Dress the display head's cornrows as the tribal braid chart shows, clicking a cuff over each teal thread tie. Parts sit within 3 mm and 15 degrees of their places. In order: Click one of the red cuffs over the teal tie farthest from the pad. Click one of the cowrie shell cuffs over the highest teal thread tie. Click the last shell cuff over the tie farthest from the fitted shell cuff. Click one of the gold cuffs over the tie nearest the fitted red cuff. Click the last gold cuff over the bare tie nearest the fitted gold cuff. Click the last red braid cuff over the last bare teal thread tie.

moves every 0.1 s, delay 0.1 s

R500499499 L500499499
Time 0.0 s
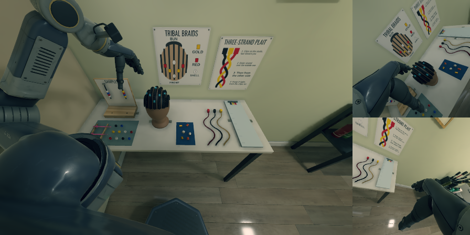C548 R618549281500600500543500590096t515488623i521606624m504606625r487607622l472604602e623549201 L455556353500600500456500410096t515512623i521394624m504394625r487393622l472396602e390553299

Rm500498500
R499500499i498500500m500481499r500489501l500498501 L499500499
Ri496500500m500456485r500458494l502476507
Ri495500500m502445462r502437467l506446496
Rm502459456r503449447l507439468
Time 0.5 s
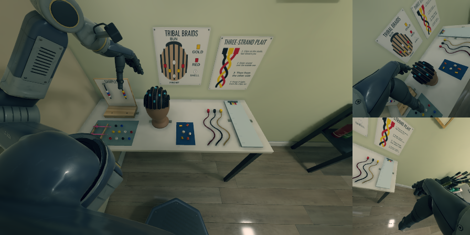C548 R617549281500600500543500590080t515488623i517606624m504561609r488562613l474577609e623549201 L455556353500600500456500410096t515512623i521394624m504394625r487393622l472396602e390553299

Ri498500500m502482469r502477457l505461455
Rl501489465
Rm500499494r500500496l500500486
Rm500500495r500500498l501500497
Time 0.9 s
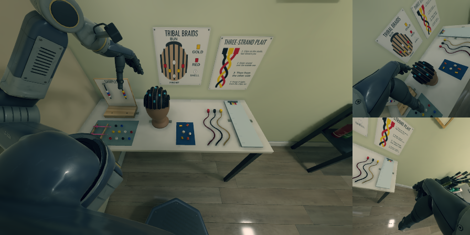C548 R617549281500600500543500590072t515488623i515605624m506543577r490539570l478538563e623549201 L455556353500600500456500410096t515512623i521394624m504394625r487393622l472396602e390553299

R500497499r500500498l501500498 L500497499
R500491499r500500498e500492500 L500491498e500492500
R499484499r500500498e500485500 L500483498e500484500
R499478498r500500498l500500498e500480502 L499477499e501480502
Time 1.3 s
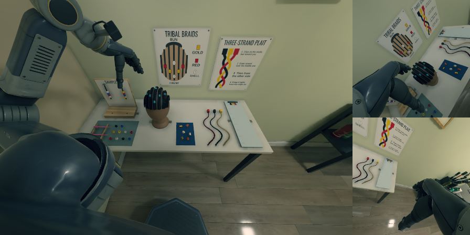C548 R617548281500600500543500590072t515488623i515605624m506543574r490539568l479538562e623548201 L455555353500600500456500410096t515512623i521394624m504394625r487393622l472396602e390552299

R499478498e500480502 L499479499e501481502
R500481499e500482501 L500482499e500482501
R500482499r500501499l500501499e500483500 L500482499e500482501
R500482499e500483500 L500482499e500482501
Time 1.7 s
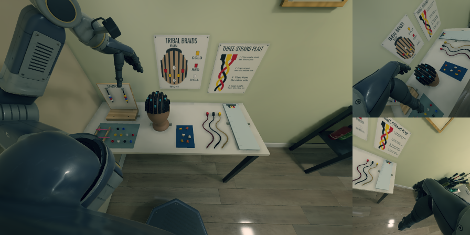C548 R617547281500600500543500590072t515488623i515605624m506543574r490540566l479539560e623548202 L455554353500600500456500410096t515512623i521394624m504394625r487393622l472396602e390552300

R499482499e500483500 L500482499e500482501
R499483498e500483500 L499483498e500483500
R499483498e500483500 L499483498e500483500
R500482499e500483500 L500482499e500483501
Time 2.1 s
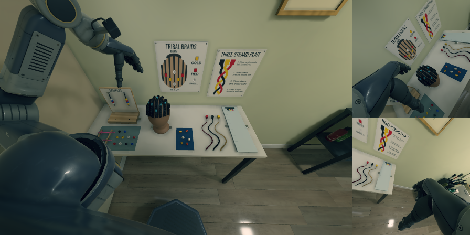C548 R617547281500600500543500590072t515488623i515605624m506543574r490540566l479539559e623549202 L455554353500600500456500410096t515512623i521394624m504394625r487393622l472396602e390553300

R500485499e500485500 L500485499e499484500
Re500491499 L500492499e499490499
hold
L499500499
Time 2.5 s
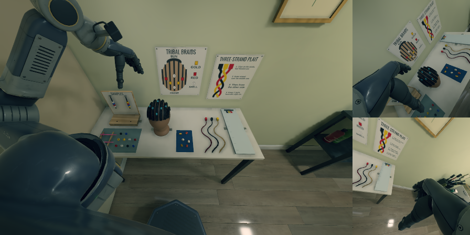C548 R617549281500600500543500590072t515488623i515605624m506543574r490540566l479539559e623549201 L455555353500600500456500410096t515512623i521394624m504394625r487393622l472396602e390552299

hold
R499498499
R499499499t500502501i500498501
R497505501500497500500t500510501i500490501e500502495 L502503501502499499500
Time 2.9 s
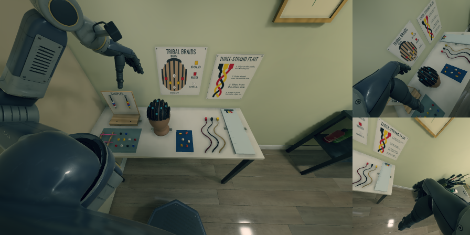C548 R617548281500600500543500590071t515488623i515605624m506543574r490540566l479539559e623548201 L455555353500600500456500410096t515512623i521394624m504394625r487393622l472396602e390552299

R493513503500493500500t500512501i500488501e499503492 L506508504505499497500
R489522505500489500500t500513501i500488500e500512494 L510515507509498495500
R486530507500486500500i500488490e502524499 L513520510512496494500
R484534509500484500500i500486484 L515523512513496493500
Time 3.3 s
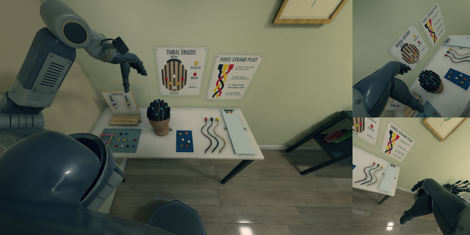C548 R613559284500600500528500596047t515503626i515588623m506543574r490540566l479539559e623555199 L460563357506599512460514409096t515512623i521394624m504394625r487393622l472396602e389562298

R483535510501483500500t500501497i501489484 L516524513514496493500
R483536510501483500500t500505493i501491491e499531505 L516525514514496493500
R483536510500482500500t500510486i501490497e498527506 L517525513514496492500
R483535510500482500500t500511484i501489500e497527507 L517525513515496492500
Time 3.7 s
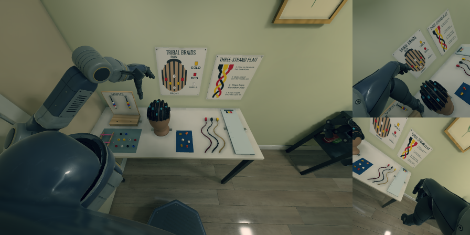C548 R605577289500600500498500600030t516512615i517571608m506543574r490540566l479539559e623568201 L469575365517592536470540413096t515512623i521394624m504394625r487393622l472396602e391579295

R482535509500483500500t501510488i501495500e495533511 L516524513515496493500
R483536509500483500500t501509494i500496500 L516524512514496493500
R483536510500483500500t501510498 L515523512513497493500
R484535509501483500500t500502499i500498499 L512518509510497495500
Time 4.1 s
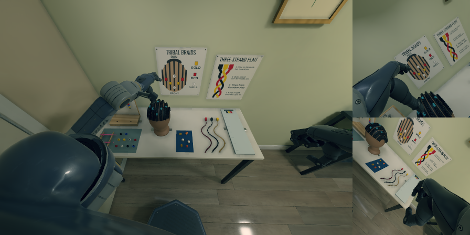C548 R598591294500600500475500597017t516522607i517566608m506543574r490540566l479539559e620582206 L476584371524582553479557421096t515512623i521394624m504394625r487393622l472396602e400600289

R484533508501484500500t500504498i501492497m500500498r500500498l500500499 L508512506507498496500
R487526507500487500500t501502500i500499500m500500501r500500499l500500501 L504506503505499498500
R490518505500491500500t501503501i500501501m500500501r500500501l500500501
R495509502501495500500t501501501i500502501r500500501e499503501 L499500499
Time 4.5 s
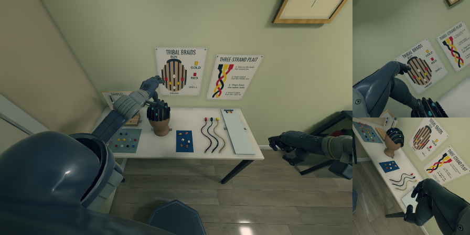C548 R592604298500600500455500589013t517526606i518564607m506543574r490540566l478539560e617590209 L478588373525577559483564425096t515512623i521394624m504394625r487393622l472396602e405608286

R498503500t500502500i500502500
hold
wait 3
R500499498
R500498498 L498499498
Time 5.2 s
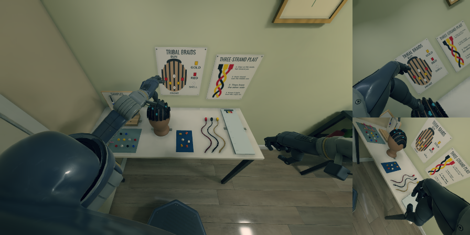C548 R592604297500600501454500589011t517528606i518566607m506543574r490540566l478539560e617590208 L478588373525577559483564425096t515512623i521394624m504394625r487393622l472396602e405607286

hold
hold
hold
B501501502
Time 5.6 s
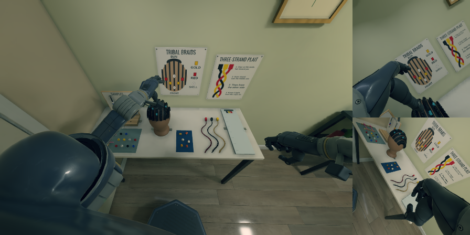C548 R592604297500600501454500589011t517528606i518566607m506543574r490540566l478539560e617589209 L478587373525577559483564425096t515512623i521394624m504394625r487393622l472396602e405607286

B505507512
B511516528
R496500502499500500500 L497502503 B516525543
B520533555
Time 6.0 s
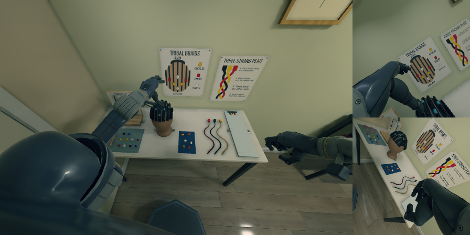C548 R591604298500600501454499589011t517528606i518566607m506543574r490540566l478539560e616590211 L477587374525577560482564425096t515512623i521394624m504394625r487393622l472396602e403608288

B523538563
B525540567
B524539566
B522537562
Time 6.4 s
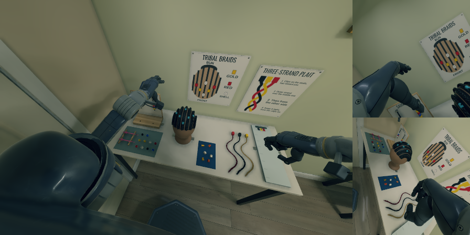C548 R592604297500600500454500589011t517528606i518566607m506543574r490540566l478539560e617589213 L478588373525577559483563425096t515512623i521394624m504394625r487393622l472396602e402607285

B520532554
B516525543
B510516528
B504507512
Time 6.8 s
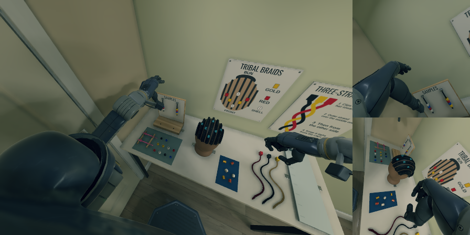C548 R592604297500600500454501589011t517528606i518566607m506543574r490540566l478539560e618589208 L478588372525577559483563425096t515512623i521394624m504394625r487393622l472396602e405607284

hold
hold
hold
L498501502
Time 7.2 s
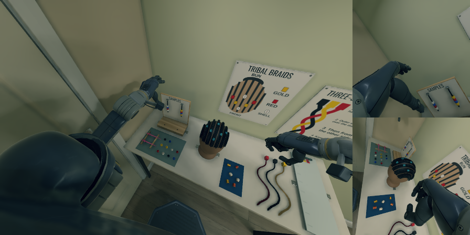C548 R592604297500600500454500589011t517528606i518566607m506543574r490540566l478539560e617589209 L478587373525577559482564425096t515512623i521394624m504394625r487393622l472396602e404608286

hold
hold
hold
hold
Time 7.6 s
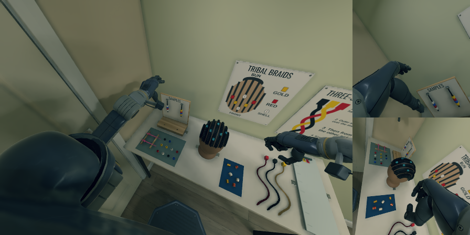C548 R592604297500600500454500589011t517528606i518566607m506543574r490540566l478539560e618589208 L478588373525577559483564425096t515512623i521394624m504394625r487393622l472396602e405607285

R501499498
R500501499
R499509502
R498520504
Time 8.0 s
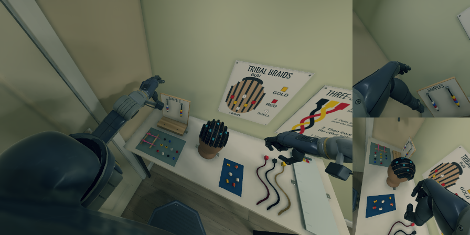C548 R592605298500600500454500589011t517528606i518566607m506543574r490540566l478539560e617590209 L478587373525577559482564425096t515512623i521394624m504394625r487393622l472396602e405607286

R498532507
R499541509
R499547510e487520499
R499549510e487519499
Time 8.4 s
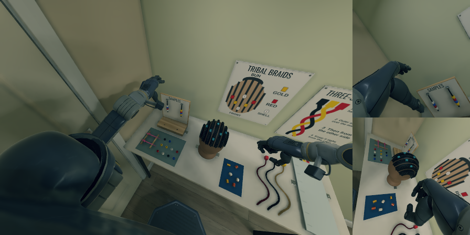C548 R592621301500600500454500589011t517528606i518566607m506543574r490540566l478539560e612599208 L478587373525577559483564425096t515512623i521394624m504394625r487393622l472396602e405607286

R499549510e485520501
R498549511e485519504
R498549511501499500500e486517505
R499549510e487515506
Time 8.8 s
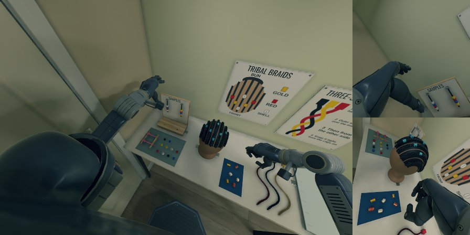C548 R591646307499600500454500589011t517528606i518566607m506543574r490540566l478539560e605607210 L478587373525577559483564425096t515512623i521394624m504394625r487393622l472396602e405607286

R499547510
R499544510500500499500
R499536507
R499525505
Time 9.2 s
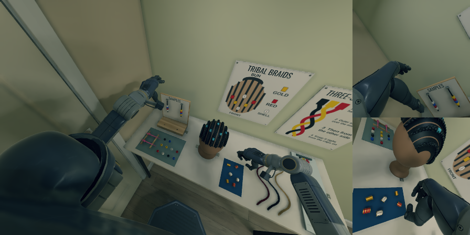C548 R591664311500600499453501588011t517528606i518566607m506543574r490540566l478539560e600613213 L478587373525577559483564425096t515512623i521394624m504394625r487393622l472396602e405607286

R499512502
R500503500
hold
hold
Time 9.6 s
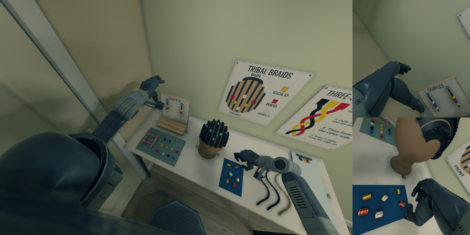C548 R591669313500600500454500589011t517528606i518566607m506543574r490540566l478539560e599614214 L478587373525577559483564425096t515512623i521394624m504394625r487393622l472396602e405607286

R499510499
R499522499
R499524499
R500520500e496503503
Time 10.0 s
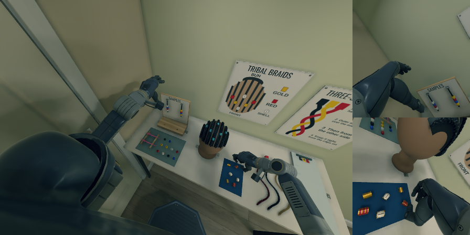C548 R591677313500600500454500589011t517528606i518566607m506543574r490540566l478539560e597616215 L478587373525577559483564425096t515512623i521394624m504394625r487393622l472396602e405607286

R500516499e498502502
R500514499e497502502
R500513499e497502502
R499511499e497502502
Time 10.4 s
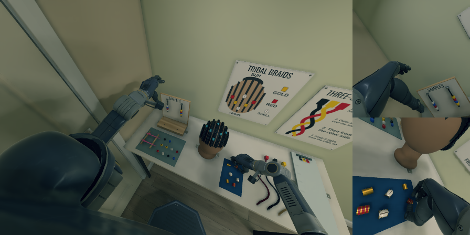C548 R591684313500600500454500589011t517528606i518566607m506543574r490540566l478539560e596617216 L478587373525577559483564425096t515512623i521394624m504394625r487393622l472396602e405607286

R499506499e498501501
hold
Ri499501502
Rt500500501
R500502499500500500500
hold
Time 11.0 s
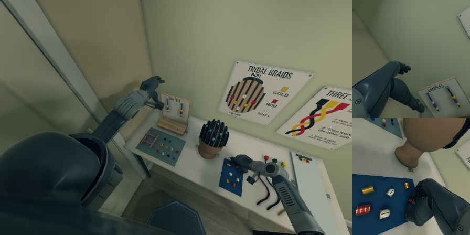C548 R591685313500600500454500589011t517528606i518565607m506543574r490540566l478539560e596617217 L478587373525577559483564425096t515512623i521394624m504394625r487393622l472396602e405607286

R500501499
Rt500504500i500497501
Rt500505500i500496501
Ri500496501
Rt500503500i500495500
Ri500495500
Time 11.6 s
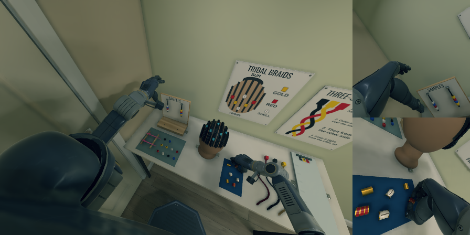C548 R591684313500600500454500589005t517533606i518562608m506543574r490540566l478539560e596617216 L478588373525577559483564425096t515512623i521394624m504394625r487393622l472396602e405607285

Rt500499500i500499500
Rt501500499i501498499m500500499r500500499l501500499
Rt501505497i501495497m500500497r500500497l501500497
Rt501508496i501492496
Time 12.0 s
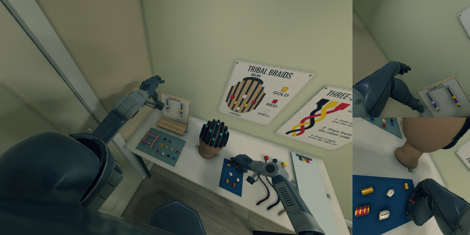C548 R591685313500600500454500589003t518533606i519560607m506543573r490540565l479539559e595617216 L478587373525577559483564425096t515512623i521394624m504394625r487393622l472396602e405607286

R501501498m500500497r500500497l501500497
Rt501508496i502491497m500500497r500500497l501500497
Rm500500497
Rm500500497r500500497l500500498
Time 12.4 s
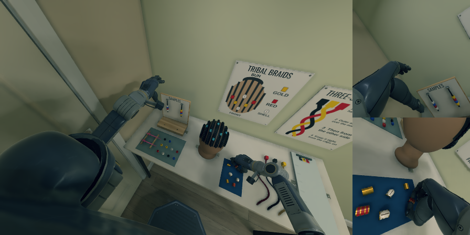C548 R591684313500600501454499589003t518533606i519559607m506543569r490540561l479539555e596617216 L478587373525577559483564425096t515512623i521394624m504394625r487393622l472396602e405607286

Rm500500497r500500497l500500498
R500497497
R500491497m500500497r500501498l500501498
R501483499
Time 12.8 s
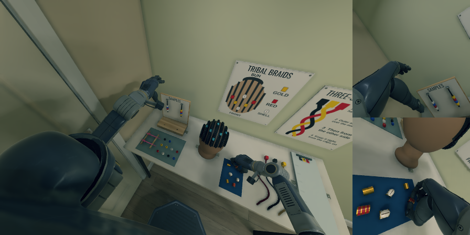C548 R591682313500600500454500589003t518533606i519559608m506543565r490540558l479540553e596617216 L478587373525577559483564425096t515512623i521394624m504394625r487393622l472396602e405607285

R500476499
R498466499499499498500m500501498r500501499l500501499
R497457498497497496500e519484502
R494450497495495494500e524478507
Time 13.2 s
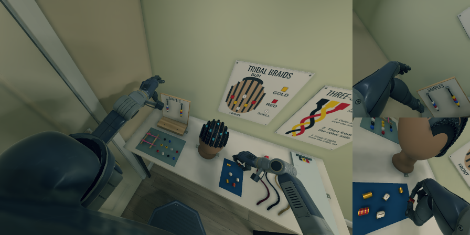C548 R590668312503600498452503588003t518533606i519559608m506544563r490541557l478541552e601613215 L478587373525577559483564425096t515512623i521394624m504394625r487393622l472396602e405607286

R491447496494494493500m500501500r499501499l500501499e524476512
R489447497494494492500e523474517
R486448498494493492500e522472523
R483449498493492492500e520469529
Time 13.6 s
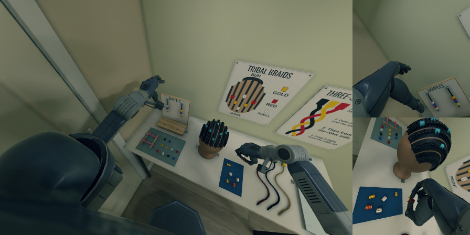C548 R586645311516598491445517582004t518533606i519559608m506545563r490542556l478542551e611601222 L478587373525577559483564425096t515512623i521394624m504394625r487393622l472396602e405607286

R480450499493493492500e516467535
R476451502493493491500e511465542
R472453504493492491500e505464547
R469456508493493491500e497464552
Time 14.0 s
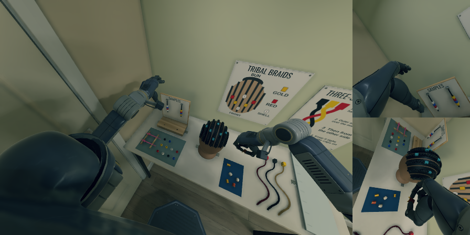C548 R576623311531594483439533572004t518533606i519559608m506545563r490542556l478542551e616586239 L478588373525577559483564425096t515512623i521394624m504394625r487393622l472396602e405607285

R465460512493493491500e489464555
R461466516493493491500e479465557
R459472521494493491500e470466556
R458481526494492492500
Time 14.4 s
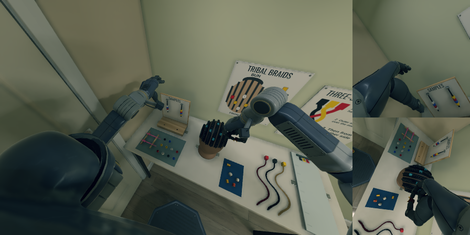C548 R560607319546586478438549561004t518533606i519559608m506545563r490542556l478542551e607570264 L478588373525577559483564425096t515512623i521394624m504394625r487393622l472396602e405608285

R457489529493492492500
R458499532493492491500
R461508535494492491500
R467516535495493491500
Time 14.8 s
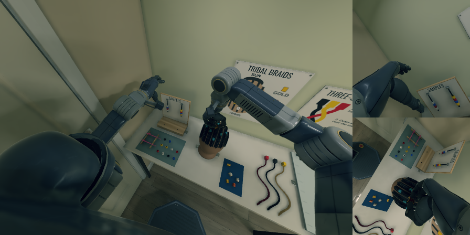C548 R542606334559576475439563547004t518533606i519559608m506545563r490542556l478542551e583562284 L478587373525577559483564425096t515512623i521394624m504394625r487393622l472396602e405607285

R474523532495493492500e441496522
R483523525496494494500
R491518516498495495500
R498511507t501508497i501491495r500501500
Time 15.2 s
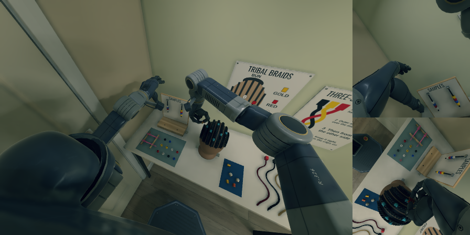C548 R534615346570567475443573537004t518533606i519559608m506545563r490542556l478542551e562562291 L478588373525577559483564425096t515512623i521394624m504394625r487393622l472396602e406608285

hold
hold
hold
hold
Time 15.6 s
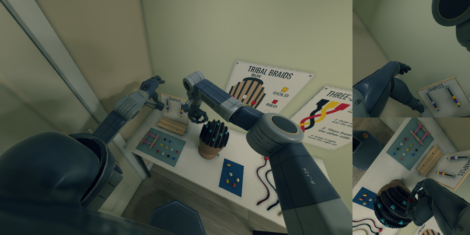C548 R534616346570567476442573537004t518533607i519559608m506545563r490543556l478542551e561563291 L478588373525577559483564425096t515512623i521394624m504394625r487393622l472396602e405608285

hold
R505505497499499500500t501514493i502487491l501499501
R511511495498498499500t502519489i503482487
R513512494497498499500
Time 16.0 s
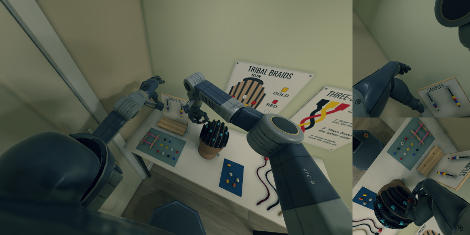C548 R537619345571566476442574534004t519533607i518559608m506545563r490543556l478541551e563564291 L478588373525577559483564425096t515512623i521394624m504394625r487393622l472396602e405608285

R511510494497499499500t502521487i505481487
R508508495i504481487l500501499
R506505497
R506504497
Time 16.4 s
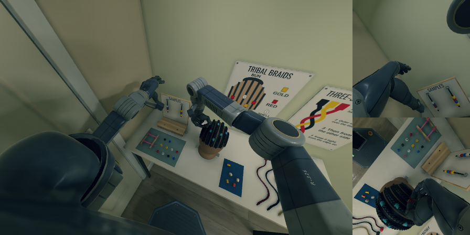C548 R540622344571565474443575532004t519533607i519559608m506545563r490543556l478542551e565566290 L478588373525577559483564425096t515512623i521394624m504394625r487393622l472396602e405608285

R506504497
R504502497
hold
hold
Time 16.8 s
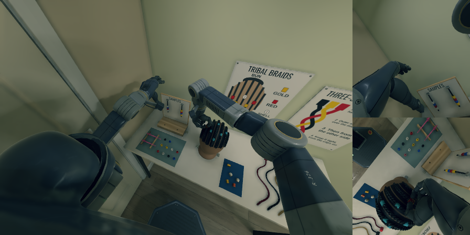C548 R541623344571565475443575532004t519533607i519559608m506545563r490543556l478542551e566567290 L478588373525577559483564425096t515512623i521394624m504394625r487393622l472396602e406608285

R502501498499499501500
R503502498498498501500
R504504497
R506505496
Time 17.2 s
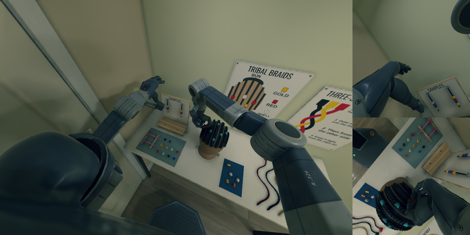C548 R541623344571566475441575530004t519533607i519559607m506545563r490543556l478542551e566567290 L478588373525577559483564425096t515512623i521394624m504394625r487393622l472396602e406608285

R508507496
R510508495
R509508495499500500500
hold
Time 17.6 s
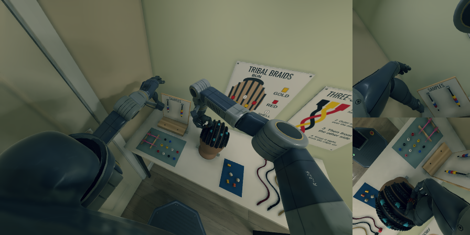C548 R542623344571566476441575530004t519533606i519559607m506545563r490543556l478542551e568567290 L479588373525577559483564425096t515512623i521394624m504394625r487393622l472396602e407608285

R504504497
R500500498
R499498499
R498498499
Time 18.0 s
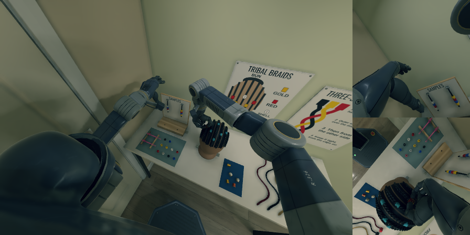C548 R540623344571565474441575529004t519533607i519559608m506545563r490543556l478542551e565567290 L478588373525577559482564425096t515512623i521394624m504394625r487393622l472396602e405608285

hold
hold
hold
hold
hold
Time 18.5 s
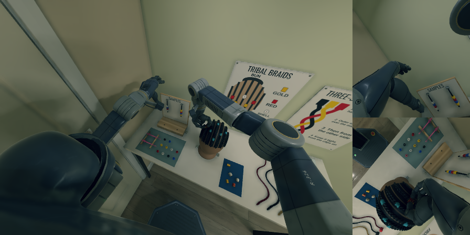C548 R540623344571565474441576529004t519533607i519558608m506545563r490543556l478542551e564567290 L478588373525577559483564425096t515512623i521394624m504394625r487393622l472396602e405608285

R500499498t501517490i503485490
Rt500506497i501494497
Rt500499500i500501500
R500499499t501498500i501502500
Rt501496502i500504500
Rt500495501i500505500
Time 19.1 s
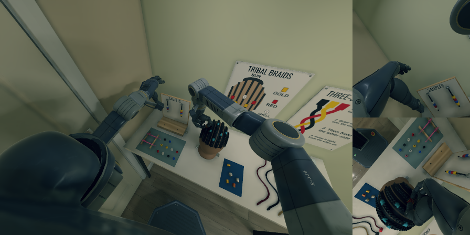C548 R540623344571565475441575529007t519531608i519560608m506545563r490543556l478542551e565567290 L478588373525577559483564425096t515512623i521394624m504394625r487393622l472396602e405608285

Rt499496499i499505500m500499505r500499502l500498503
Rt499499498m500500506r500498506l501497505
Rt499501499m500500506r500499504l501498506
Rm500500506
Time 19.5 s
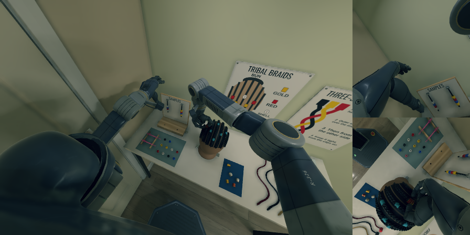C548 R540623344571565475441575529012t518528607i518565608m506545569r490541561l479539556e565567290 L478588373525577559483564425096t515512623i521394624m504394625r487393622l472396602e405608285

Rm500499505r500500502l500500504
Rl500500502
Rr500500502l500500502
Rm500500501r500500502
Rr500500502
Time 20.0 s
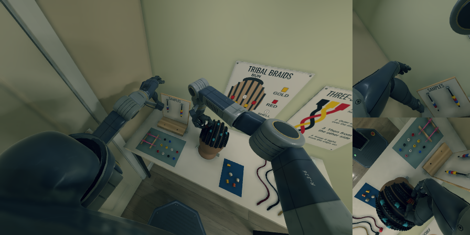C548 R540623344571565475441575529011t518529607i518565608m506544574r490541564l478540559e565567290 L478588373525577559483564425096t515512623i521394624m504394625r487393622l472396602e405608285

hold
Rr500500501
Rr500499501
hold
R501499498
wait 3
R495494500
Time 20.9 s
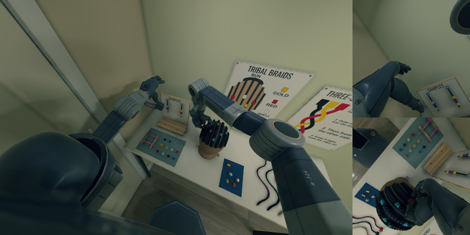C548 R540623344571565475441575529011t518529607i518565608m506544574r490540566l478540559e565567290 L478588373525577559483564425096t515512623i521394624m504394625r487393622l472396602e405608285

R489489499
R488485486500498502500e506493500
R490484470500496504500e526495495
R498489457500494507500
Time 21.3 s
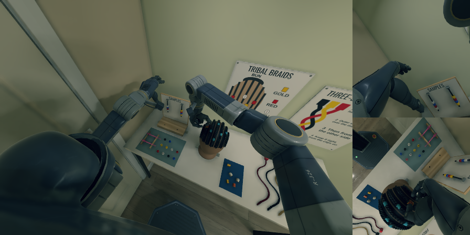C548 R535616336570568478437573527011t518529607i518566608m506544574r490540566l478540559e569564289 L478587373525577559483564425096t515512623i521394624m504394625r487393622l472396602e406607285

R506495450499491510500
R512501447498490512500
R515506448498489513500
R519512450498489513500
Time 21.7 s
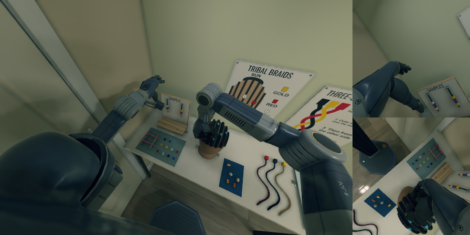C548 R539617317560579487423562516011t518529607i518566608m506544574r490540566l478540559e590572279 L478587373525577559482564425096t515512623i521394624m504394625r487393622l472396602e405607285

R523518454498489513500e543526458
R528523460497488513500
R531527465498488514500
R532532473498488514500
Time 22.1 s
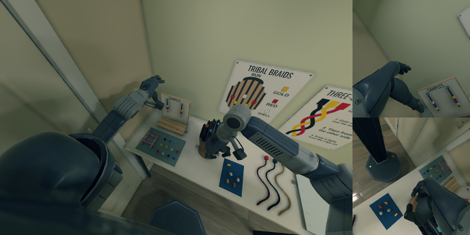C548 R552629298543590495410543497011t518529607i518566608m506544574r490540566l478540559e607585258 L478587373525577559483564425096t515512623i521394624m504394625r487393622l472396602e405607285

R532535480498488513500
R532537488498488513500e510520456
R532539495499488514500e504516466
R531540502499488513500e499514479
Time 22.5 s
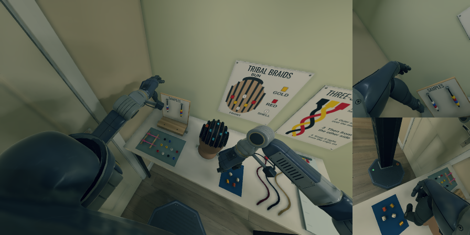C548 R565647295523597499405523479011t518529607i518566608m506544574r490540566l478540559e612595238 L478587373525577559483564425096t515512623i521394624m504394625r487393622l472396602e405607286

R530541506499488513500e495511493
R527540510499488513500
R523537512499489512500
R516530512500491509500
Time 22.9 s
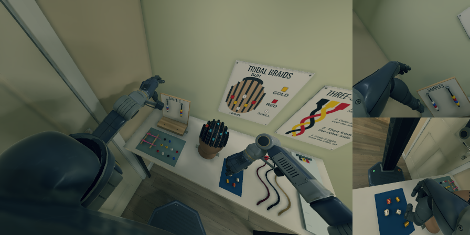C548 R575663299506600500407506465011t518529607i518566608m506544574r490540566l478540559e608600239 L478587373525577559483564425096t515512623i521394624m504394625r487393622l472396602e405607285

R510521509500493506500
R506511504500496503500
hold
hold
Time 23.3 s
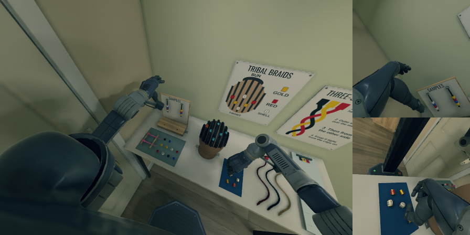C548 R577669302500600500409500459011t518529607i518566608m506544574r490540566l478540559e606600243 L478587373525577559483564425096t515512623i521394624m504394625r487393622l472396602e405607285

R500499499
hold
R500500501
hold
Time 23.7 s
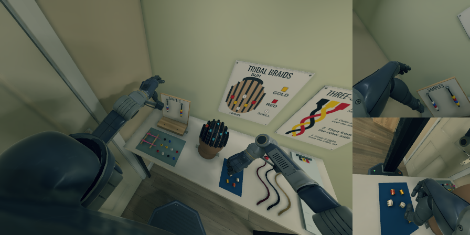C548 R578669302500600500409500459011t518529607i518566608m506544574r490540566l478540559e606600243 L478587373525577559483564425096t515512623i521394624m504394625r487393622l472396602e405607285

R500499500
hold
hold
hold
R500511499
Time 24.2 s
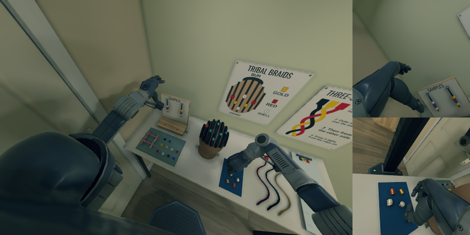C548 R578669302500600500409500459011t518529607i518566608m506544574r490540566l478540559e606600244 L478587373525577559483564425096t515512623i521394624m504394625r487393622l472396602e405607285

R500522499500501500500
R499524499
R499521499
R500517499e495502505
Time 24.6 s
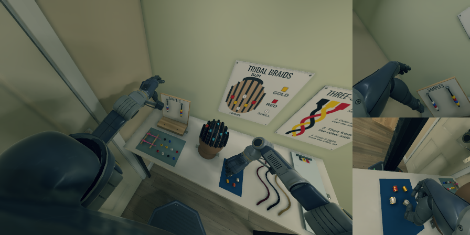C548 R577679302500600500409500459011t518529607i518566608m506544574r490540566l478540559e602603245 L478587373525577559483564425096t515512623i521394624m504394625r487393622l472396602e405607285

R500514499e496501505
R500512499e495502504
R500510499500501500500e495502504
R500506499
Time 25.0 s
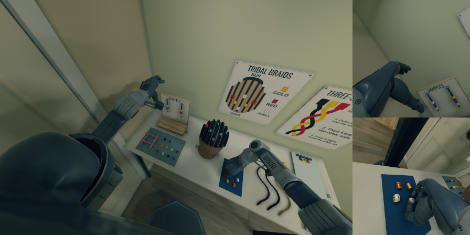C548 R577685302500600499408500460011t518529607i518565608m506544574r490540566l478540559e600604247 L478587373525577559483564425096t515512623i521394624m504394625r487393622l472396602e405607285

Rt499500500i499500500
hold
Rt500504500i500496501
Rt500505500
Ri500496501
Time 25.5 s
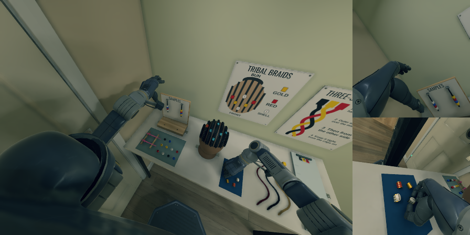C548 R577685302500600500408500460009t518530606i518564607m506544574r490540566l478540559e600604248 L478588373525577559483564425096t515512623i521394624m504394625r487393622l472396602e405608285

Ri501496501
Ri501496500
Ri501496500
Rt500500499i500498499
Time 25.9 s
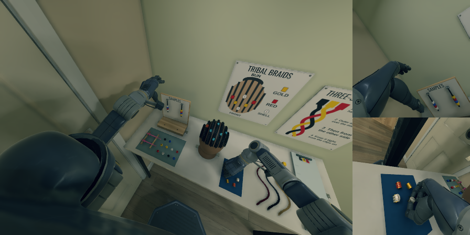C548 R577685302500600500408500460004t518533606i519560607m506544574r490540566l478540559e600604248 L478588373525577559483564425096t515512623i521394624m504394625r487393622l472396602e405608286

Rt500504498i500495498m500500497r500500497l501500498
Rt501507496i501493496
Ri501493497m500500497r500500497l501500497
Rt501509496i501492497m500500497r500500497
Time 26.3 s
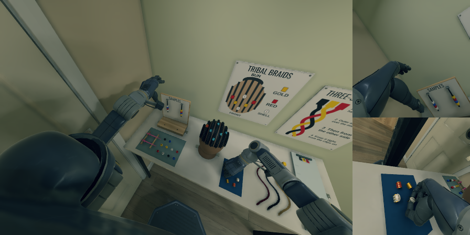C548 R577685302500600500408500460003t518533606i518560607m506544571r490540563l479540557e600604248 L478588373525577559483564425096t515512623i521394624m504394625r487393622l472396602e405608285

Rm500500497l501500498
Rm500500497r500500497l500500498
R501501499m500500497l500500498
R501497499m500500497r500501497l500500498
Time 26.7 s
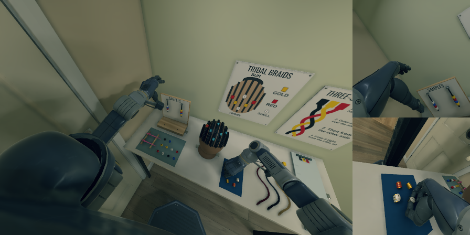C548 R577685302500600499408500460003t518534606i518560607m506544567r490540560l479540554e600604248 L478588373525577559483564425096t515512623i521394624m504394625r487393622l472396602e405608285

R501491499
R501484499i502491496m500500497r500501498l500501498
R500478500501501500500
R500467500500504500500
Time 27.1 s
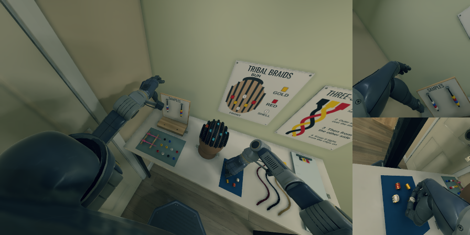C548 R578680302500600500408500460003t518534606i518560608m506544564r490541557l479540552e603603245 L478588373525577559483564425096t515512623i521394624m504394625r487393622l472396602e405607285

R501456501499506500500m500501499r500501499l500501499e514488492
R501450503498509500500e515485493
R500448505498512501500e513485495
R499448508498513501500r499501499e511485498
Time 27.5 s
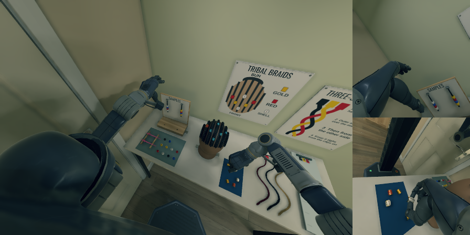C548 R578660304500600498404500471003t518534606i519559608m506545563r490542556l478541551e609597241 L478587373525577559483564425096t515512623i521394624m504394625r487393622l472396602e405607285

R498448510498513500500e509485502
R495449513498514500500e508484506
R493450516498514500500e506482510
R490452519498514500500e503481515
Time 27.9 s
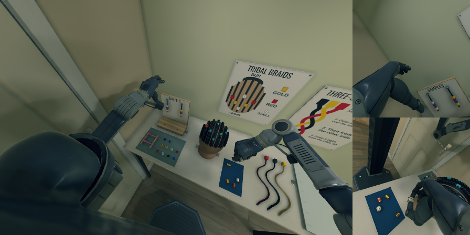C548 R576637309500600496400499492004t518534606i519559608m506545563r490542556l478542551e613590243 L478587373525577559483564425096t515512623i521394624m504394625r487393622l472396602e405607286

R487454523498514501500e501480519
R483458526498514501500e498480523
R480461529498514500500e494480527
R477467533498514500500e490480530
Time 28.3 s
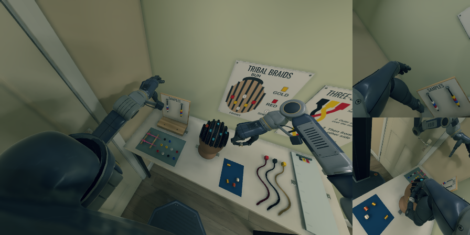C548 R570617320498600492401499514004t518534606i519559608m506545563r490542556l478542551e612581253 L478587373525577559483564425096t515512623i521394624m504394625r487393622l472396602e405607285

R474474535499514500500e487482530
R472483537499514500500e483485530
R472491536499513500500e480489529
R477498528499510500500e482494522
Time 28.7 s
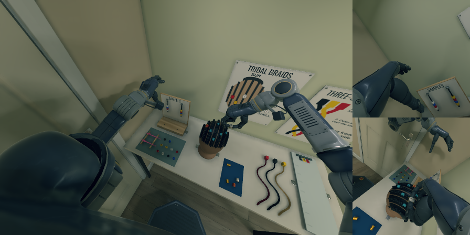C548 R558607337496599490406500534004t518534606i519559608m506545563r490542556l478542551e605574266 L478587373525577559483564425096t515512623i521394624m504394625r487393622l472396602e405607285

R485503519500507500500e487498514
R493503509501504500500e494499506
R499501501
hold
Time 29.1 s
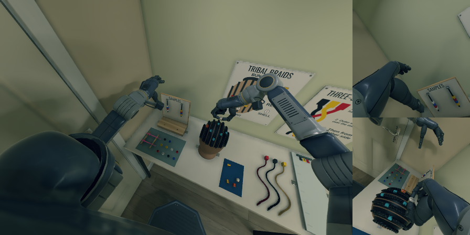C548 R552608344495599489410500543004t518534606i519559608m506545563r490542556l478542551e602573269 L478588373525577559483564425096t515512623i521394624m504394625r487393622l472396602e405608285

hold
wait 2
R500500498
hold
hold
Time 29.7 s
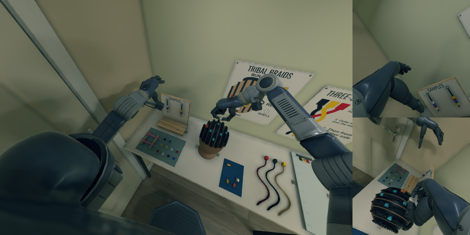C548 R552608344495599490410500543004t518534606i519559608m506545563r490542556l478542551e602573269 L478588373525577559483564425096t515512623i521394624m504394625r487393622l472396602e405608285

R500507497500499499500t501510495i501489494r500501500
R500515497499498499500t502517491i503484489
R500516498499497499500t503519489i504482488
R500514498500497499500t502521488i504481487
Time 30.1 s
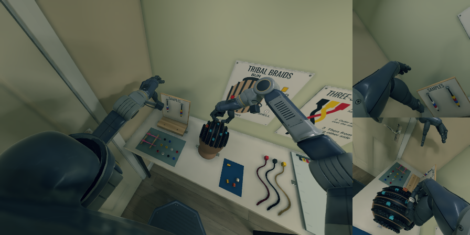C548 R552614344497599488408502540004t519533607i518559608m506545563r490543556l478542551e601575269 L478588373525577559483564425096t515512623i521394624m504394625r487393622l472396602e405608285

R499511498
R500508498
R500506497t502521487
R500505497
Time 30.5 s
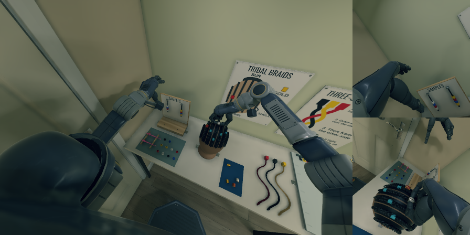C548 R552617343497599489408502539003t519534606i519559608m506545563r490543556l478542551e600577269 L478588373525577559483564425096t515512623i521394624m504394625r487393622l472396602e405608285

R500505498
R500505498
hold
hold
R500507497499501499500
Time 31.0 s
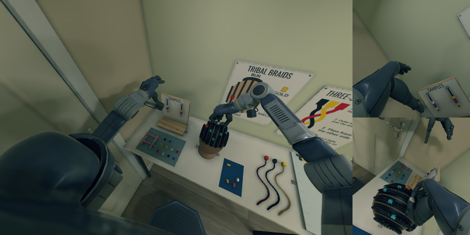C548 R552617344497599489408501539003t519534606i519559608m506545563r490543556l478542551e600578269 L478588373525577559483564425096t515512623i521394624m504394625r487393622l472396602e405608285

R500510497
R500512497
R499513496
R500513496
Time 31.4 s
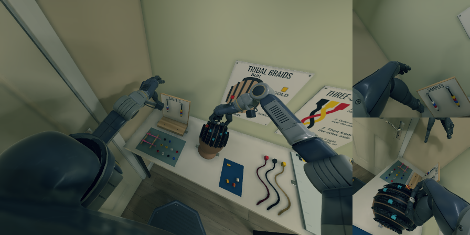C548 R552618344497599489408502540004t519533606i519559607m506545563r490543556l478542551e600578270 L478588373525577559483564425096t515512623i521394624m504394625r487393622l472396602e405608286

R500512497
R500506497
R500500498
R500498498
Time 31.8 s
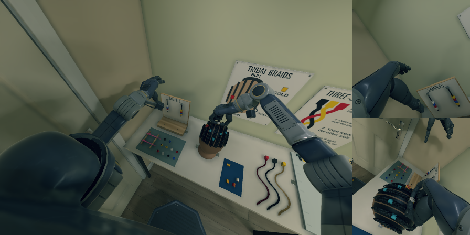C548 R552617344497599488408502540004t519533606i519559607m506545563r490543556l478542551e600578269 L478588373525577559483564425096t515512623i521394624m504394625r487393622l472396602e405608285

R500497498
hold
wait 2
R500499498
Rt501516491i502484491
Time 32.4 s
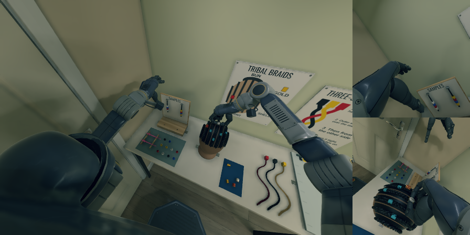C548 R552617343498599488408503540003t519534607i519559608m506545563r490543556l478542551e600578269 L478588373525577559483564425096t515512623i521394624m504394625r487393622l472396602e405607285

Rt500506497i500494497
Rt500499500i500501500
Rt500497500i499502499
Rt500496501i500504500
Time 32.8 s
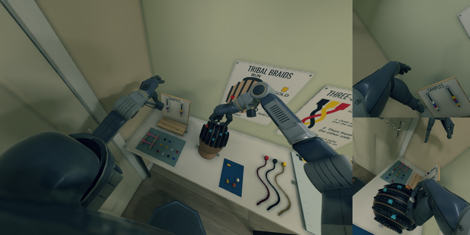C548 R552617343498599488408502540005t519533607i519560608m506545563r490543556l478542551e600578269 L478588373525577559483564425096t515512623i521394624m504394625r487393622l472396602e405608285

Rt500495500i500505500
Ri499505500m500499505r500498503l500499501
Rt499498499i499503500m500498507r500497504l501498505
Ri499501500m500498508r500499505l500499504
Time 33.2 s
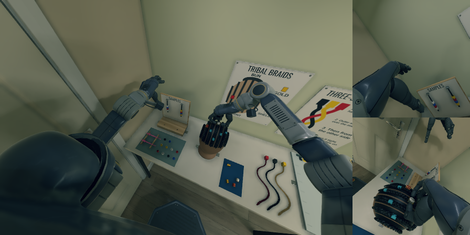C548 R552617343498599488408503540011t518528607i518566608m506543568r490541559l478540554e600578269 L478588373525577559483564425096t515512623i521394624m504394625r487393622l472396602e405608285

Rm500500506r500499503l500499503
Rm500501504r500500502l500500502
Rr500500502
Rr500500502l501500502
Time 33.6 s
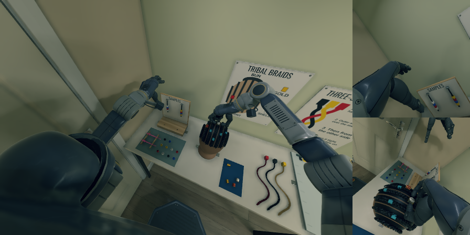C548 R552617343498599488408503540012t518528606i518566608m506544573r490541563l478540557e600578269 L478588373525577559483564425096t515512623i521394624m504394625r487393622l472396602e405608285

R501499499m500500501r500500502
R501492499r500500502l501500502e502493500
R502484498r500500502
R510480489501501500500r500500502
R520482477
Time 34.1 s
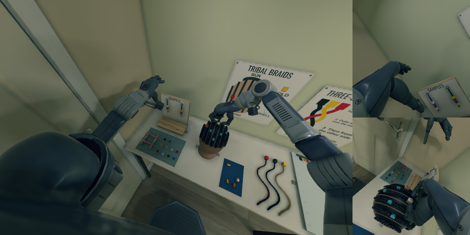C548 R554611342498599489408503540011t518528606i518566608m506543574r490541565l479540559e603575268 L478588373525577559483564425096t515512623i521394624m504394625r487393622l472396602e405607285

R528491467
R531502461501500500500e525510462
R530513460502501500500e523513458
R528522461
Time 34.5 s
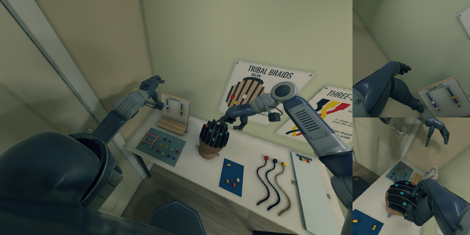C548 R565610328498600491409502541011t518528606i518566608m506543574r490541566l479540559e613579251 L478587373525577559483564425096t515512623i521394624m504394625r487393622l472396602e405607285

R524529465501500500500
R520535468502500499500
R517540471502501499500
R515542474e497523466
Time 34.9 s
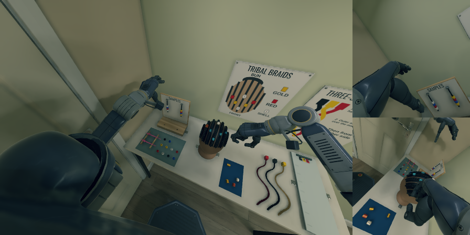C548 R577627312498600494410501543011t518528606i518566608m506543574r490541566l479540559e615591233 L478588373525577559483564425096t515512623i521394624m504394625r487393622l472396602e405608285

R512544477501500499500e494521470
R510546479502501499500e490522472
R509547480502501500500e488522473
R509546480502501499500e486521476
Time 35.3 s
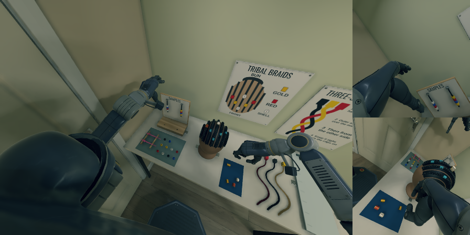C548 R581645304499600496410500544011t518528606i518566608m506543574r490541566l479540559e611601220 L478588373525577559482564425096t515512623i521394624m504394625r487393622l472396602e405608285

R508545481502501499500e486519479
R507542482e486516482
R507533485501500499500e489512487
R505522489501500499500e492507491
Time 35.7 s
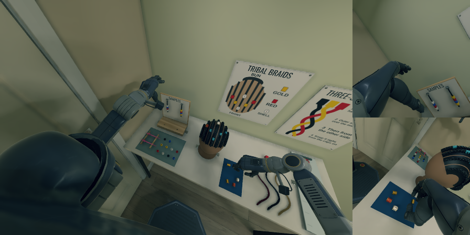C548 R585665296499600499410500544011t518528606i518566608m506543574r490541566l479540559e605608212 L478587373525577559483564425096t515512623i521394624m504394625r487393622l472396602e405607286

R503511494
hold
hold
hold
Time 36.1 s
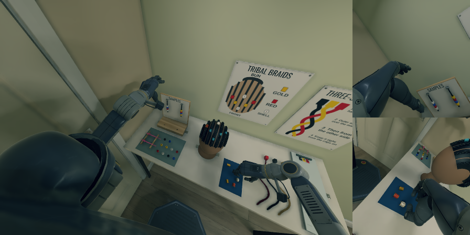C548 R586669294500600500410500545011t518528606i518566608m506543574r490541566l479540559e604609211 L478588373525577559483564425096t515512623i521394624m504394625r487393622l472396602e405608285

hold
hold
R499499500
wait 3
R500510499501499500500
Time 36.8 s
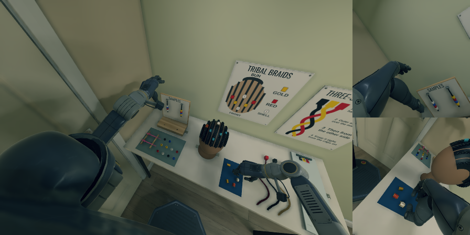C548 R586670295500600500410500544011t518528606i518566608m506543574r490541566l479540559e604609211 L478588373525577559483564425096t515512623i521394624m504394625r487393622l472396602e405608285

R500521499501498500500
R500524500500498500500
R500521500500498500500
R499517499
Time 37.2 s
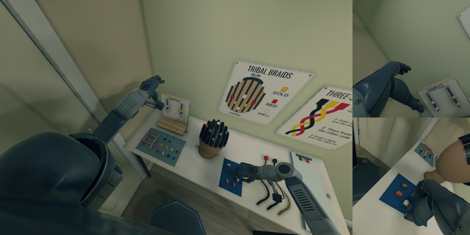C548 R586679295500600500409500542011t518528606i518566608m506543574r490541566l479540559e601612213 L478588373525577559483564425096t515512623i521394624m504394625r487393622l472396602e405608285

R499514499
R500512499
R500510499
R500506499e501499502
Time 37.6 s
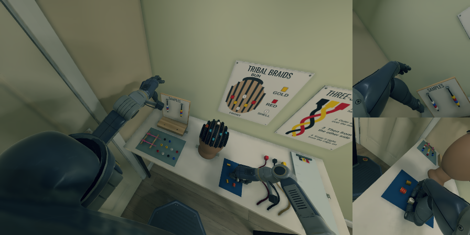C548 R586685295500600500409500542011t518528606i518566608m506543574r490541566l479540559e600613214 L478588373525577559483564425096t515512623i521394624m504394625r487393622l472396602e405608285

hold
hold
Rt500504500i500497501
Rt500505500i500496501
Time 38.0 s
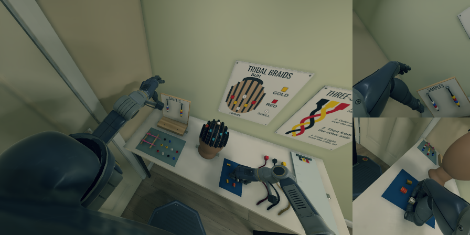C548 R586685295500600500409500542011t518529606i518565607m506543574r490541566l479540559e601613215 L478588373525577559483564425096t515512623i521394624m504394625r487393622l472396602e405608286

hold
Ri501496500
R501502498t500502500i501495500
hold
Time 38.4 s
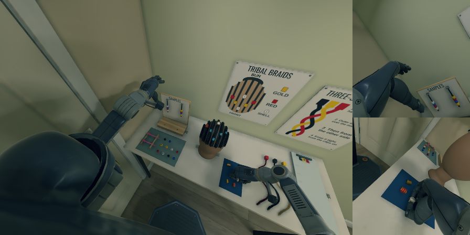C548 R586685295500600500409500542004t518533606i519560607m506543574r490541566l479540559e601613215 L478588373525577559483564425096t515512623i521394624m504394625r487393622l472396602e405608286

Rt500499500i500499500
Rt500503498i500497498m500500498r500500498l500500499
Rt501507496i501494496m500500497r500500497l500500497
Ri501493497m500500497
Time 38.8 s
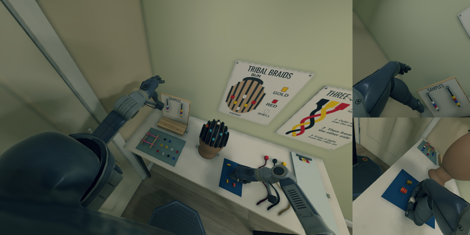C548 R586685295500600500409500542003t518533606i518560607m506544572r490541564l479540558e600613215 L478588373525577559483564425096t515512623i521394624m504394625r487393622l472396602e405608286

Rt501508496i501492497m500500497r500500497
Rm500500497r500500497l501501498
Rm500500497l501501498
Ri502491497m500500497r500500497l501501498
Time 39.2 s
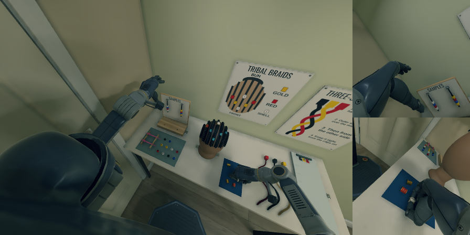C548 R586685295500600500409500542003t518534606i518560607m506544568r490540560l479541555e600613215 L478588373525577559483564425096t515512623i521394624m504394625r487393622l472396602e405608286

Rm500500497l500500498
R501501499m500500497r500501497l500500498
R501497498
R500492498m500501497r500501498l500501498
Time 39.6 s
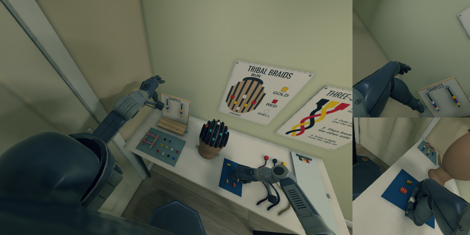C548 R586684295500600500409500542003t518533606i519559608m507544565r490541558l479541552e600613214 L478588373525577559483564425096t515512623i521394624m504394625r487393622l472396602e405608285

R500485499
R499479499501500500500
R494469500503500498500r500501499
R488460501506500497500e504494485
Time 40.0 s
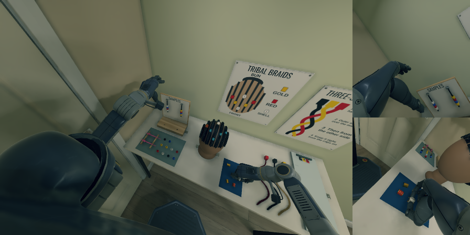C548 R585675295501600502409500542004t518533606i519559608m507545563r490542556l478542551e602611211 L478588373525577559483564425096t515512623i521394624m504394625r487393622l472396602e405607285

R481456502509500496500e502495483
R476456503512500495500e499498483
R472457504513500494500
R470458505513500494500
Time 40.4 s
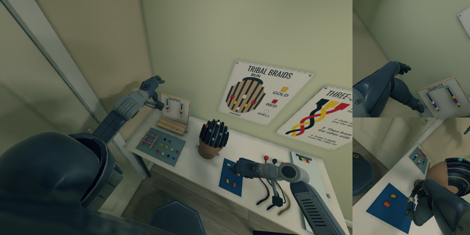C548 R573653298511597522409501542004t518533606i519559608m507545563r490542556l478542551e601610204 L478588373525577559483564425096t515512623i521394624m504394625r487393622l472396602e405608286

R468459507513500495500
R467461509513501495500
R467462510513501494500
R467462512514500494500
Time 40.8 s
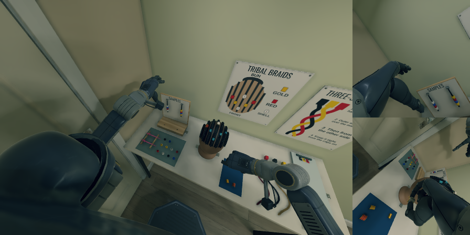C548 R561637302518591538410500543004t518533606i519559608m507545563r490542556l478542551e600612205 L478588373525577559483564425096t515512623i521394624m504394625r487393622l472396602e405608286

R468464516514500494500
R469467520514500494500
R471471524514500494500
R474476527513500494500
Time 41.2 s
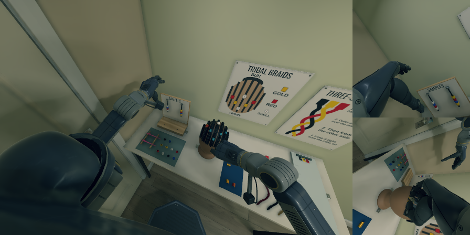C548 R548622312527579556410500543004t518534606i519559608m507545563r490542556l478542551e599615219 L478588373525577559483564425096t515512623i521394624m504394625r487393622l472396602e405608286

R480483524510500495500
R487490517507500497500
R494495509504500499500
hold
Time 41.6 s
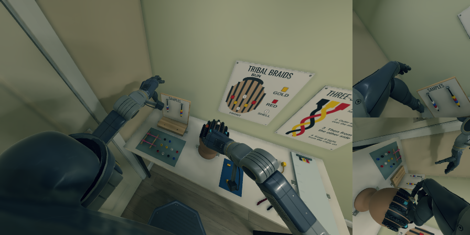C548 R541616321531571564410500543004t518534606i519559608m507545563r490542556l478542551e597615230 L478588373525577559483564425096t515512623i521394624m504394625r487393622l472396602e405608285

hold
R500500498501500500500
hold
Rt501508497i501491495r499501500
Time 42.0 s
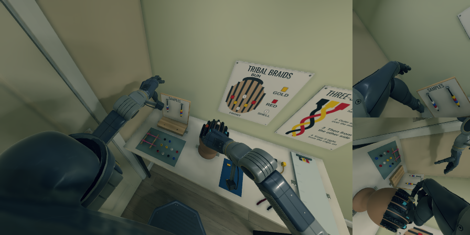C548 R541616321531570564410500543004t518534606i519559608m507545563r490542556l478542551e596615229 L478588373525577559483564425096t515512623i521394624m504394625r487393622l472396602e405608285

hold
hold
R501500498
R501501498
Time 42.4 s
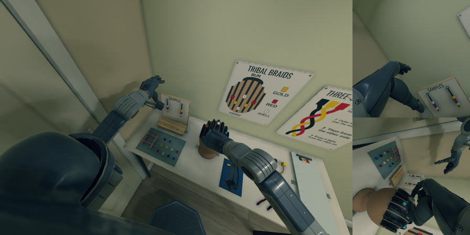C548 R542616321531570564410500543004t518533607i519559608m507545563r490543556l478542551e596615229 L478588373525577559483564425096t515512623i521394624m504394625r487393622l472396602e405608285

hold
hold
hold
R503504504499499498500t502514493i502487492
R505509509499499497500t502519489i503483488
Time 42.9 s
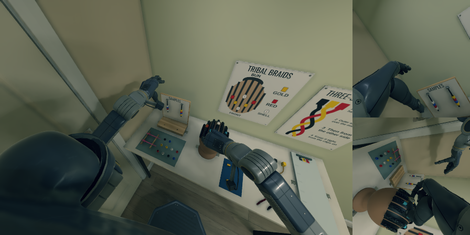C548 R542617322531570564410501543003t518533607i520559608m507545563r490543556l478542551e597615230 L478588373525577559483564425096t515512623i521394624m504394625r487393622l472396602e405608286

R505511511499499498500t502520488i503482487
R505510509499499498500t502521488i503480487
R504507506i504481487
R502505504500500499500
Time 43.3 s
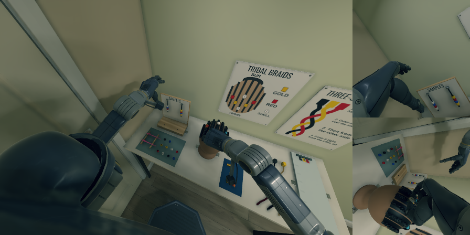C548 R544622326532570563409504542003t519533607i518559608m507545563r490543556l478542551e597614231 L478588373525577559483564425096t515512623i521394624m504394625r487393622l472396602e405608285

R502505503
R502504503
hold
hold
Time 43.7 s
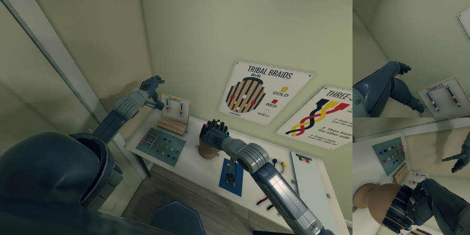C548 R545623328533570563409505542003t519533607i518559608m507545563r490543556l478542551e598614232 L478587373525577559483564425096t515512623i521394624m504394625r487393622l472396602e405608286

R502503502
hold
hold
R502503501499498498500
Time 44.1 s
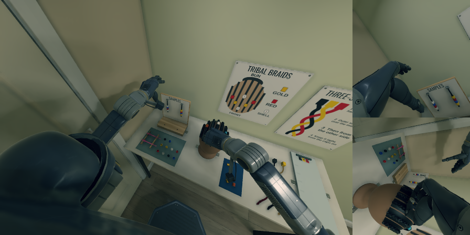C548 R545623328533570564409505541004t519533607i518559608m507545563r490543556l478542551e598614232 L478588373525577559483564425096t515512623i521394624m504394625r487393622l472396602e405608286

R502503502498497497500
R503504503498498498500
R504506505
R504508506500500499500
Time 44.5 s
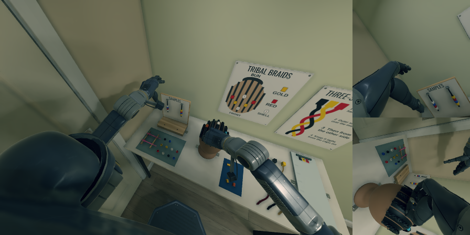C548 R545623328532570564408508538004t519533607i518558607m507545563r490543556l478542551e599612235 L478587373525577559483564425096t515512623i521394624m504394625r487393622l472396602e406608287

R505509507
hold
R504508506
R503504502
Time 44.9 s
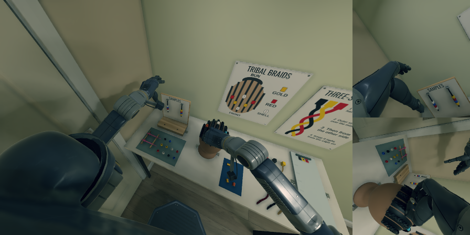C548 R545623329532570564408508538004t519532606i518558606m507545563r490543556l478542551e600612235 L478587374525576559483564425096t515512623i521394624m504394625r487393622l472396602e406608287

R501500498
R500499497
R500498497
R500498497t501522486i504481488
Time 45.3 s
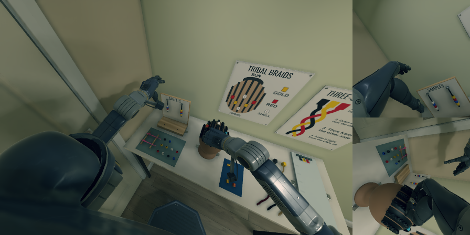C548 R544623327533570563408509538003t519533607i518559608m507545563r490543556l478542551e599612233 L478588373525577559483564425096t515512623i521394624m504394625r487393622l472396602e405607285

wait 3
R500499498
Rt501517490i503485490
Rt500506497i501494497
Rt500499500i500501500
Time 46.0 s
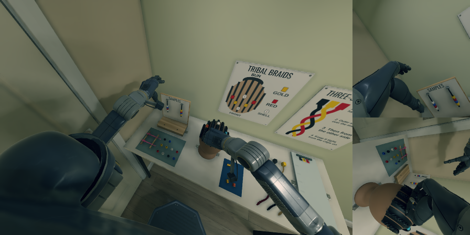C548 R544623327533570563408509538003t519533608i518559608m507545563r490543556l478542551e599612233 L478588373525577559483564425096t515512623i521394624m504394625r487393622l472396602e405608285

Rt500497500i500502500
Rt500496501i499504500
R501500499t500495500i499504500
Rt499497500i499505500m500499505r500498503l500499501
Rt499499499m500498507r501497504l501498505
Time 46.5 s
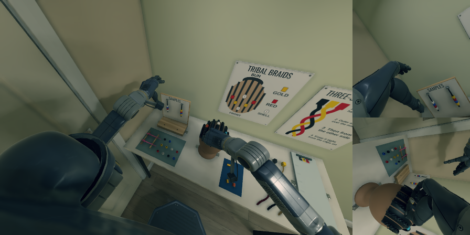C548 R545623327533570563408509538011t519528608i518564608m507544564r490542557l478541551e599612233 L478588373525577559483564425096t515512623i521394624m504394625r487393622l472396602e405608285

R500500499t499500499i500502499m500499508r500498506l500499504
Rt499500499m500500506l500499503
Rm500501504l500500502
Rr500500502
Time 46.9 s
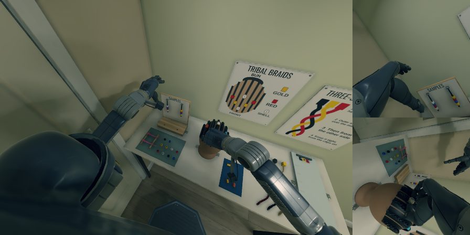C548 R544623327533570563408509538011t518529607i517566608m507543572r490540562l478540556e599612233 L478588373525577559483564425096t515512623i521394624m504394625r487393622l472396602e405608285

Rr500500502l501500502
Rm500500501r500500502
Rr500500502l500500502
R500498498r500500502
R498494493l500500501
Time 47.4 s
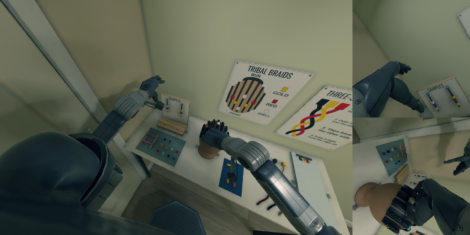C548 R544623327533570563408509538011t517528606i518566607m507544574r490540565l478540559e599612233 L478588373525577559483564425096t515512623i521394624m504394625r487393622l472396602e405608285

R497490487500501501500
R505493478499505503500
R514499472498509505500
R519504473498513507500e491513464
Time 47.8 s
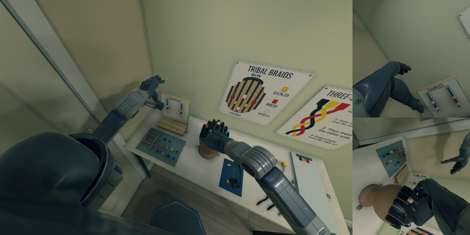C548 R548621317535573559412504547011t517528606i518566607m507544574r490540566l478540559e598615226 L478588373525577559483564425096t515512623i521394624m504394625r487393622l472396602e405607285

R519508476497515508500
R519510480497516509500
R518511483497516509500
R518513485497516509500
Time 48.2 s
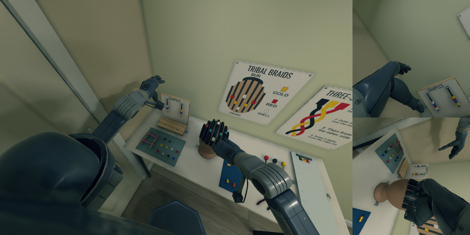C548 R555625309537579548424496565011t517528606i518566607m507544574r490540566l478540559e590620210 L478587373525577559483564425096t515512623i521394624m504394625r487393622l472396602e405607286

R518514487497516508500
R518515489497516508500
R518516490497516509500
R517518493497516509500
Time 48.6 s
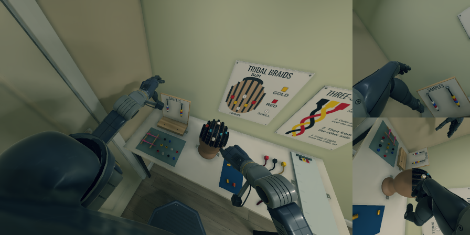C548 R563632304536586536443490582011t517528606i518566607m507544574r490540566l478540559e584622199 L478587373525577559483564425096t515512623i521394624m504394625r487393622l472396602e405607286

R517519496497516509500
R516520498497515509500e498499494
R515521500497515509500e501499498
R514522502497516508500e501500502
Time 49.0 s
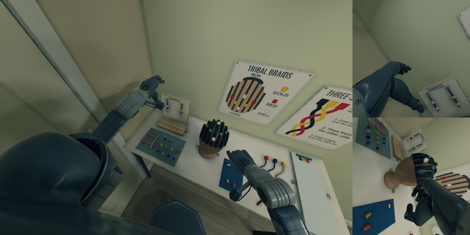C548 R571642303529593522469487594011t517528606i518566607m507544574r490540566l478540559e582621196 L478587373525577559483564425096t515512623i521394624m504394625r487393622l472396602e405607286

R512522505497516508500e496503505
R511521507497516509500
R510521508497516509500
R510521510498516508500
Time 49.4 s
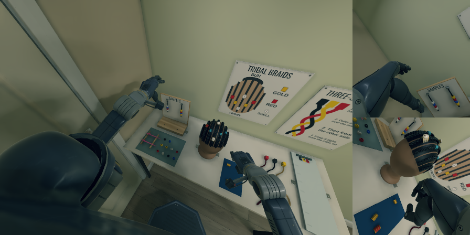C548 R575652306521597512492489599011t517528606i518566607m507544574r490540566l478540559e577625199 L478588373525577559483564425096t515512623i521394624m504394625r487393622l472396602e405607286

R509521511498515508500
R508521512498515508500
R507521512498516508500
R506520511497515508500e474508521
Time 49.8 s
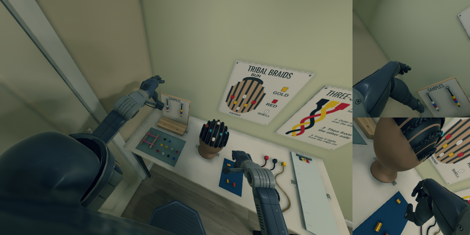C548 R579661311510599505518494598011t517528606i518566607m507544574r490540566l478540559e563630207 L478588373525577559483564425096t515512623i521394624m504394625r487393622l472396602e405607286

R505519510497514508500
R505515508498511506500
R505510506500508504500
R503505503500505502500
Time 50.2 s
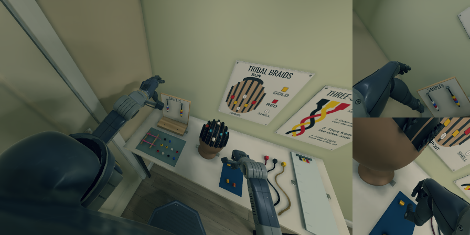C548 R580669315500600500535500594011t517528606i518566607m507544574r490540566l478540559e566630213 L478588373525577559483564425096t515512623i521394624m504394625r487393622l472396602e405607285

hold
hold
hold
hold
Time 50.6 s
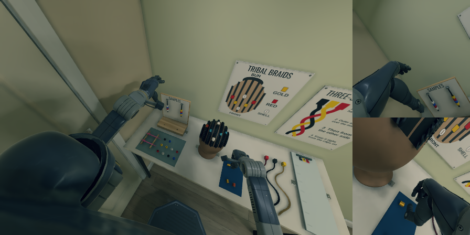C548 R581669315500600500536500593011t517528606i518566607m507544574r490540566l478540559e567630213 L478588373525577559483564425096t515512623i521394624m504394625r487393622l472396602e405607286

hold
R500511499
R500522500501499500500
R500523500501498500500
R500520499
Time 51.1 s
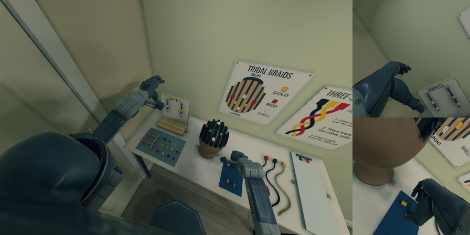C548 R581676316500600500535500594011t517528606i518566607m507544574r490540566l478540559e564631213 L478588373525577559483564425096t515512623i521394624m504394625r487393622l472396602e405607286

R499517499
R500514498
R500512498
R500511499
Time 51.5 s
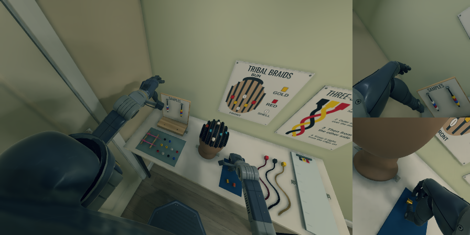C548 R580683315500600500534500594011t517528606i518566607m507544574r490540566l478540559e562631213 L478588373525577559483564425096t515512623i521394624m504394625r487393622l472396602e405607286

hold
R500502499
Rt500504500i500497501
Rt500505500i500496501
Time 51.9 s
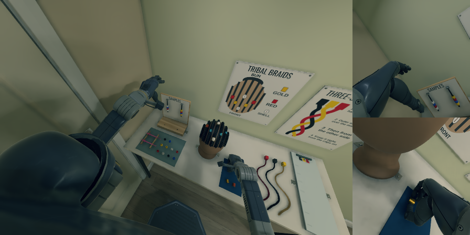C548 R580685316500600501535499594011t517529606i518565607m507544574r490540566l478540559e563631213 L478588373525577559483564425096t515512623i521394624m504394625r487393622l472396602e405608286

hold
Ri500496500
Ri500496501
Rt500501501i500496501
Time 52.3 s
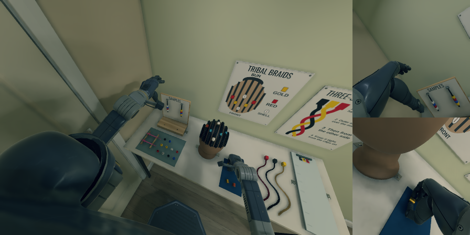C548 R581685316500600501535499594004t517533606i518561607m507544574r490540566l478540559e562631213 L478588373525577559483564425096t515512623i521394624m504394625r487393622l472396602e405608286

Rt500499500i500499500
Rt501503498i501497498m500500498r500500498l501500499
Rt501506496i501494496m500500497r500500497l501500497
Rt501507496i501493496m500500497
Rt501508497i502492497m500500497r500500497
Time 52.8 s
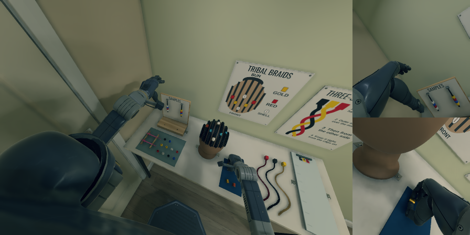C548 R580685316500600501535499594003t518534605i518560606m507544572r490540564l479540557e562631213 L478588373525577559483564425096t515512623i521394624m504394625r487393622l472396602e405607286

Rm500500497r500500497l501500498
Ri501492497m500500497l501501498
Rt500508496m500500497r500500497l500501498
R500502498
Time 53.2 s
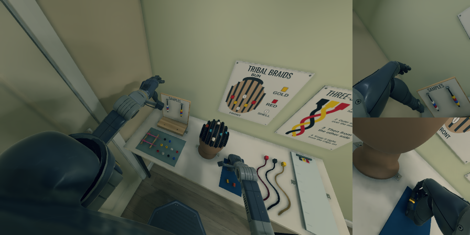C548 R580685316500600501535499594003t518534606i519560607m507544568r490540561l479540555e562631213 L478587373525577559483564425096t515512623i521394624m504394625r487393622l472396602e405607286

R501501498m500500497r500501497l500500498
R501497498
R500492498m500500497r500501498l500501498
R500485499500499500500
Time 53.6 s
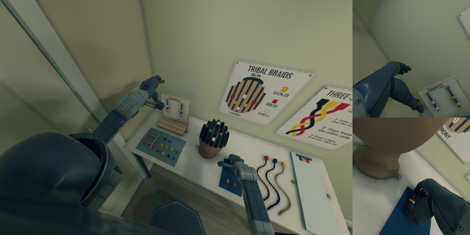C548 R580683316500600500534499594003t518534606i518560607m507544565r490541558l479541552e562631213 L478588373525577559483564425096t515512623i521394624m504394625r487393622l472396602e405607286

R500480498e509498500
R500470496499496499500i502491496m500501499r500501499e512498499
R500461494498492497500e514497500
R499456492498488495500e519496501
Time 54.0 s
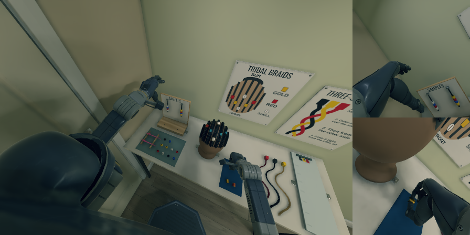C548 R580673315502600500530500595003t518534606i519560608m507544563r490542557l478542552e566630212 L478587373525577559483564425096t515512623i521394624m504394625r487393622l472396602e405607286

R498454490497486494500t501509496r499501499l500500499e524494501
R496456488497485493500e528492503
R494458488497484493500e531490506
R492460489496484493500e532488510
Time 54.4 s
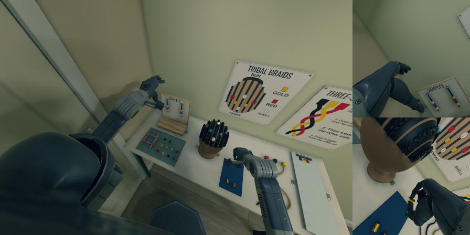C548 R579653311512599497509502600003t518534606i519559608m507545563r490542556l478542551e577627213 L478587373525577559483564425096t515512623i521394624m504394625r487393622l472396602e405607286

R490460491496484493500e532485514
R488461492497484494500e532484518
R486462494497484494500e531482523
R482464497497484493500e529479530
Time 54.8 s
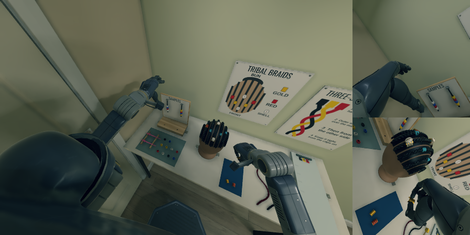C548 R575635307524597497484507599003t518534606i519559608m507545563r489543556l478542551e591620221 L478587373525577559483564425096t515512623i521394624m504394625r487393622l472396602e405607286

R479465500497484493500
R476468503497485494500
R474471507497485494500
R472474511497484493500
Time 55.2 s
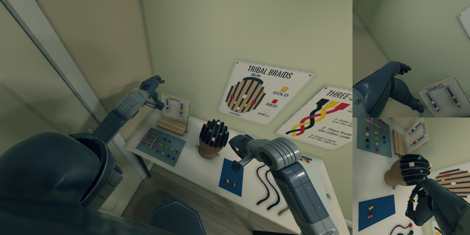C548 R565620308534594500462514591003t518534606i519559608m507545563r489543556l478542551e600609238 L478587373525577559483564425096t515512623i521394624m504394625r487393622l472396602e405608286

R471478515497484493500
R470483519497485493500
R470487521497485493500
R471491524497484494500
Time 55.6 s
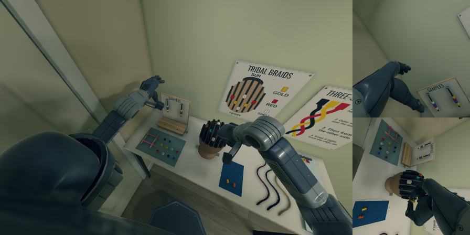C548 R553611316545589505443524579003t518534606i519559608m507545563r489543556l478542551e598598259 L478588373525577559483564425096t515512623i521394624m504394625r487393622l472396602e405608285

R473496526498484494500e487478531
R476501527498485494500
R479504525498486494500
R485505520499489496500
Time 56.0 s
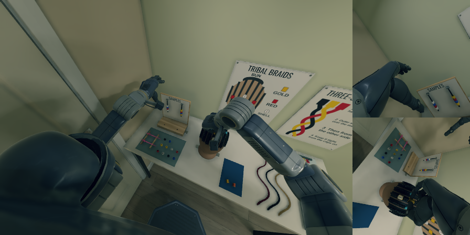C548 R541610328552585512429534562003t518534606i519559608m507545563r489543556l478542551e591589272 L478587373525577559483564425096t515512623i521394624m504394625r487393622l472396602e405607285

R491505514500492497500
R497503507
R500501501500499500500
hold
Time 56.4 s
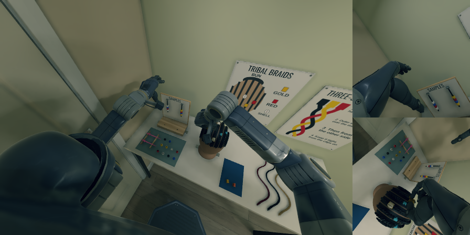C548 R538612334554583516425538555003t518534606i519559608m507545563r489543556l478542551e589588274 L478587373525577559483564425096t515512623i521394624m504394625r487393622l472396602e405607285

R501499498
hold
hold
R505506500499499499500t502514493i502487492m500500501r500500501l501500501
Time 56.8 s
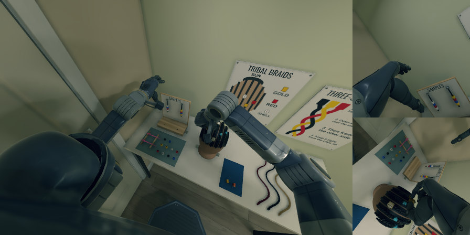C548 R538612334553583516425538554003t518534606i519559608m507545563r489543556l478542551e589588274 L478587373525577559483564425096t515512623i521394624m504394625r487393622l472396602e405607285

R509513501498499498500t503519489i503482488
R509514501498499498500r500501500
R508512501499498499500t503521488i503481487m500500499
R506509500l500500499
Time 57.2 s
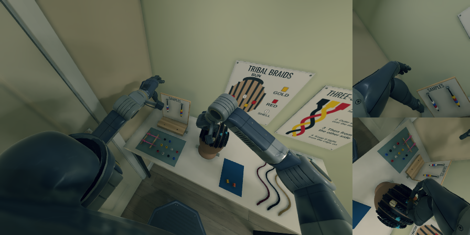C548 R541618335555582515425541551003t519534607i518559608m507545563r490543556l478542551e590590272 L478587373525577559483564425096t515512623i521394624m504394625r487393622l472396602e405607285

R505506500
R504505500
R504505499
R503504499
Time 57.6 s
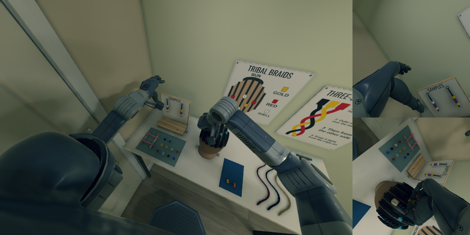C548 R543620336555582516424541551003t519534607i518559608m507545563r490543556l478542551e591591271 L478587373525577559483564425096t515512623i521394624m504394625r487393622l472396602e405607286

hold
hold
R502503499498497499500
R502503499496495499500
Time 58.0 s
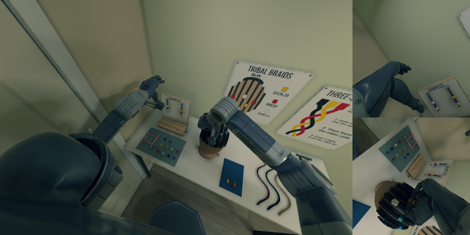C548 R543620336555582516424542549003t519534607i518559607m507545563r490543556l478542551e591591271 L478587373525577559483564425096t515512623i521394624m504394625r487393622l472396602e405607286

R504505500497497499500
R506507500
R507509500
R508511501
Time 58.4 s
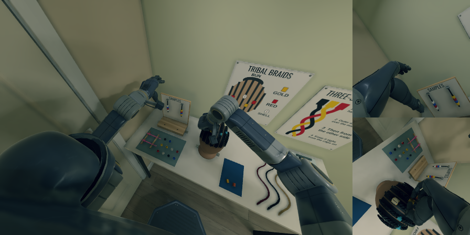C548 R544620337555582516423543546004t519533606i518559606m507545563r490543556l478542551e591591272 L478587373525577559483564425096t515512623i521394624m504394625r487393622l472396602e406608286

hold
R507509500t501522488i504482490
R504505499
R500500498
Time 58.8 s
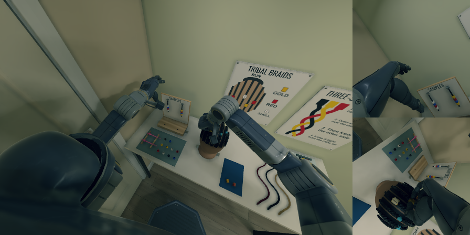C548 R543620337555582515423544546004t519533607i518559606m507545563r490543556l478542551e591590272 L478588373525577559483564425096t515512623i521394624m504394625r487393622l472396602e406607286

R499498498e500495503
R499497498
hold
Rt501521486i504481487
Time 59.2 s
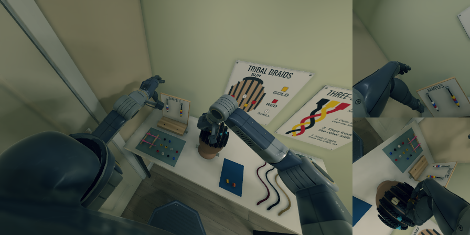C548 R542620336555582515423544546003t519534607i518559608m507545563r490543556l478542551e590589272 L478587373525577559483564425096t515512623i521394624m504394625r487393622l472396602e405607285

hold
hold
R500499498
Rt501516490i503485490
Rt500506497i501494497
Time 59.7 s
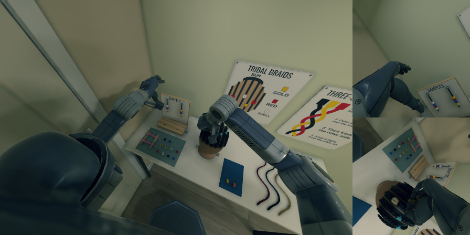C548 R542620336555582515423544546003t519534607i518559608m507545563r490543556l478542551e590589272 L478587373525577559483564425096t515512623i521394624m504394625r487393622l472396602e405607285

Rt500499500i500501500
Rt500497500i500502500
Rt500496501i500504500
R501500499t500495501i500505500
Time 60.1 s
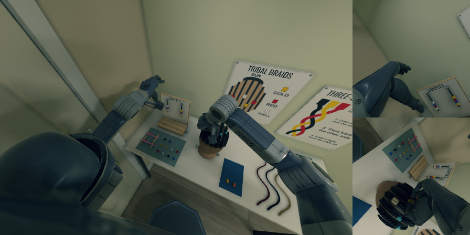C548 R542619336555582515423544546007t519531607i518561608m507545563r490543556l478542551e590589272 L478587373525577559483564425096t515512623i521394624m504394625r487393622l472396602e405607285

Rt499497500i499505500m500499505r500498503l500499504
Rt499499499m500498507r500499503l500499503
Rm500499509r500498506l501498506
Rt499500499r500499503l501500503
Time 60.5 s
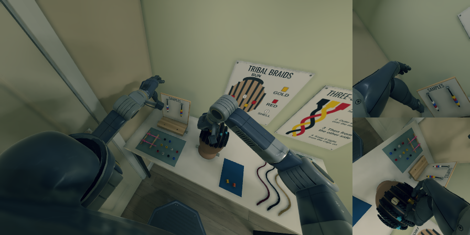C548 R542620336555582515423544546011t518529607i517566608m507543570r490542560l478540554e590589272 L478587373525577559483564425096t515512623i521394624m504394625r487393622l472396602e405607285

Rm500501504r500500502l500500503
Rr500500502l500500502
hold
Rm499500501r500500502
Rr500500502l501500501
R500498498m500500501
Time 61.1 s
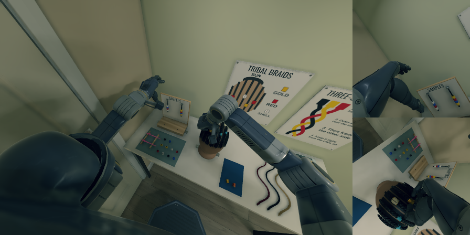C548 R542620336555582515423544546011t517528607i517566608m506544574r490541565l478540559e590589272 L478587373525577559483564425096t515512623i521394624m504394625r487393622l472396602e405607285

R496493497l501500501
R493487493r500499501
R494489479499498502500
R498495464498496504500
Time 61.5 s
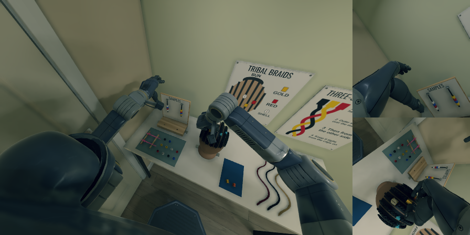C548 R540616332554583515422543545012t517528607i517566608m506544574r490540566l479540559e591589272 L478587373525577559483564425096t515512623i521394624m504394625r487393622l472396602e405607285

R506504454496494506500
R513513451494492508500
R517522453494491509500e520528453
R520528457494491510500
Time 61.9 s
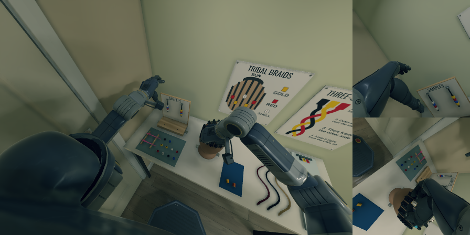C548 R545623310541590515411535531012t517528607i517566608m506544574r490540566l479540559e599600256 L478587373525577559482564425096t515512623i521394624m504394625r487393622l472396602e405607285

R523532463493490511500
R524536469493490511500
R525540476493490510500
R526542482493490510500
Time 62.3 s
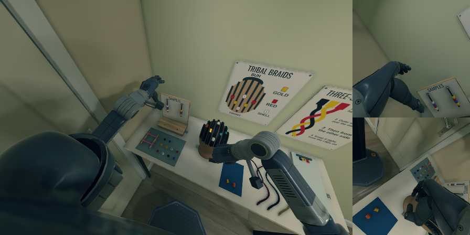C548 R554638298526596512404524516012t517528607i517566608m506544574r490540566l479540559e600612230 L478587373525577559483564425096t515512623i521394624m504394625r487393622l472396602e405607286

R527544488493490510500
R528545492494490510500
R527545494494490510500
R524542496494491509500e503498503
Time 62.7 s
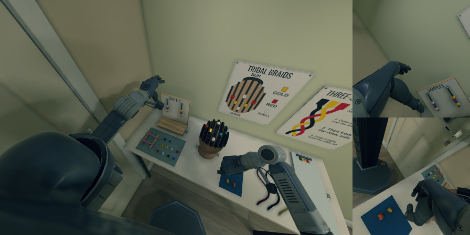C548 R565658294508600505400508499012t517528607i517566608m506544574r490540566l479540559e597616221 L478587373525577559483564425096t515512623i521394624m504394625r487393622l472396602e405607286

R518533498496493507500e504496508
R512522498498495505500
R506511498499497502500
hold
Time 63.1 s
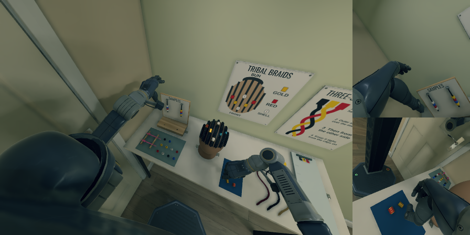C548 R570669293500600500400500490012t517528607i517566608m506544574r490540566l479540559e598615224 L478587373525577559483564425096t515512623i521394624m504394625r487393622l472396602e405607285

hold
hold
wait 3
R500499500
hold
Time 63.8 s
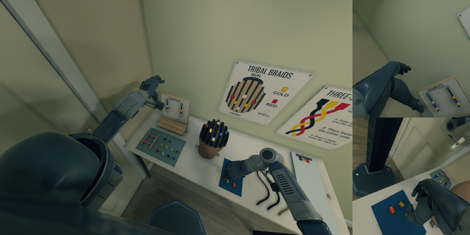C548 R571669293500600500400500490012t517528607i517566608m506544574r490540566l479540559e598615224 L478587373525577559483564425096t515512623i521394624m504394625r487393622l472396602e405607285

hold
hold
R500512499500501500500
R500524499
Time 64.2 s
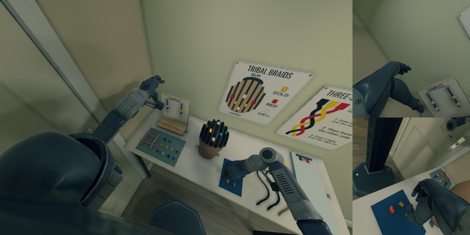C548 R571673294500600500400500491012t517528607i517566608m506544574r490540566l479540559e597615224 L478587373525577559483564425096t515512623i521394624m504394625r487393622l472396602e405607285

R500525499
R500522499500501500500
R500518499
R500515499
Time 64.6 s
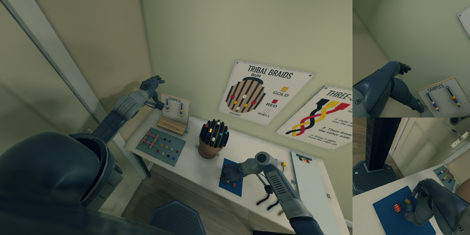C548 R571682294500600500400500492012t517528607i517566608m506544574r490540566l479540559e595617225 L478587373525577559483564425096t515512623i521394624m504394625r487393622l472396602e405607285

R500509499500504500500
R500503499500509500500
R500500499501512500500
R500501498501512500500e495504487
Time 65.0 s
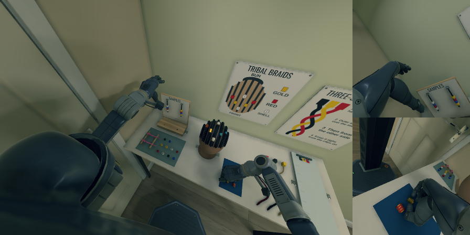C548 R571684293500600500400500504012t517528607i517566608m506544574r490540566l479540559e592619222 L478588373525577559483564425096t515512623i521394624m504394625r487393622l472396602e405607285

R500502498500509500500
R500503499500505500500
hold
R500502499
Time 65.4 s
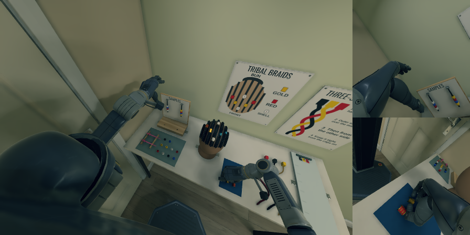C548 R571685294500600500401500513011t517528606i518565607m506544574r490540566l479540559e591620220 L478588373525577559483564425096t515512623i521394624m504394625r487393622l472396602e405608286

Rt500504500i500496501
Rt500505500
Ri500496501
Ri500496500
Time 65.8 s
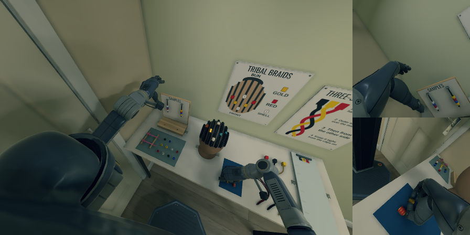C548 R571685294500600500401500513006t517532606i518562607m506544574r490540566l479540559e591620219 L478588373525577559483564425096t515512623i521394624m504394625r487393622l472396602e405608286

Ri500495500
Rt500502500
Rt500499500i500499500
Rt501503498i501497498m500500497r500500498l500500498
Rt501507496i501493496r500500497
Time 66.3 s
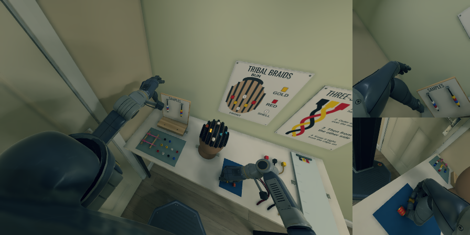C548 R571685294500600500401500513004t517533606i518560607m507544574r490540565l479540559e591620219 L478588373525577559483564425096t515512623i521394624m504394625r487393622l472396602e405608286

Rm500500497l501500497
Rt501508496i501492497m500500497r500500497
Rm500500497r500500497l501500498
Rm500500497l500500498
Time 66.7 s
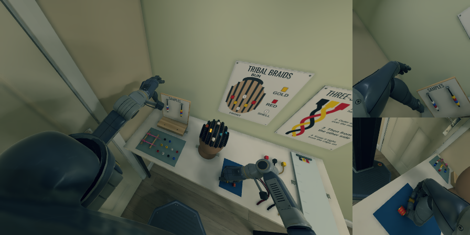C548 R571685294500600500401500513003t518534606i518560607m507544569r490540561l479540555e591620219 L478588373525577559483564425096t515512623i521394624m504394625r487393622l472396602e405608286

Rm500500497r500500497l500500498
hold
R501501499m500500497r500501497l500501498
R501497499
R501492499m500500497r500501498l500501498
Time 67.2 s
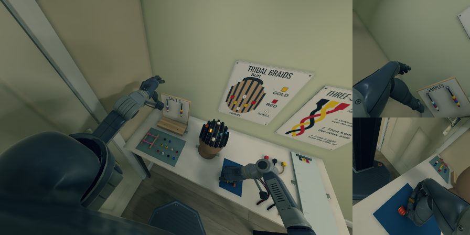C548 R571685294500600500401500513003t518534606i518560607m507544566r490540558l479540553e591620219 L478588373525577559483564425096t515512623i521394624m504394625r487393622l472396602e405608286

R501486499
R500481499
R499472500502501501500m500501499r500501499l500501499
R498463502504502503500
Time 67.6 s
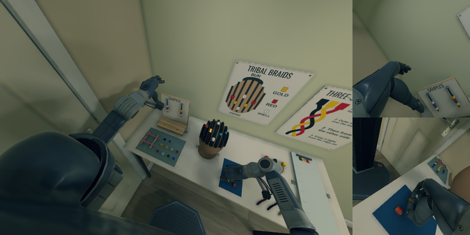C548 R571678294500600501401500513003t518534606i518560607m507544563r490541557l478541552e592619218 L478588373525577559483564425096t515512623i521394624m504394625r487393622l472396602e405608285

R496457505506503504500
R494453508508503505500i502491496r499502499e504498494
R493453510509504505500e505497496
R493453511510504505500
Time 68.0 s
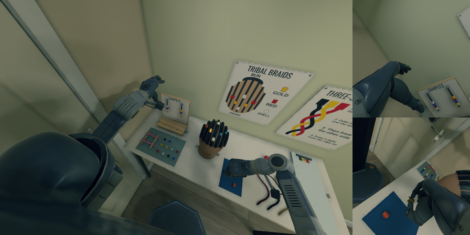C548 R568655298493599514402491518004t518533606i519559608m507545563r490543556l478542551e593619215 L478587373525577559483564425096t515512623i521394624m504394625r487393622l472396602e405607286

R492454513510504506500
R490455515510504506500
R489456517510504506500
R489457520510504506500e508494511
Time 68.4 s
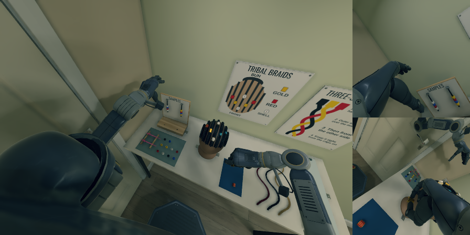C548 R565637304487595527404481521004t518533606i519559608m507545563r490543556l478542551e594618217 L478587373525577559483564425096t515512623i521394624m504394625r487393622l472396602e405607286

R489460523510504506500
R488462525510504506500
R487467527510504506500
R487473528510504505500
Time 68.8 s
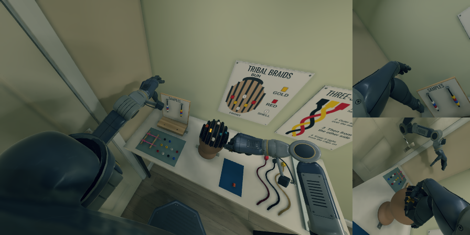C548 R558617317480588544408468524004t518533606i519559608m507545563r490543556l478542551e597615225 L478588373525577559483564425096t515512623i521394624m504394625r487393622l472396602e405608285

R489482524508503504500
R492489518505502503500
R496495509503501501500
hold
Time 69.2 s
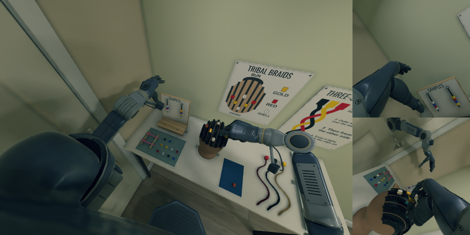C548 R555612326478583551410462524004t518533606i519559608m507545563r490543556l478542551e597614230 L478588373525577559483564425096t515512623i521394624m504394625r487393622l472396602e405608285

hold
hold
hold
R498506504501500499500t501513493i502487491m500500501r500500501
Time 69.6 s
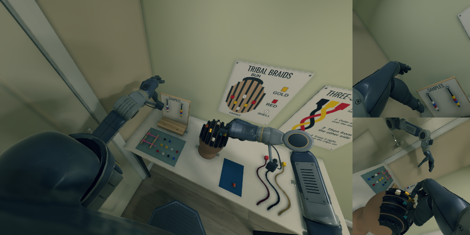C548 R555612326479583551410462523004t518533606i519559608m507545563r490543556l478542551e597614230 L478588373525577559483564425096t515512623i521394624m504394625r487393622l472396602e405608285

R497512508500499498500t502519490i503482488
R496513509500498497500t502519489i503482487
R497511508500498497500t502520488i504481487
R497508505m500500499r500500499e502497504
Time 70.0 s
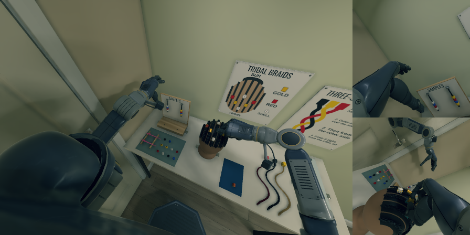C548 R554617330480584551409465522004t518533606i519559607m507545564r490543556l478542551e597614233 L478588373525577559483564425096t515512623i521394624m504394625r487393622l472396602e405608285

R498506502t502521488e501499501
R499505502e499501501
R499505502e499501502
hold
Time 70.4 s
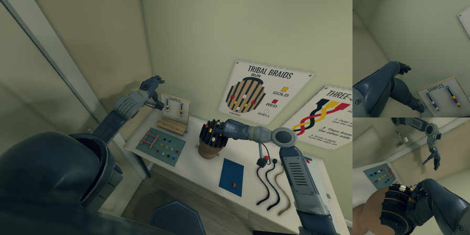C548 R553619332481584551408466521004t518533607i518559607m507545563r490543556l478542551e597614234 L478587373525577559483564425096t515512623i521394624m504394625r487393622l472396602e405608286

R499503501
R499503501500500500500
hold
hold
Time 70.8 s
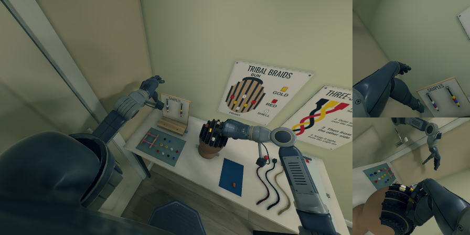C548 R553619332481584551408466521004t518533607i518559607m507545563r490543556l478542551e597614234 L478587373525577559483564425096t515512623i521394624m504394625r487393622l472396602e405607286

R499505503
R498508504500501500500
R498509505
R498510506
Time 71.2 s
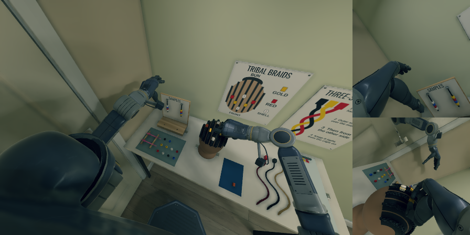C548 R553620333481583552409465522004t518533606i518559606m507545563r490543556l478542551e596614235 L478587374525577559482564425096t515512623i521394624m504394625r487393622l472396602e405608287

R497511506499500500500t502521488i504481489
R498509505
R499505502
R500500499
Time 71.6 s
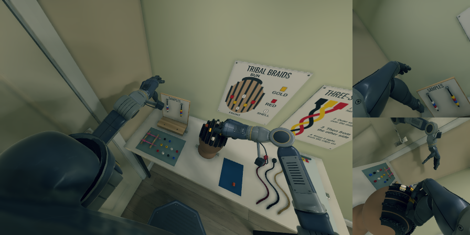C548 R553620333481583552409465522004t518533606i518559607m507545563r490543556l478542551e596614234 L478587373525577559483564425096t515512623i521394624m504394625r487393622l472396602e405608286

R500498498
R500498498
R500498498
hold
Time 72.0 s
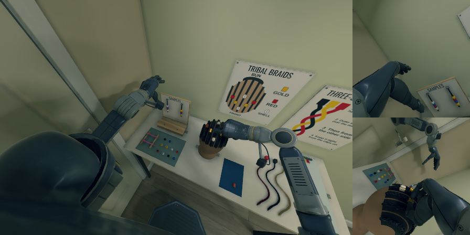C548 R553619331481584551409466522004t518533607i518559608m507545563r490543556l478542551e596614233 L478587373525577559483564425096t515512623i521394624m504394625r487393622l472396602e405607286

R500498499
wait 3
R500499499t501517490i503485490
Rt500506497i501495497
Rt500499500i500501500
Rt500497500i500502500
Rt500496501i499504500
R500500499t500495501i499505500
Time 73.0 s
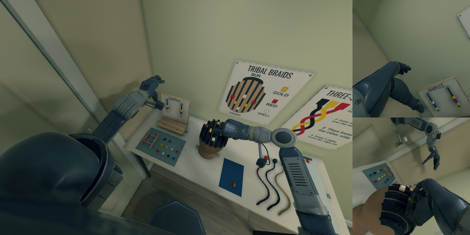C548 R553619332481584551409465522006t518531607i519560608m507545563r490543556l478542551e596614233 L478587373525577559483564425096t515512623i521394624m504394625r487393622l472396602e405607286

Rt499497500i499505500m500499505r500498504l500498504
Rt499499499m500499506r500499504l500499503
Rm500500506r500498507l501498506
Ri500502500m500500506r500500504l501500503
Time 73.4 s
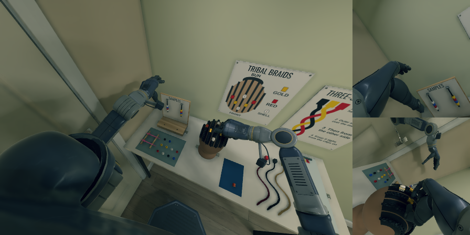C548 R553619332481584551409465522012t518528607i518565608m507544568r490541560l478540554e596614233 L478587373525577559483564425096t515512623i521394624m504394625r487393622l472396602e405607285

Rm500500505r500500503l500500503
Rm500500504r500500502l500500502
Rr500500502
hold
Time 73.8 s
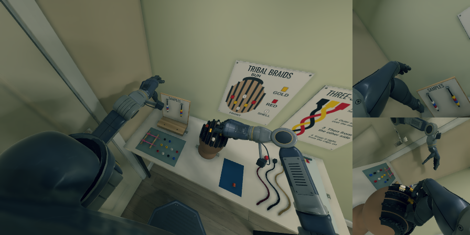C548 R553619332481584551409465522012t517528607i518566608m507544574r490541564l478540558e596614233 L478587373525577559483564425096t515512623i521394624m504394625r487393622l472396602e405607285

Ri499501500r500500501l501500501
R500499498r500499501
R502493494
R505488489i500499500r500499501l500499501
R511494478497501499500
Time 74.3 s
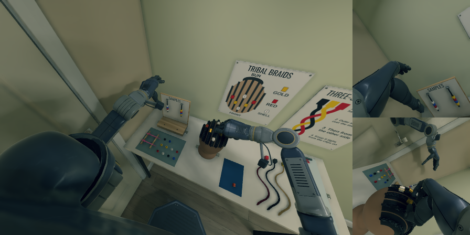C548 R554616329481584551409466522013t517528607i517566608m507544574r490540566l479539559e597614232 L478587373525577559483564425096t515512623i521394624m504394625r487393622l472396602e405607285

R516506467495501498500
R520518462492501498500e496507471
R520527462489501497500e495506472
R519534465488502496500e492507475
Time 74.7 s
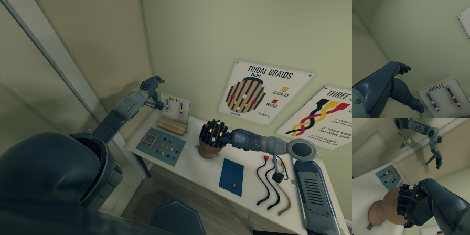C548 R563626312486591540408473529012t517528607i517566608m507544574r490540566l478539560e595617220 L478588373525577559483564425096t515512623i521394624m504394625r487393622l472396602e405608285

R519538468487502496500
R518541471487502496500
R516543474487502496500
R514544477487502496500
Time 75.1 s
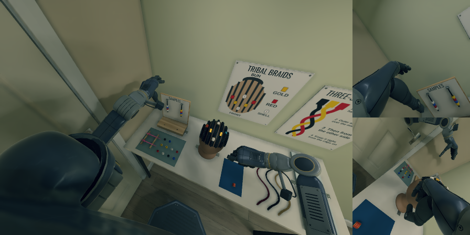C548 R570642301491597525408483535012t517528607i517566608m507544574r490540566l478539560e589621211 L478588373525577559483564425096t515512623i521394624m504394625r487393622l472396602e405608286

R514545479487502496500e495502491
R514545480488501496500e498501493
R513543482489501496500e498501496
R510534486491502496500
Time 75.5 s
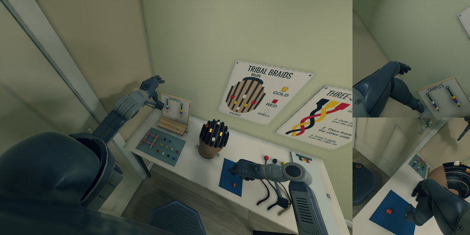C548 R577663291497600506408495539012t517528607i517566608m507544574r490540566l478539560e587622208 L478587373525577559483564425096t515512623i521394624m504394625r487393622l472396602e405607286

R507523489493501497500
R504511493
hold
hold
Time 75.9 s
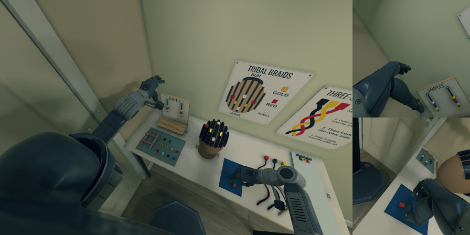C548 R579669288500600500409500540012t517528607i517566608m507544574r490540566l478539560e586622207 L478587373525577559483564425096t515512623i521394624m504394625r487393622l472396602e405607286

hold
hold
R500511500
R500522500
R499523499
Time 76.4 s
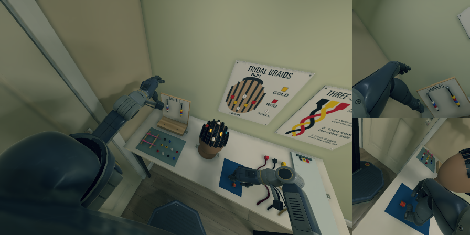C548 R579675289500600500409500540012t517528607i517566608m507544574r490540566l478539560e585623208 L478587373525577559483564425096t515512623i521394624m504394625r487393622l472396602e405607286

R500521499
R500517499
R500513499
R500512499
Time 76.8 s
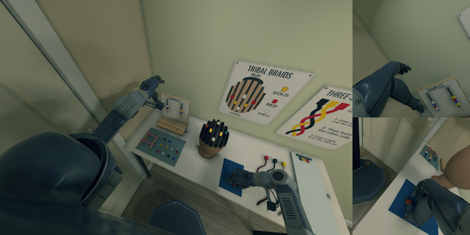C548 R579683288500600500409500540012t517528607i517566608m507544574r490540566l478539560e584624209 L478587373525577559483564425096t515512623i521394624m504394625r487393622l472396602e405607286

R500511499
R499506499
hold
Rt500505500i500496501
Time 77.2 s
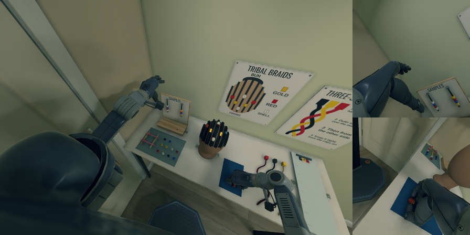C548 R579685289500600500409500540012t517528606i518565607m507544574r490540566l478539560e583624209 L478587373525577559483564425096t515512623i521394624m504394625r487393622l472396602e405608286

hold
Ri500496501
Ri500496501
Rt500502500i500496500
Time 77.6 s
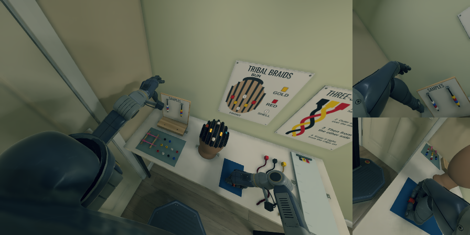C548 R579684289500600500409499540005t517532606i518561607m507544574r490540566l478539560e583624209 L478588373525577559483564425096t515512623i521394624m504394625r487393622l472396602e405608286

Rt500502500i500496500
Rt500499500i500499500
Rt501502498i501496498m500500499r500501498l501501498
Rt501506497i501493497m500500497r500500497
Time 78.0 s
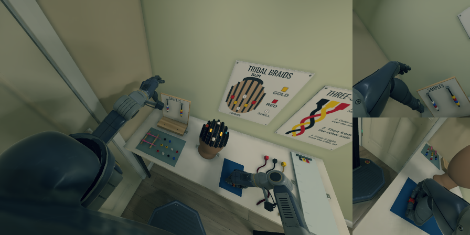C548 R579685289499600500409499540004t517533606i518560607m507544574r490540566l479539559e583624209 L478588373525577559483564425096t515512623i521394624m504394625r487393622l472396602e405607286

Rt501508496i501492496r500500497l501500497
Ri501492497m500500497r500500497l501500497
Rt501508497i502491497m500500497r500500497
Rm500500497r500500497l500500498
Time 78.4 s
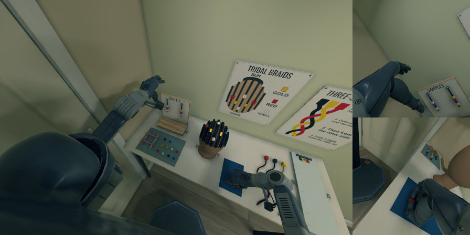C548 R579685289499600500409499540003t518533606i519559607m507544569r490540561l479539555e583624209 L478587373525577559483564425096t515512623i521394624m504394625r487393622l472396602e405607286

Rm500500497r500500497l500500498
hold
R501500498t500509496m500500497r500501497l500501498
R501496498
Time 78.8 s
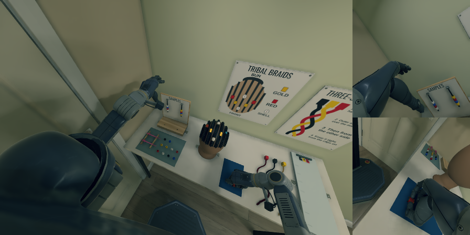C548 R579684289500600500409500540003t518533606i519559608m507544566r490540558l479540553e583624209 L478587373525577559483564425096t515512623i521394624m504394625r487393622l472396602e405607286

R501490498m500500497l500501498
R500484499e506496498
R500476501501500502500m500501498r500501499l500501499
R500467504503500504500
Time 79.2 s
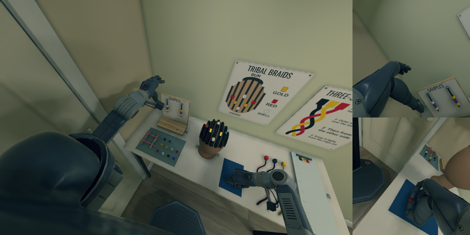C548 R579678289499600501409498540003t518533606i519559608m507544563r490541557l478541552e585623208 L478588373525577559483564425096t515512623i521394624m504394625r487393622l472396602e405608286

R499460509505500507500
R498457514506499510500r499501499
R498456518507499512500
R498457521508500514500e516491514
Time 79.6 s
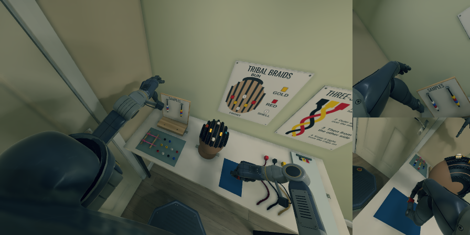C548 R578659295485598510410482539004t518533606i519559608m507545563r490542556l478541551e589621211 L478588373525577559483564425096t515512623i521394624m504394625r487393622l472396602e405608286

R497458523508500514500e516491515
R497459525508500514500e513492518
R495460526509500514500e511493520
R494461527509500514500e509493520
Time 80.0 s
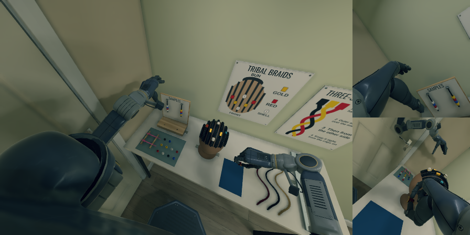C548 R575640307465591522416459535004t518533606i519559608m507545563r490542556l478541551e595617219 L478587373525577559483564425096t515512623i521394624m504394625r487393622l472396602e405607286

R493463528509500514500e507493522
R491464529509500513500
R489467530509500513500
R488472531508500513500
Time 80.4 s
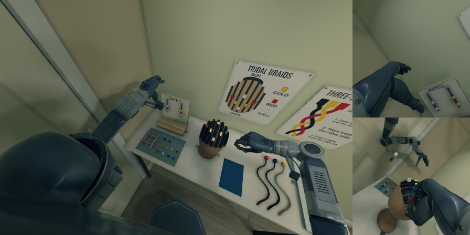C548 R570622323445576534428436526004t518533606i519559608m507545563r490542556l478541551e598614229 L478587373525577559483564425096t515512623i521394624m504394625r487393622l472396602e405607286

R489478527507500511500
R490484520506500508500
R493490512504500505500
hold
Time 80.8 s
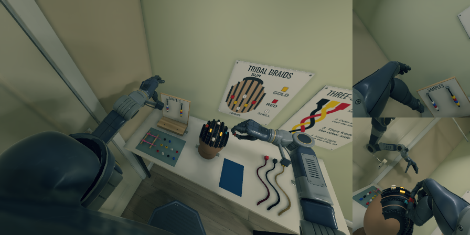C548 R566615331437568538435427521004t518533606i519559608m507545563r490542556l478541551e597612237 L478587373525577559483564425096t515512623i521394624m504394625r487393622l472396602e405607285

hold
hold
Rt502508496i501491495r500501500
R500500499
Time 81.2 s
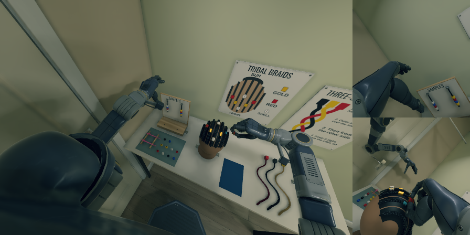C548 R566616331437568539435427521004t518533606i519559608m507545563r490543556l478541551e597613237 L478587373525577559483564425096t515512623i521394624m504394625r487393622l472396602e405607285

R499501500t502510495i501489494
R495505502501500499500t502517490i502484489m500500501
R491509505501499498500t502519488i503482487
R489509506501498498500t502521488i504481487
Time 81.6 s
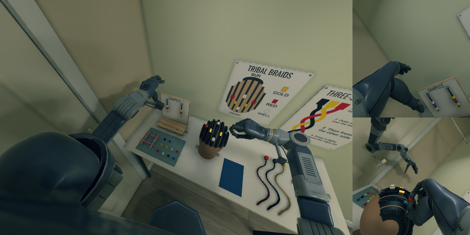C548 R564619333438568538433428520004t519533607i519559608m507545563r490543556l478541551e596613238 L478587373525577559483564425096t515512623i521394624m504394625r487393622l472396602e405607285

R490508506501498498500m500500499
R493507504501499498500
R495505502t502522486e501498502
R495504501
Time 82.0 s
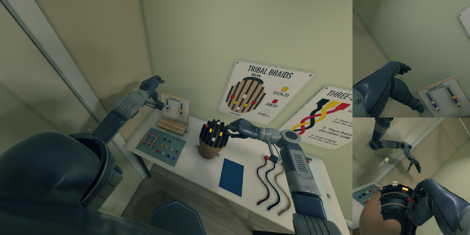C548 R561621335439569538432429518004t519533607i518558608m507545562r490543556l478541551e595612240 L478587373525577559483564425096t515512623i521394624m504394625r487393622l472396602e405607285

R496503501
R497503501
hold
hold
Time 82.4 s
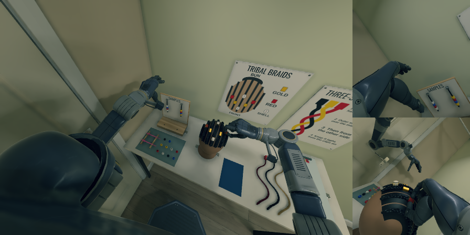C548 R560622336439569538432429518004t519533607i518559608m507545562r490543556l478541551e595612241 L478587373525577559482564425096t515512623i521394624m504394625r487393622l472396602e405608286

R497502501502498499500
R497502501504496498500
R495504501
R494506502500499499500
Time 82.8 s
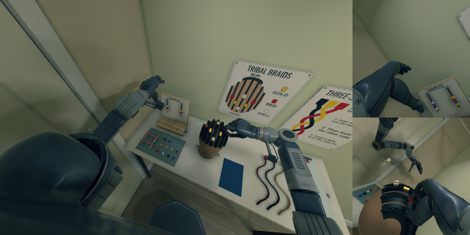C548 R560622336438568539430430513004t519533607i518559607m507545562r490543556l478541551e595612242 L478587373525577559482564425096t515512623i521394624m504394625r487393622l472396602e405608286

R492508503t501521487
R491509504
hold
R492508504
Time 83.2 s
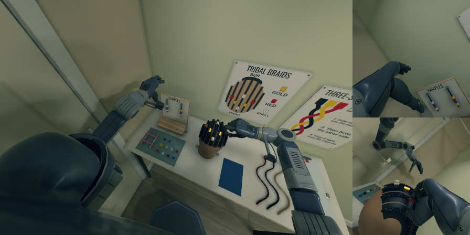C548 R560622337438568539430430513004t519533606i518559607m507545562r490543556l478541551e595612244 L478587373525577559482564425096t515512623i521394624m504394625r487393622l472396602e404608287

R496504502
R500500499
R501498499500500499500
R501498499
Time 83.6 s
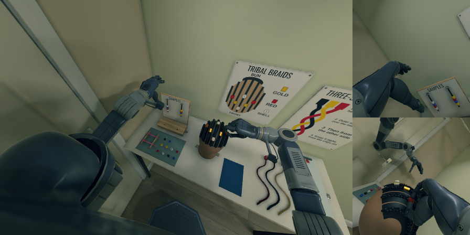C548 R561622335439569538429430513004t519533607i518559607m507545562r490543556l478541551e596611242 L478588373525577559483564425096t515512623i521394624m504394625r487393622l472396602e405607286

R501498499
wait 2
R500499499
Rt500517490i503485491
Rt500506497i501494497
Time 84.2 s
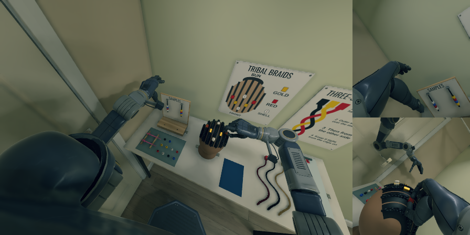C548 R561622335439569539429430513004t519533607i519559608m507545562r490543556l478541551e596612242 L478587373525577559483564425096t515512623i521394624m504394625r487393622l472396602e405607285

R500499499t500499500i500501500
Rt500497500i499502500
Rt500496502i499504500
Rt500495501i499505500
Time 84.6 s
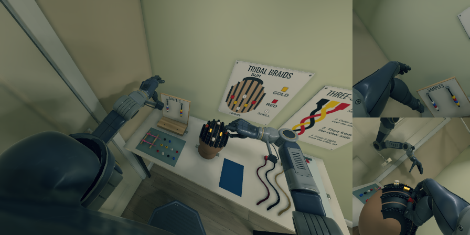C548 R561622335439569539429430513007t519530607i518561608m507545562r490543556l478541551e596612242 L478587373525577559483564425096t515512623i521394624m504394625r487393622l472396602e405607285

Rt499497499i499505499m500499505r500499502l500499501
Ri500503500m500499506r500498506l501498505
Rt499500499m500500506r500499504l500499504
Rt499501500m499500506l500499503
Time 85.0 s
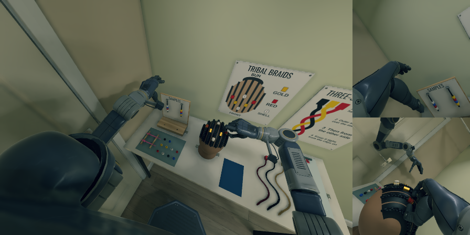C548 R561622335439569539429430513012t519528607i518565608m507544568r490541561l478540555e596612242 L478587373525577559483564425096t515512623i521394624m504394625r487393622l472396602e405607285

R500500499m499500505r500500502l500500502
Rm500499504
Rm500500502r500500502l501500502
Rr500500502
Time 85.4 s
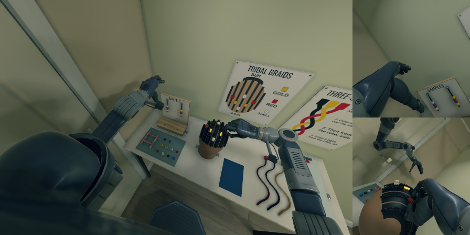C548 R561622335439569539429430513011t518528607i518565608m506544574r490541564l479539558e596612242 L478587373525577559483564425096t515512623i521394624m504394625r487393622l472396602e405607285

Rm500500501r500500502l500500502
R501498498r500500502l500500502
R505494496
R511488492r500499501
R518481486497501496500
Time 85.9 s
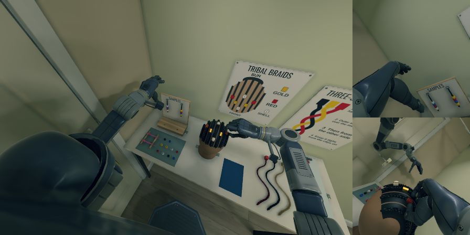C548 R564618333440570538429431514011t518529607i518565608m506543574r490541565l478539560e597611241 L478588373525577559483564425096t515512623i521394624m504394625r487393622l472396602e405607285

R524476480495501493500t499496500i499504500r500499501e519487488
R529475474492502490500t499491500i499509500
R532474470490503487500
R532475470490503486500
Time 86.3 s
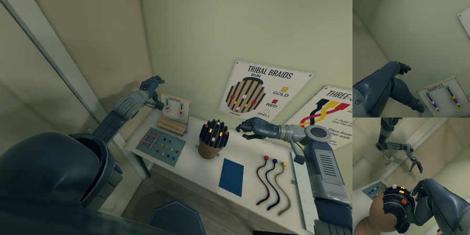C548 R576609323452582532420444523022t517521607i517573608m506543574r490540566l478539560e605605234 L478588373525577559483564425096t515512623i521394624m504394625r487393622l472396602e405608285

R530477472491502487500t499498500e522476488
R523482478492502490500e518479491
R515487484494501493500e512485494
R508493492
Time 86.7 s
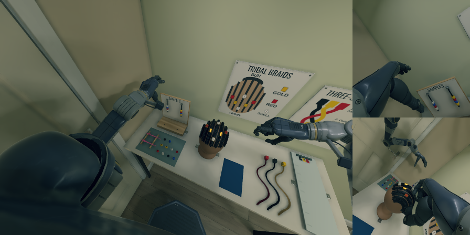C548 R587601313467592523414461531024t516519607i517574608m506543574r490540566l478539560e613596229 L478587373525577559483564425096t515512623i521394624m504394625r487393622l472396602e405607286

R502498497499500499500
hold
hold
hold
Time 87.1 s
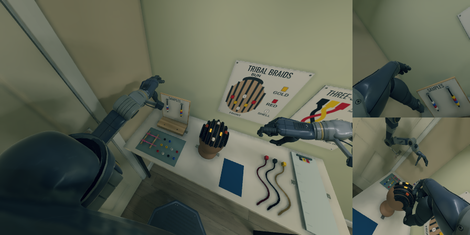C548 R588601312468592522413462532024t516519607i517574608m506543574r490540566l478539560e613596229 L478587373525577559483564425096t515512623i521394624m504394625r487393622l472396602e405607285

hold
hold
hold
hold
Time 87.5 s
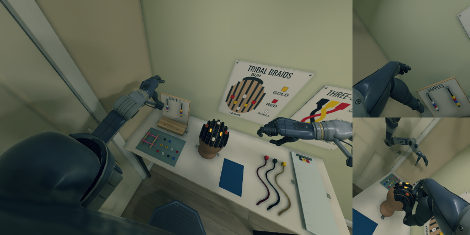C548 R588601312468592522413462532024t516519607i517574608m506543574r490540566l478539560e613596229 L478587373525577559483564425096t515512623i521394624m504394625r487393622l472396602e405607285

hold
hold
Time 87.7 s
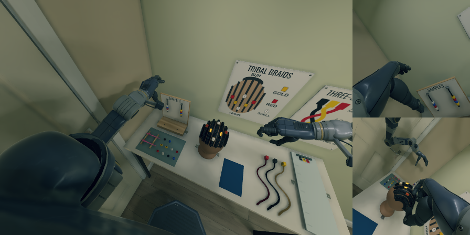C548 R588601312467592522413462532024t516519607i517574608m506543574r490540566l478539560e613596229 L478587373525577559483564425096t515512623i521394624m504394625r487393622l472396602e405607285

R500499499
hold
hold
hold
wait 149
done
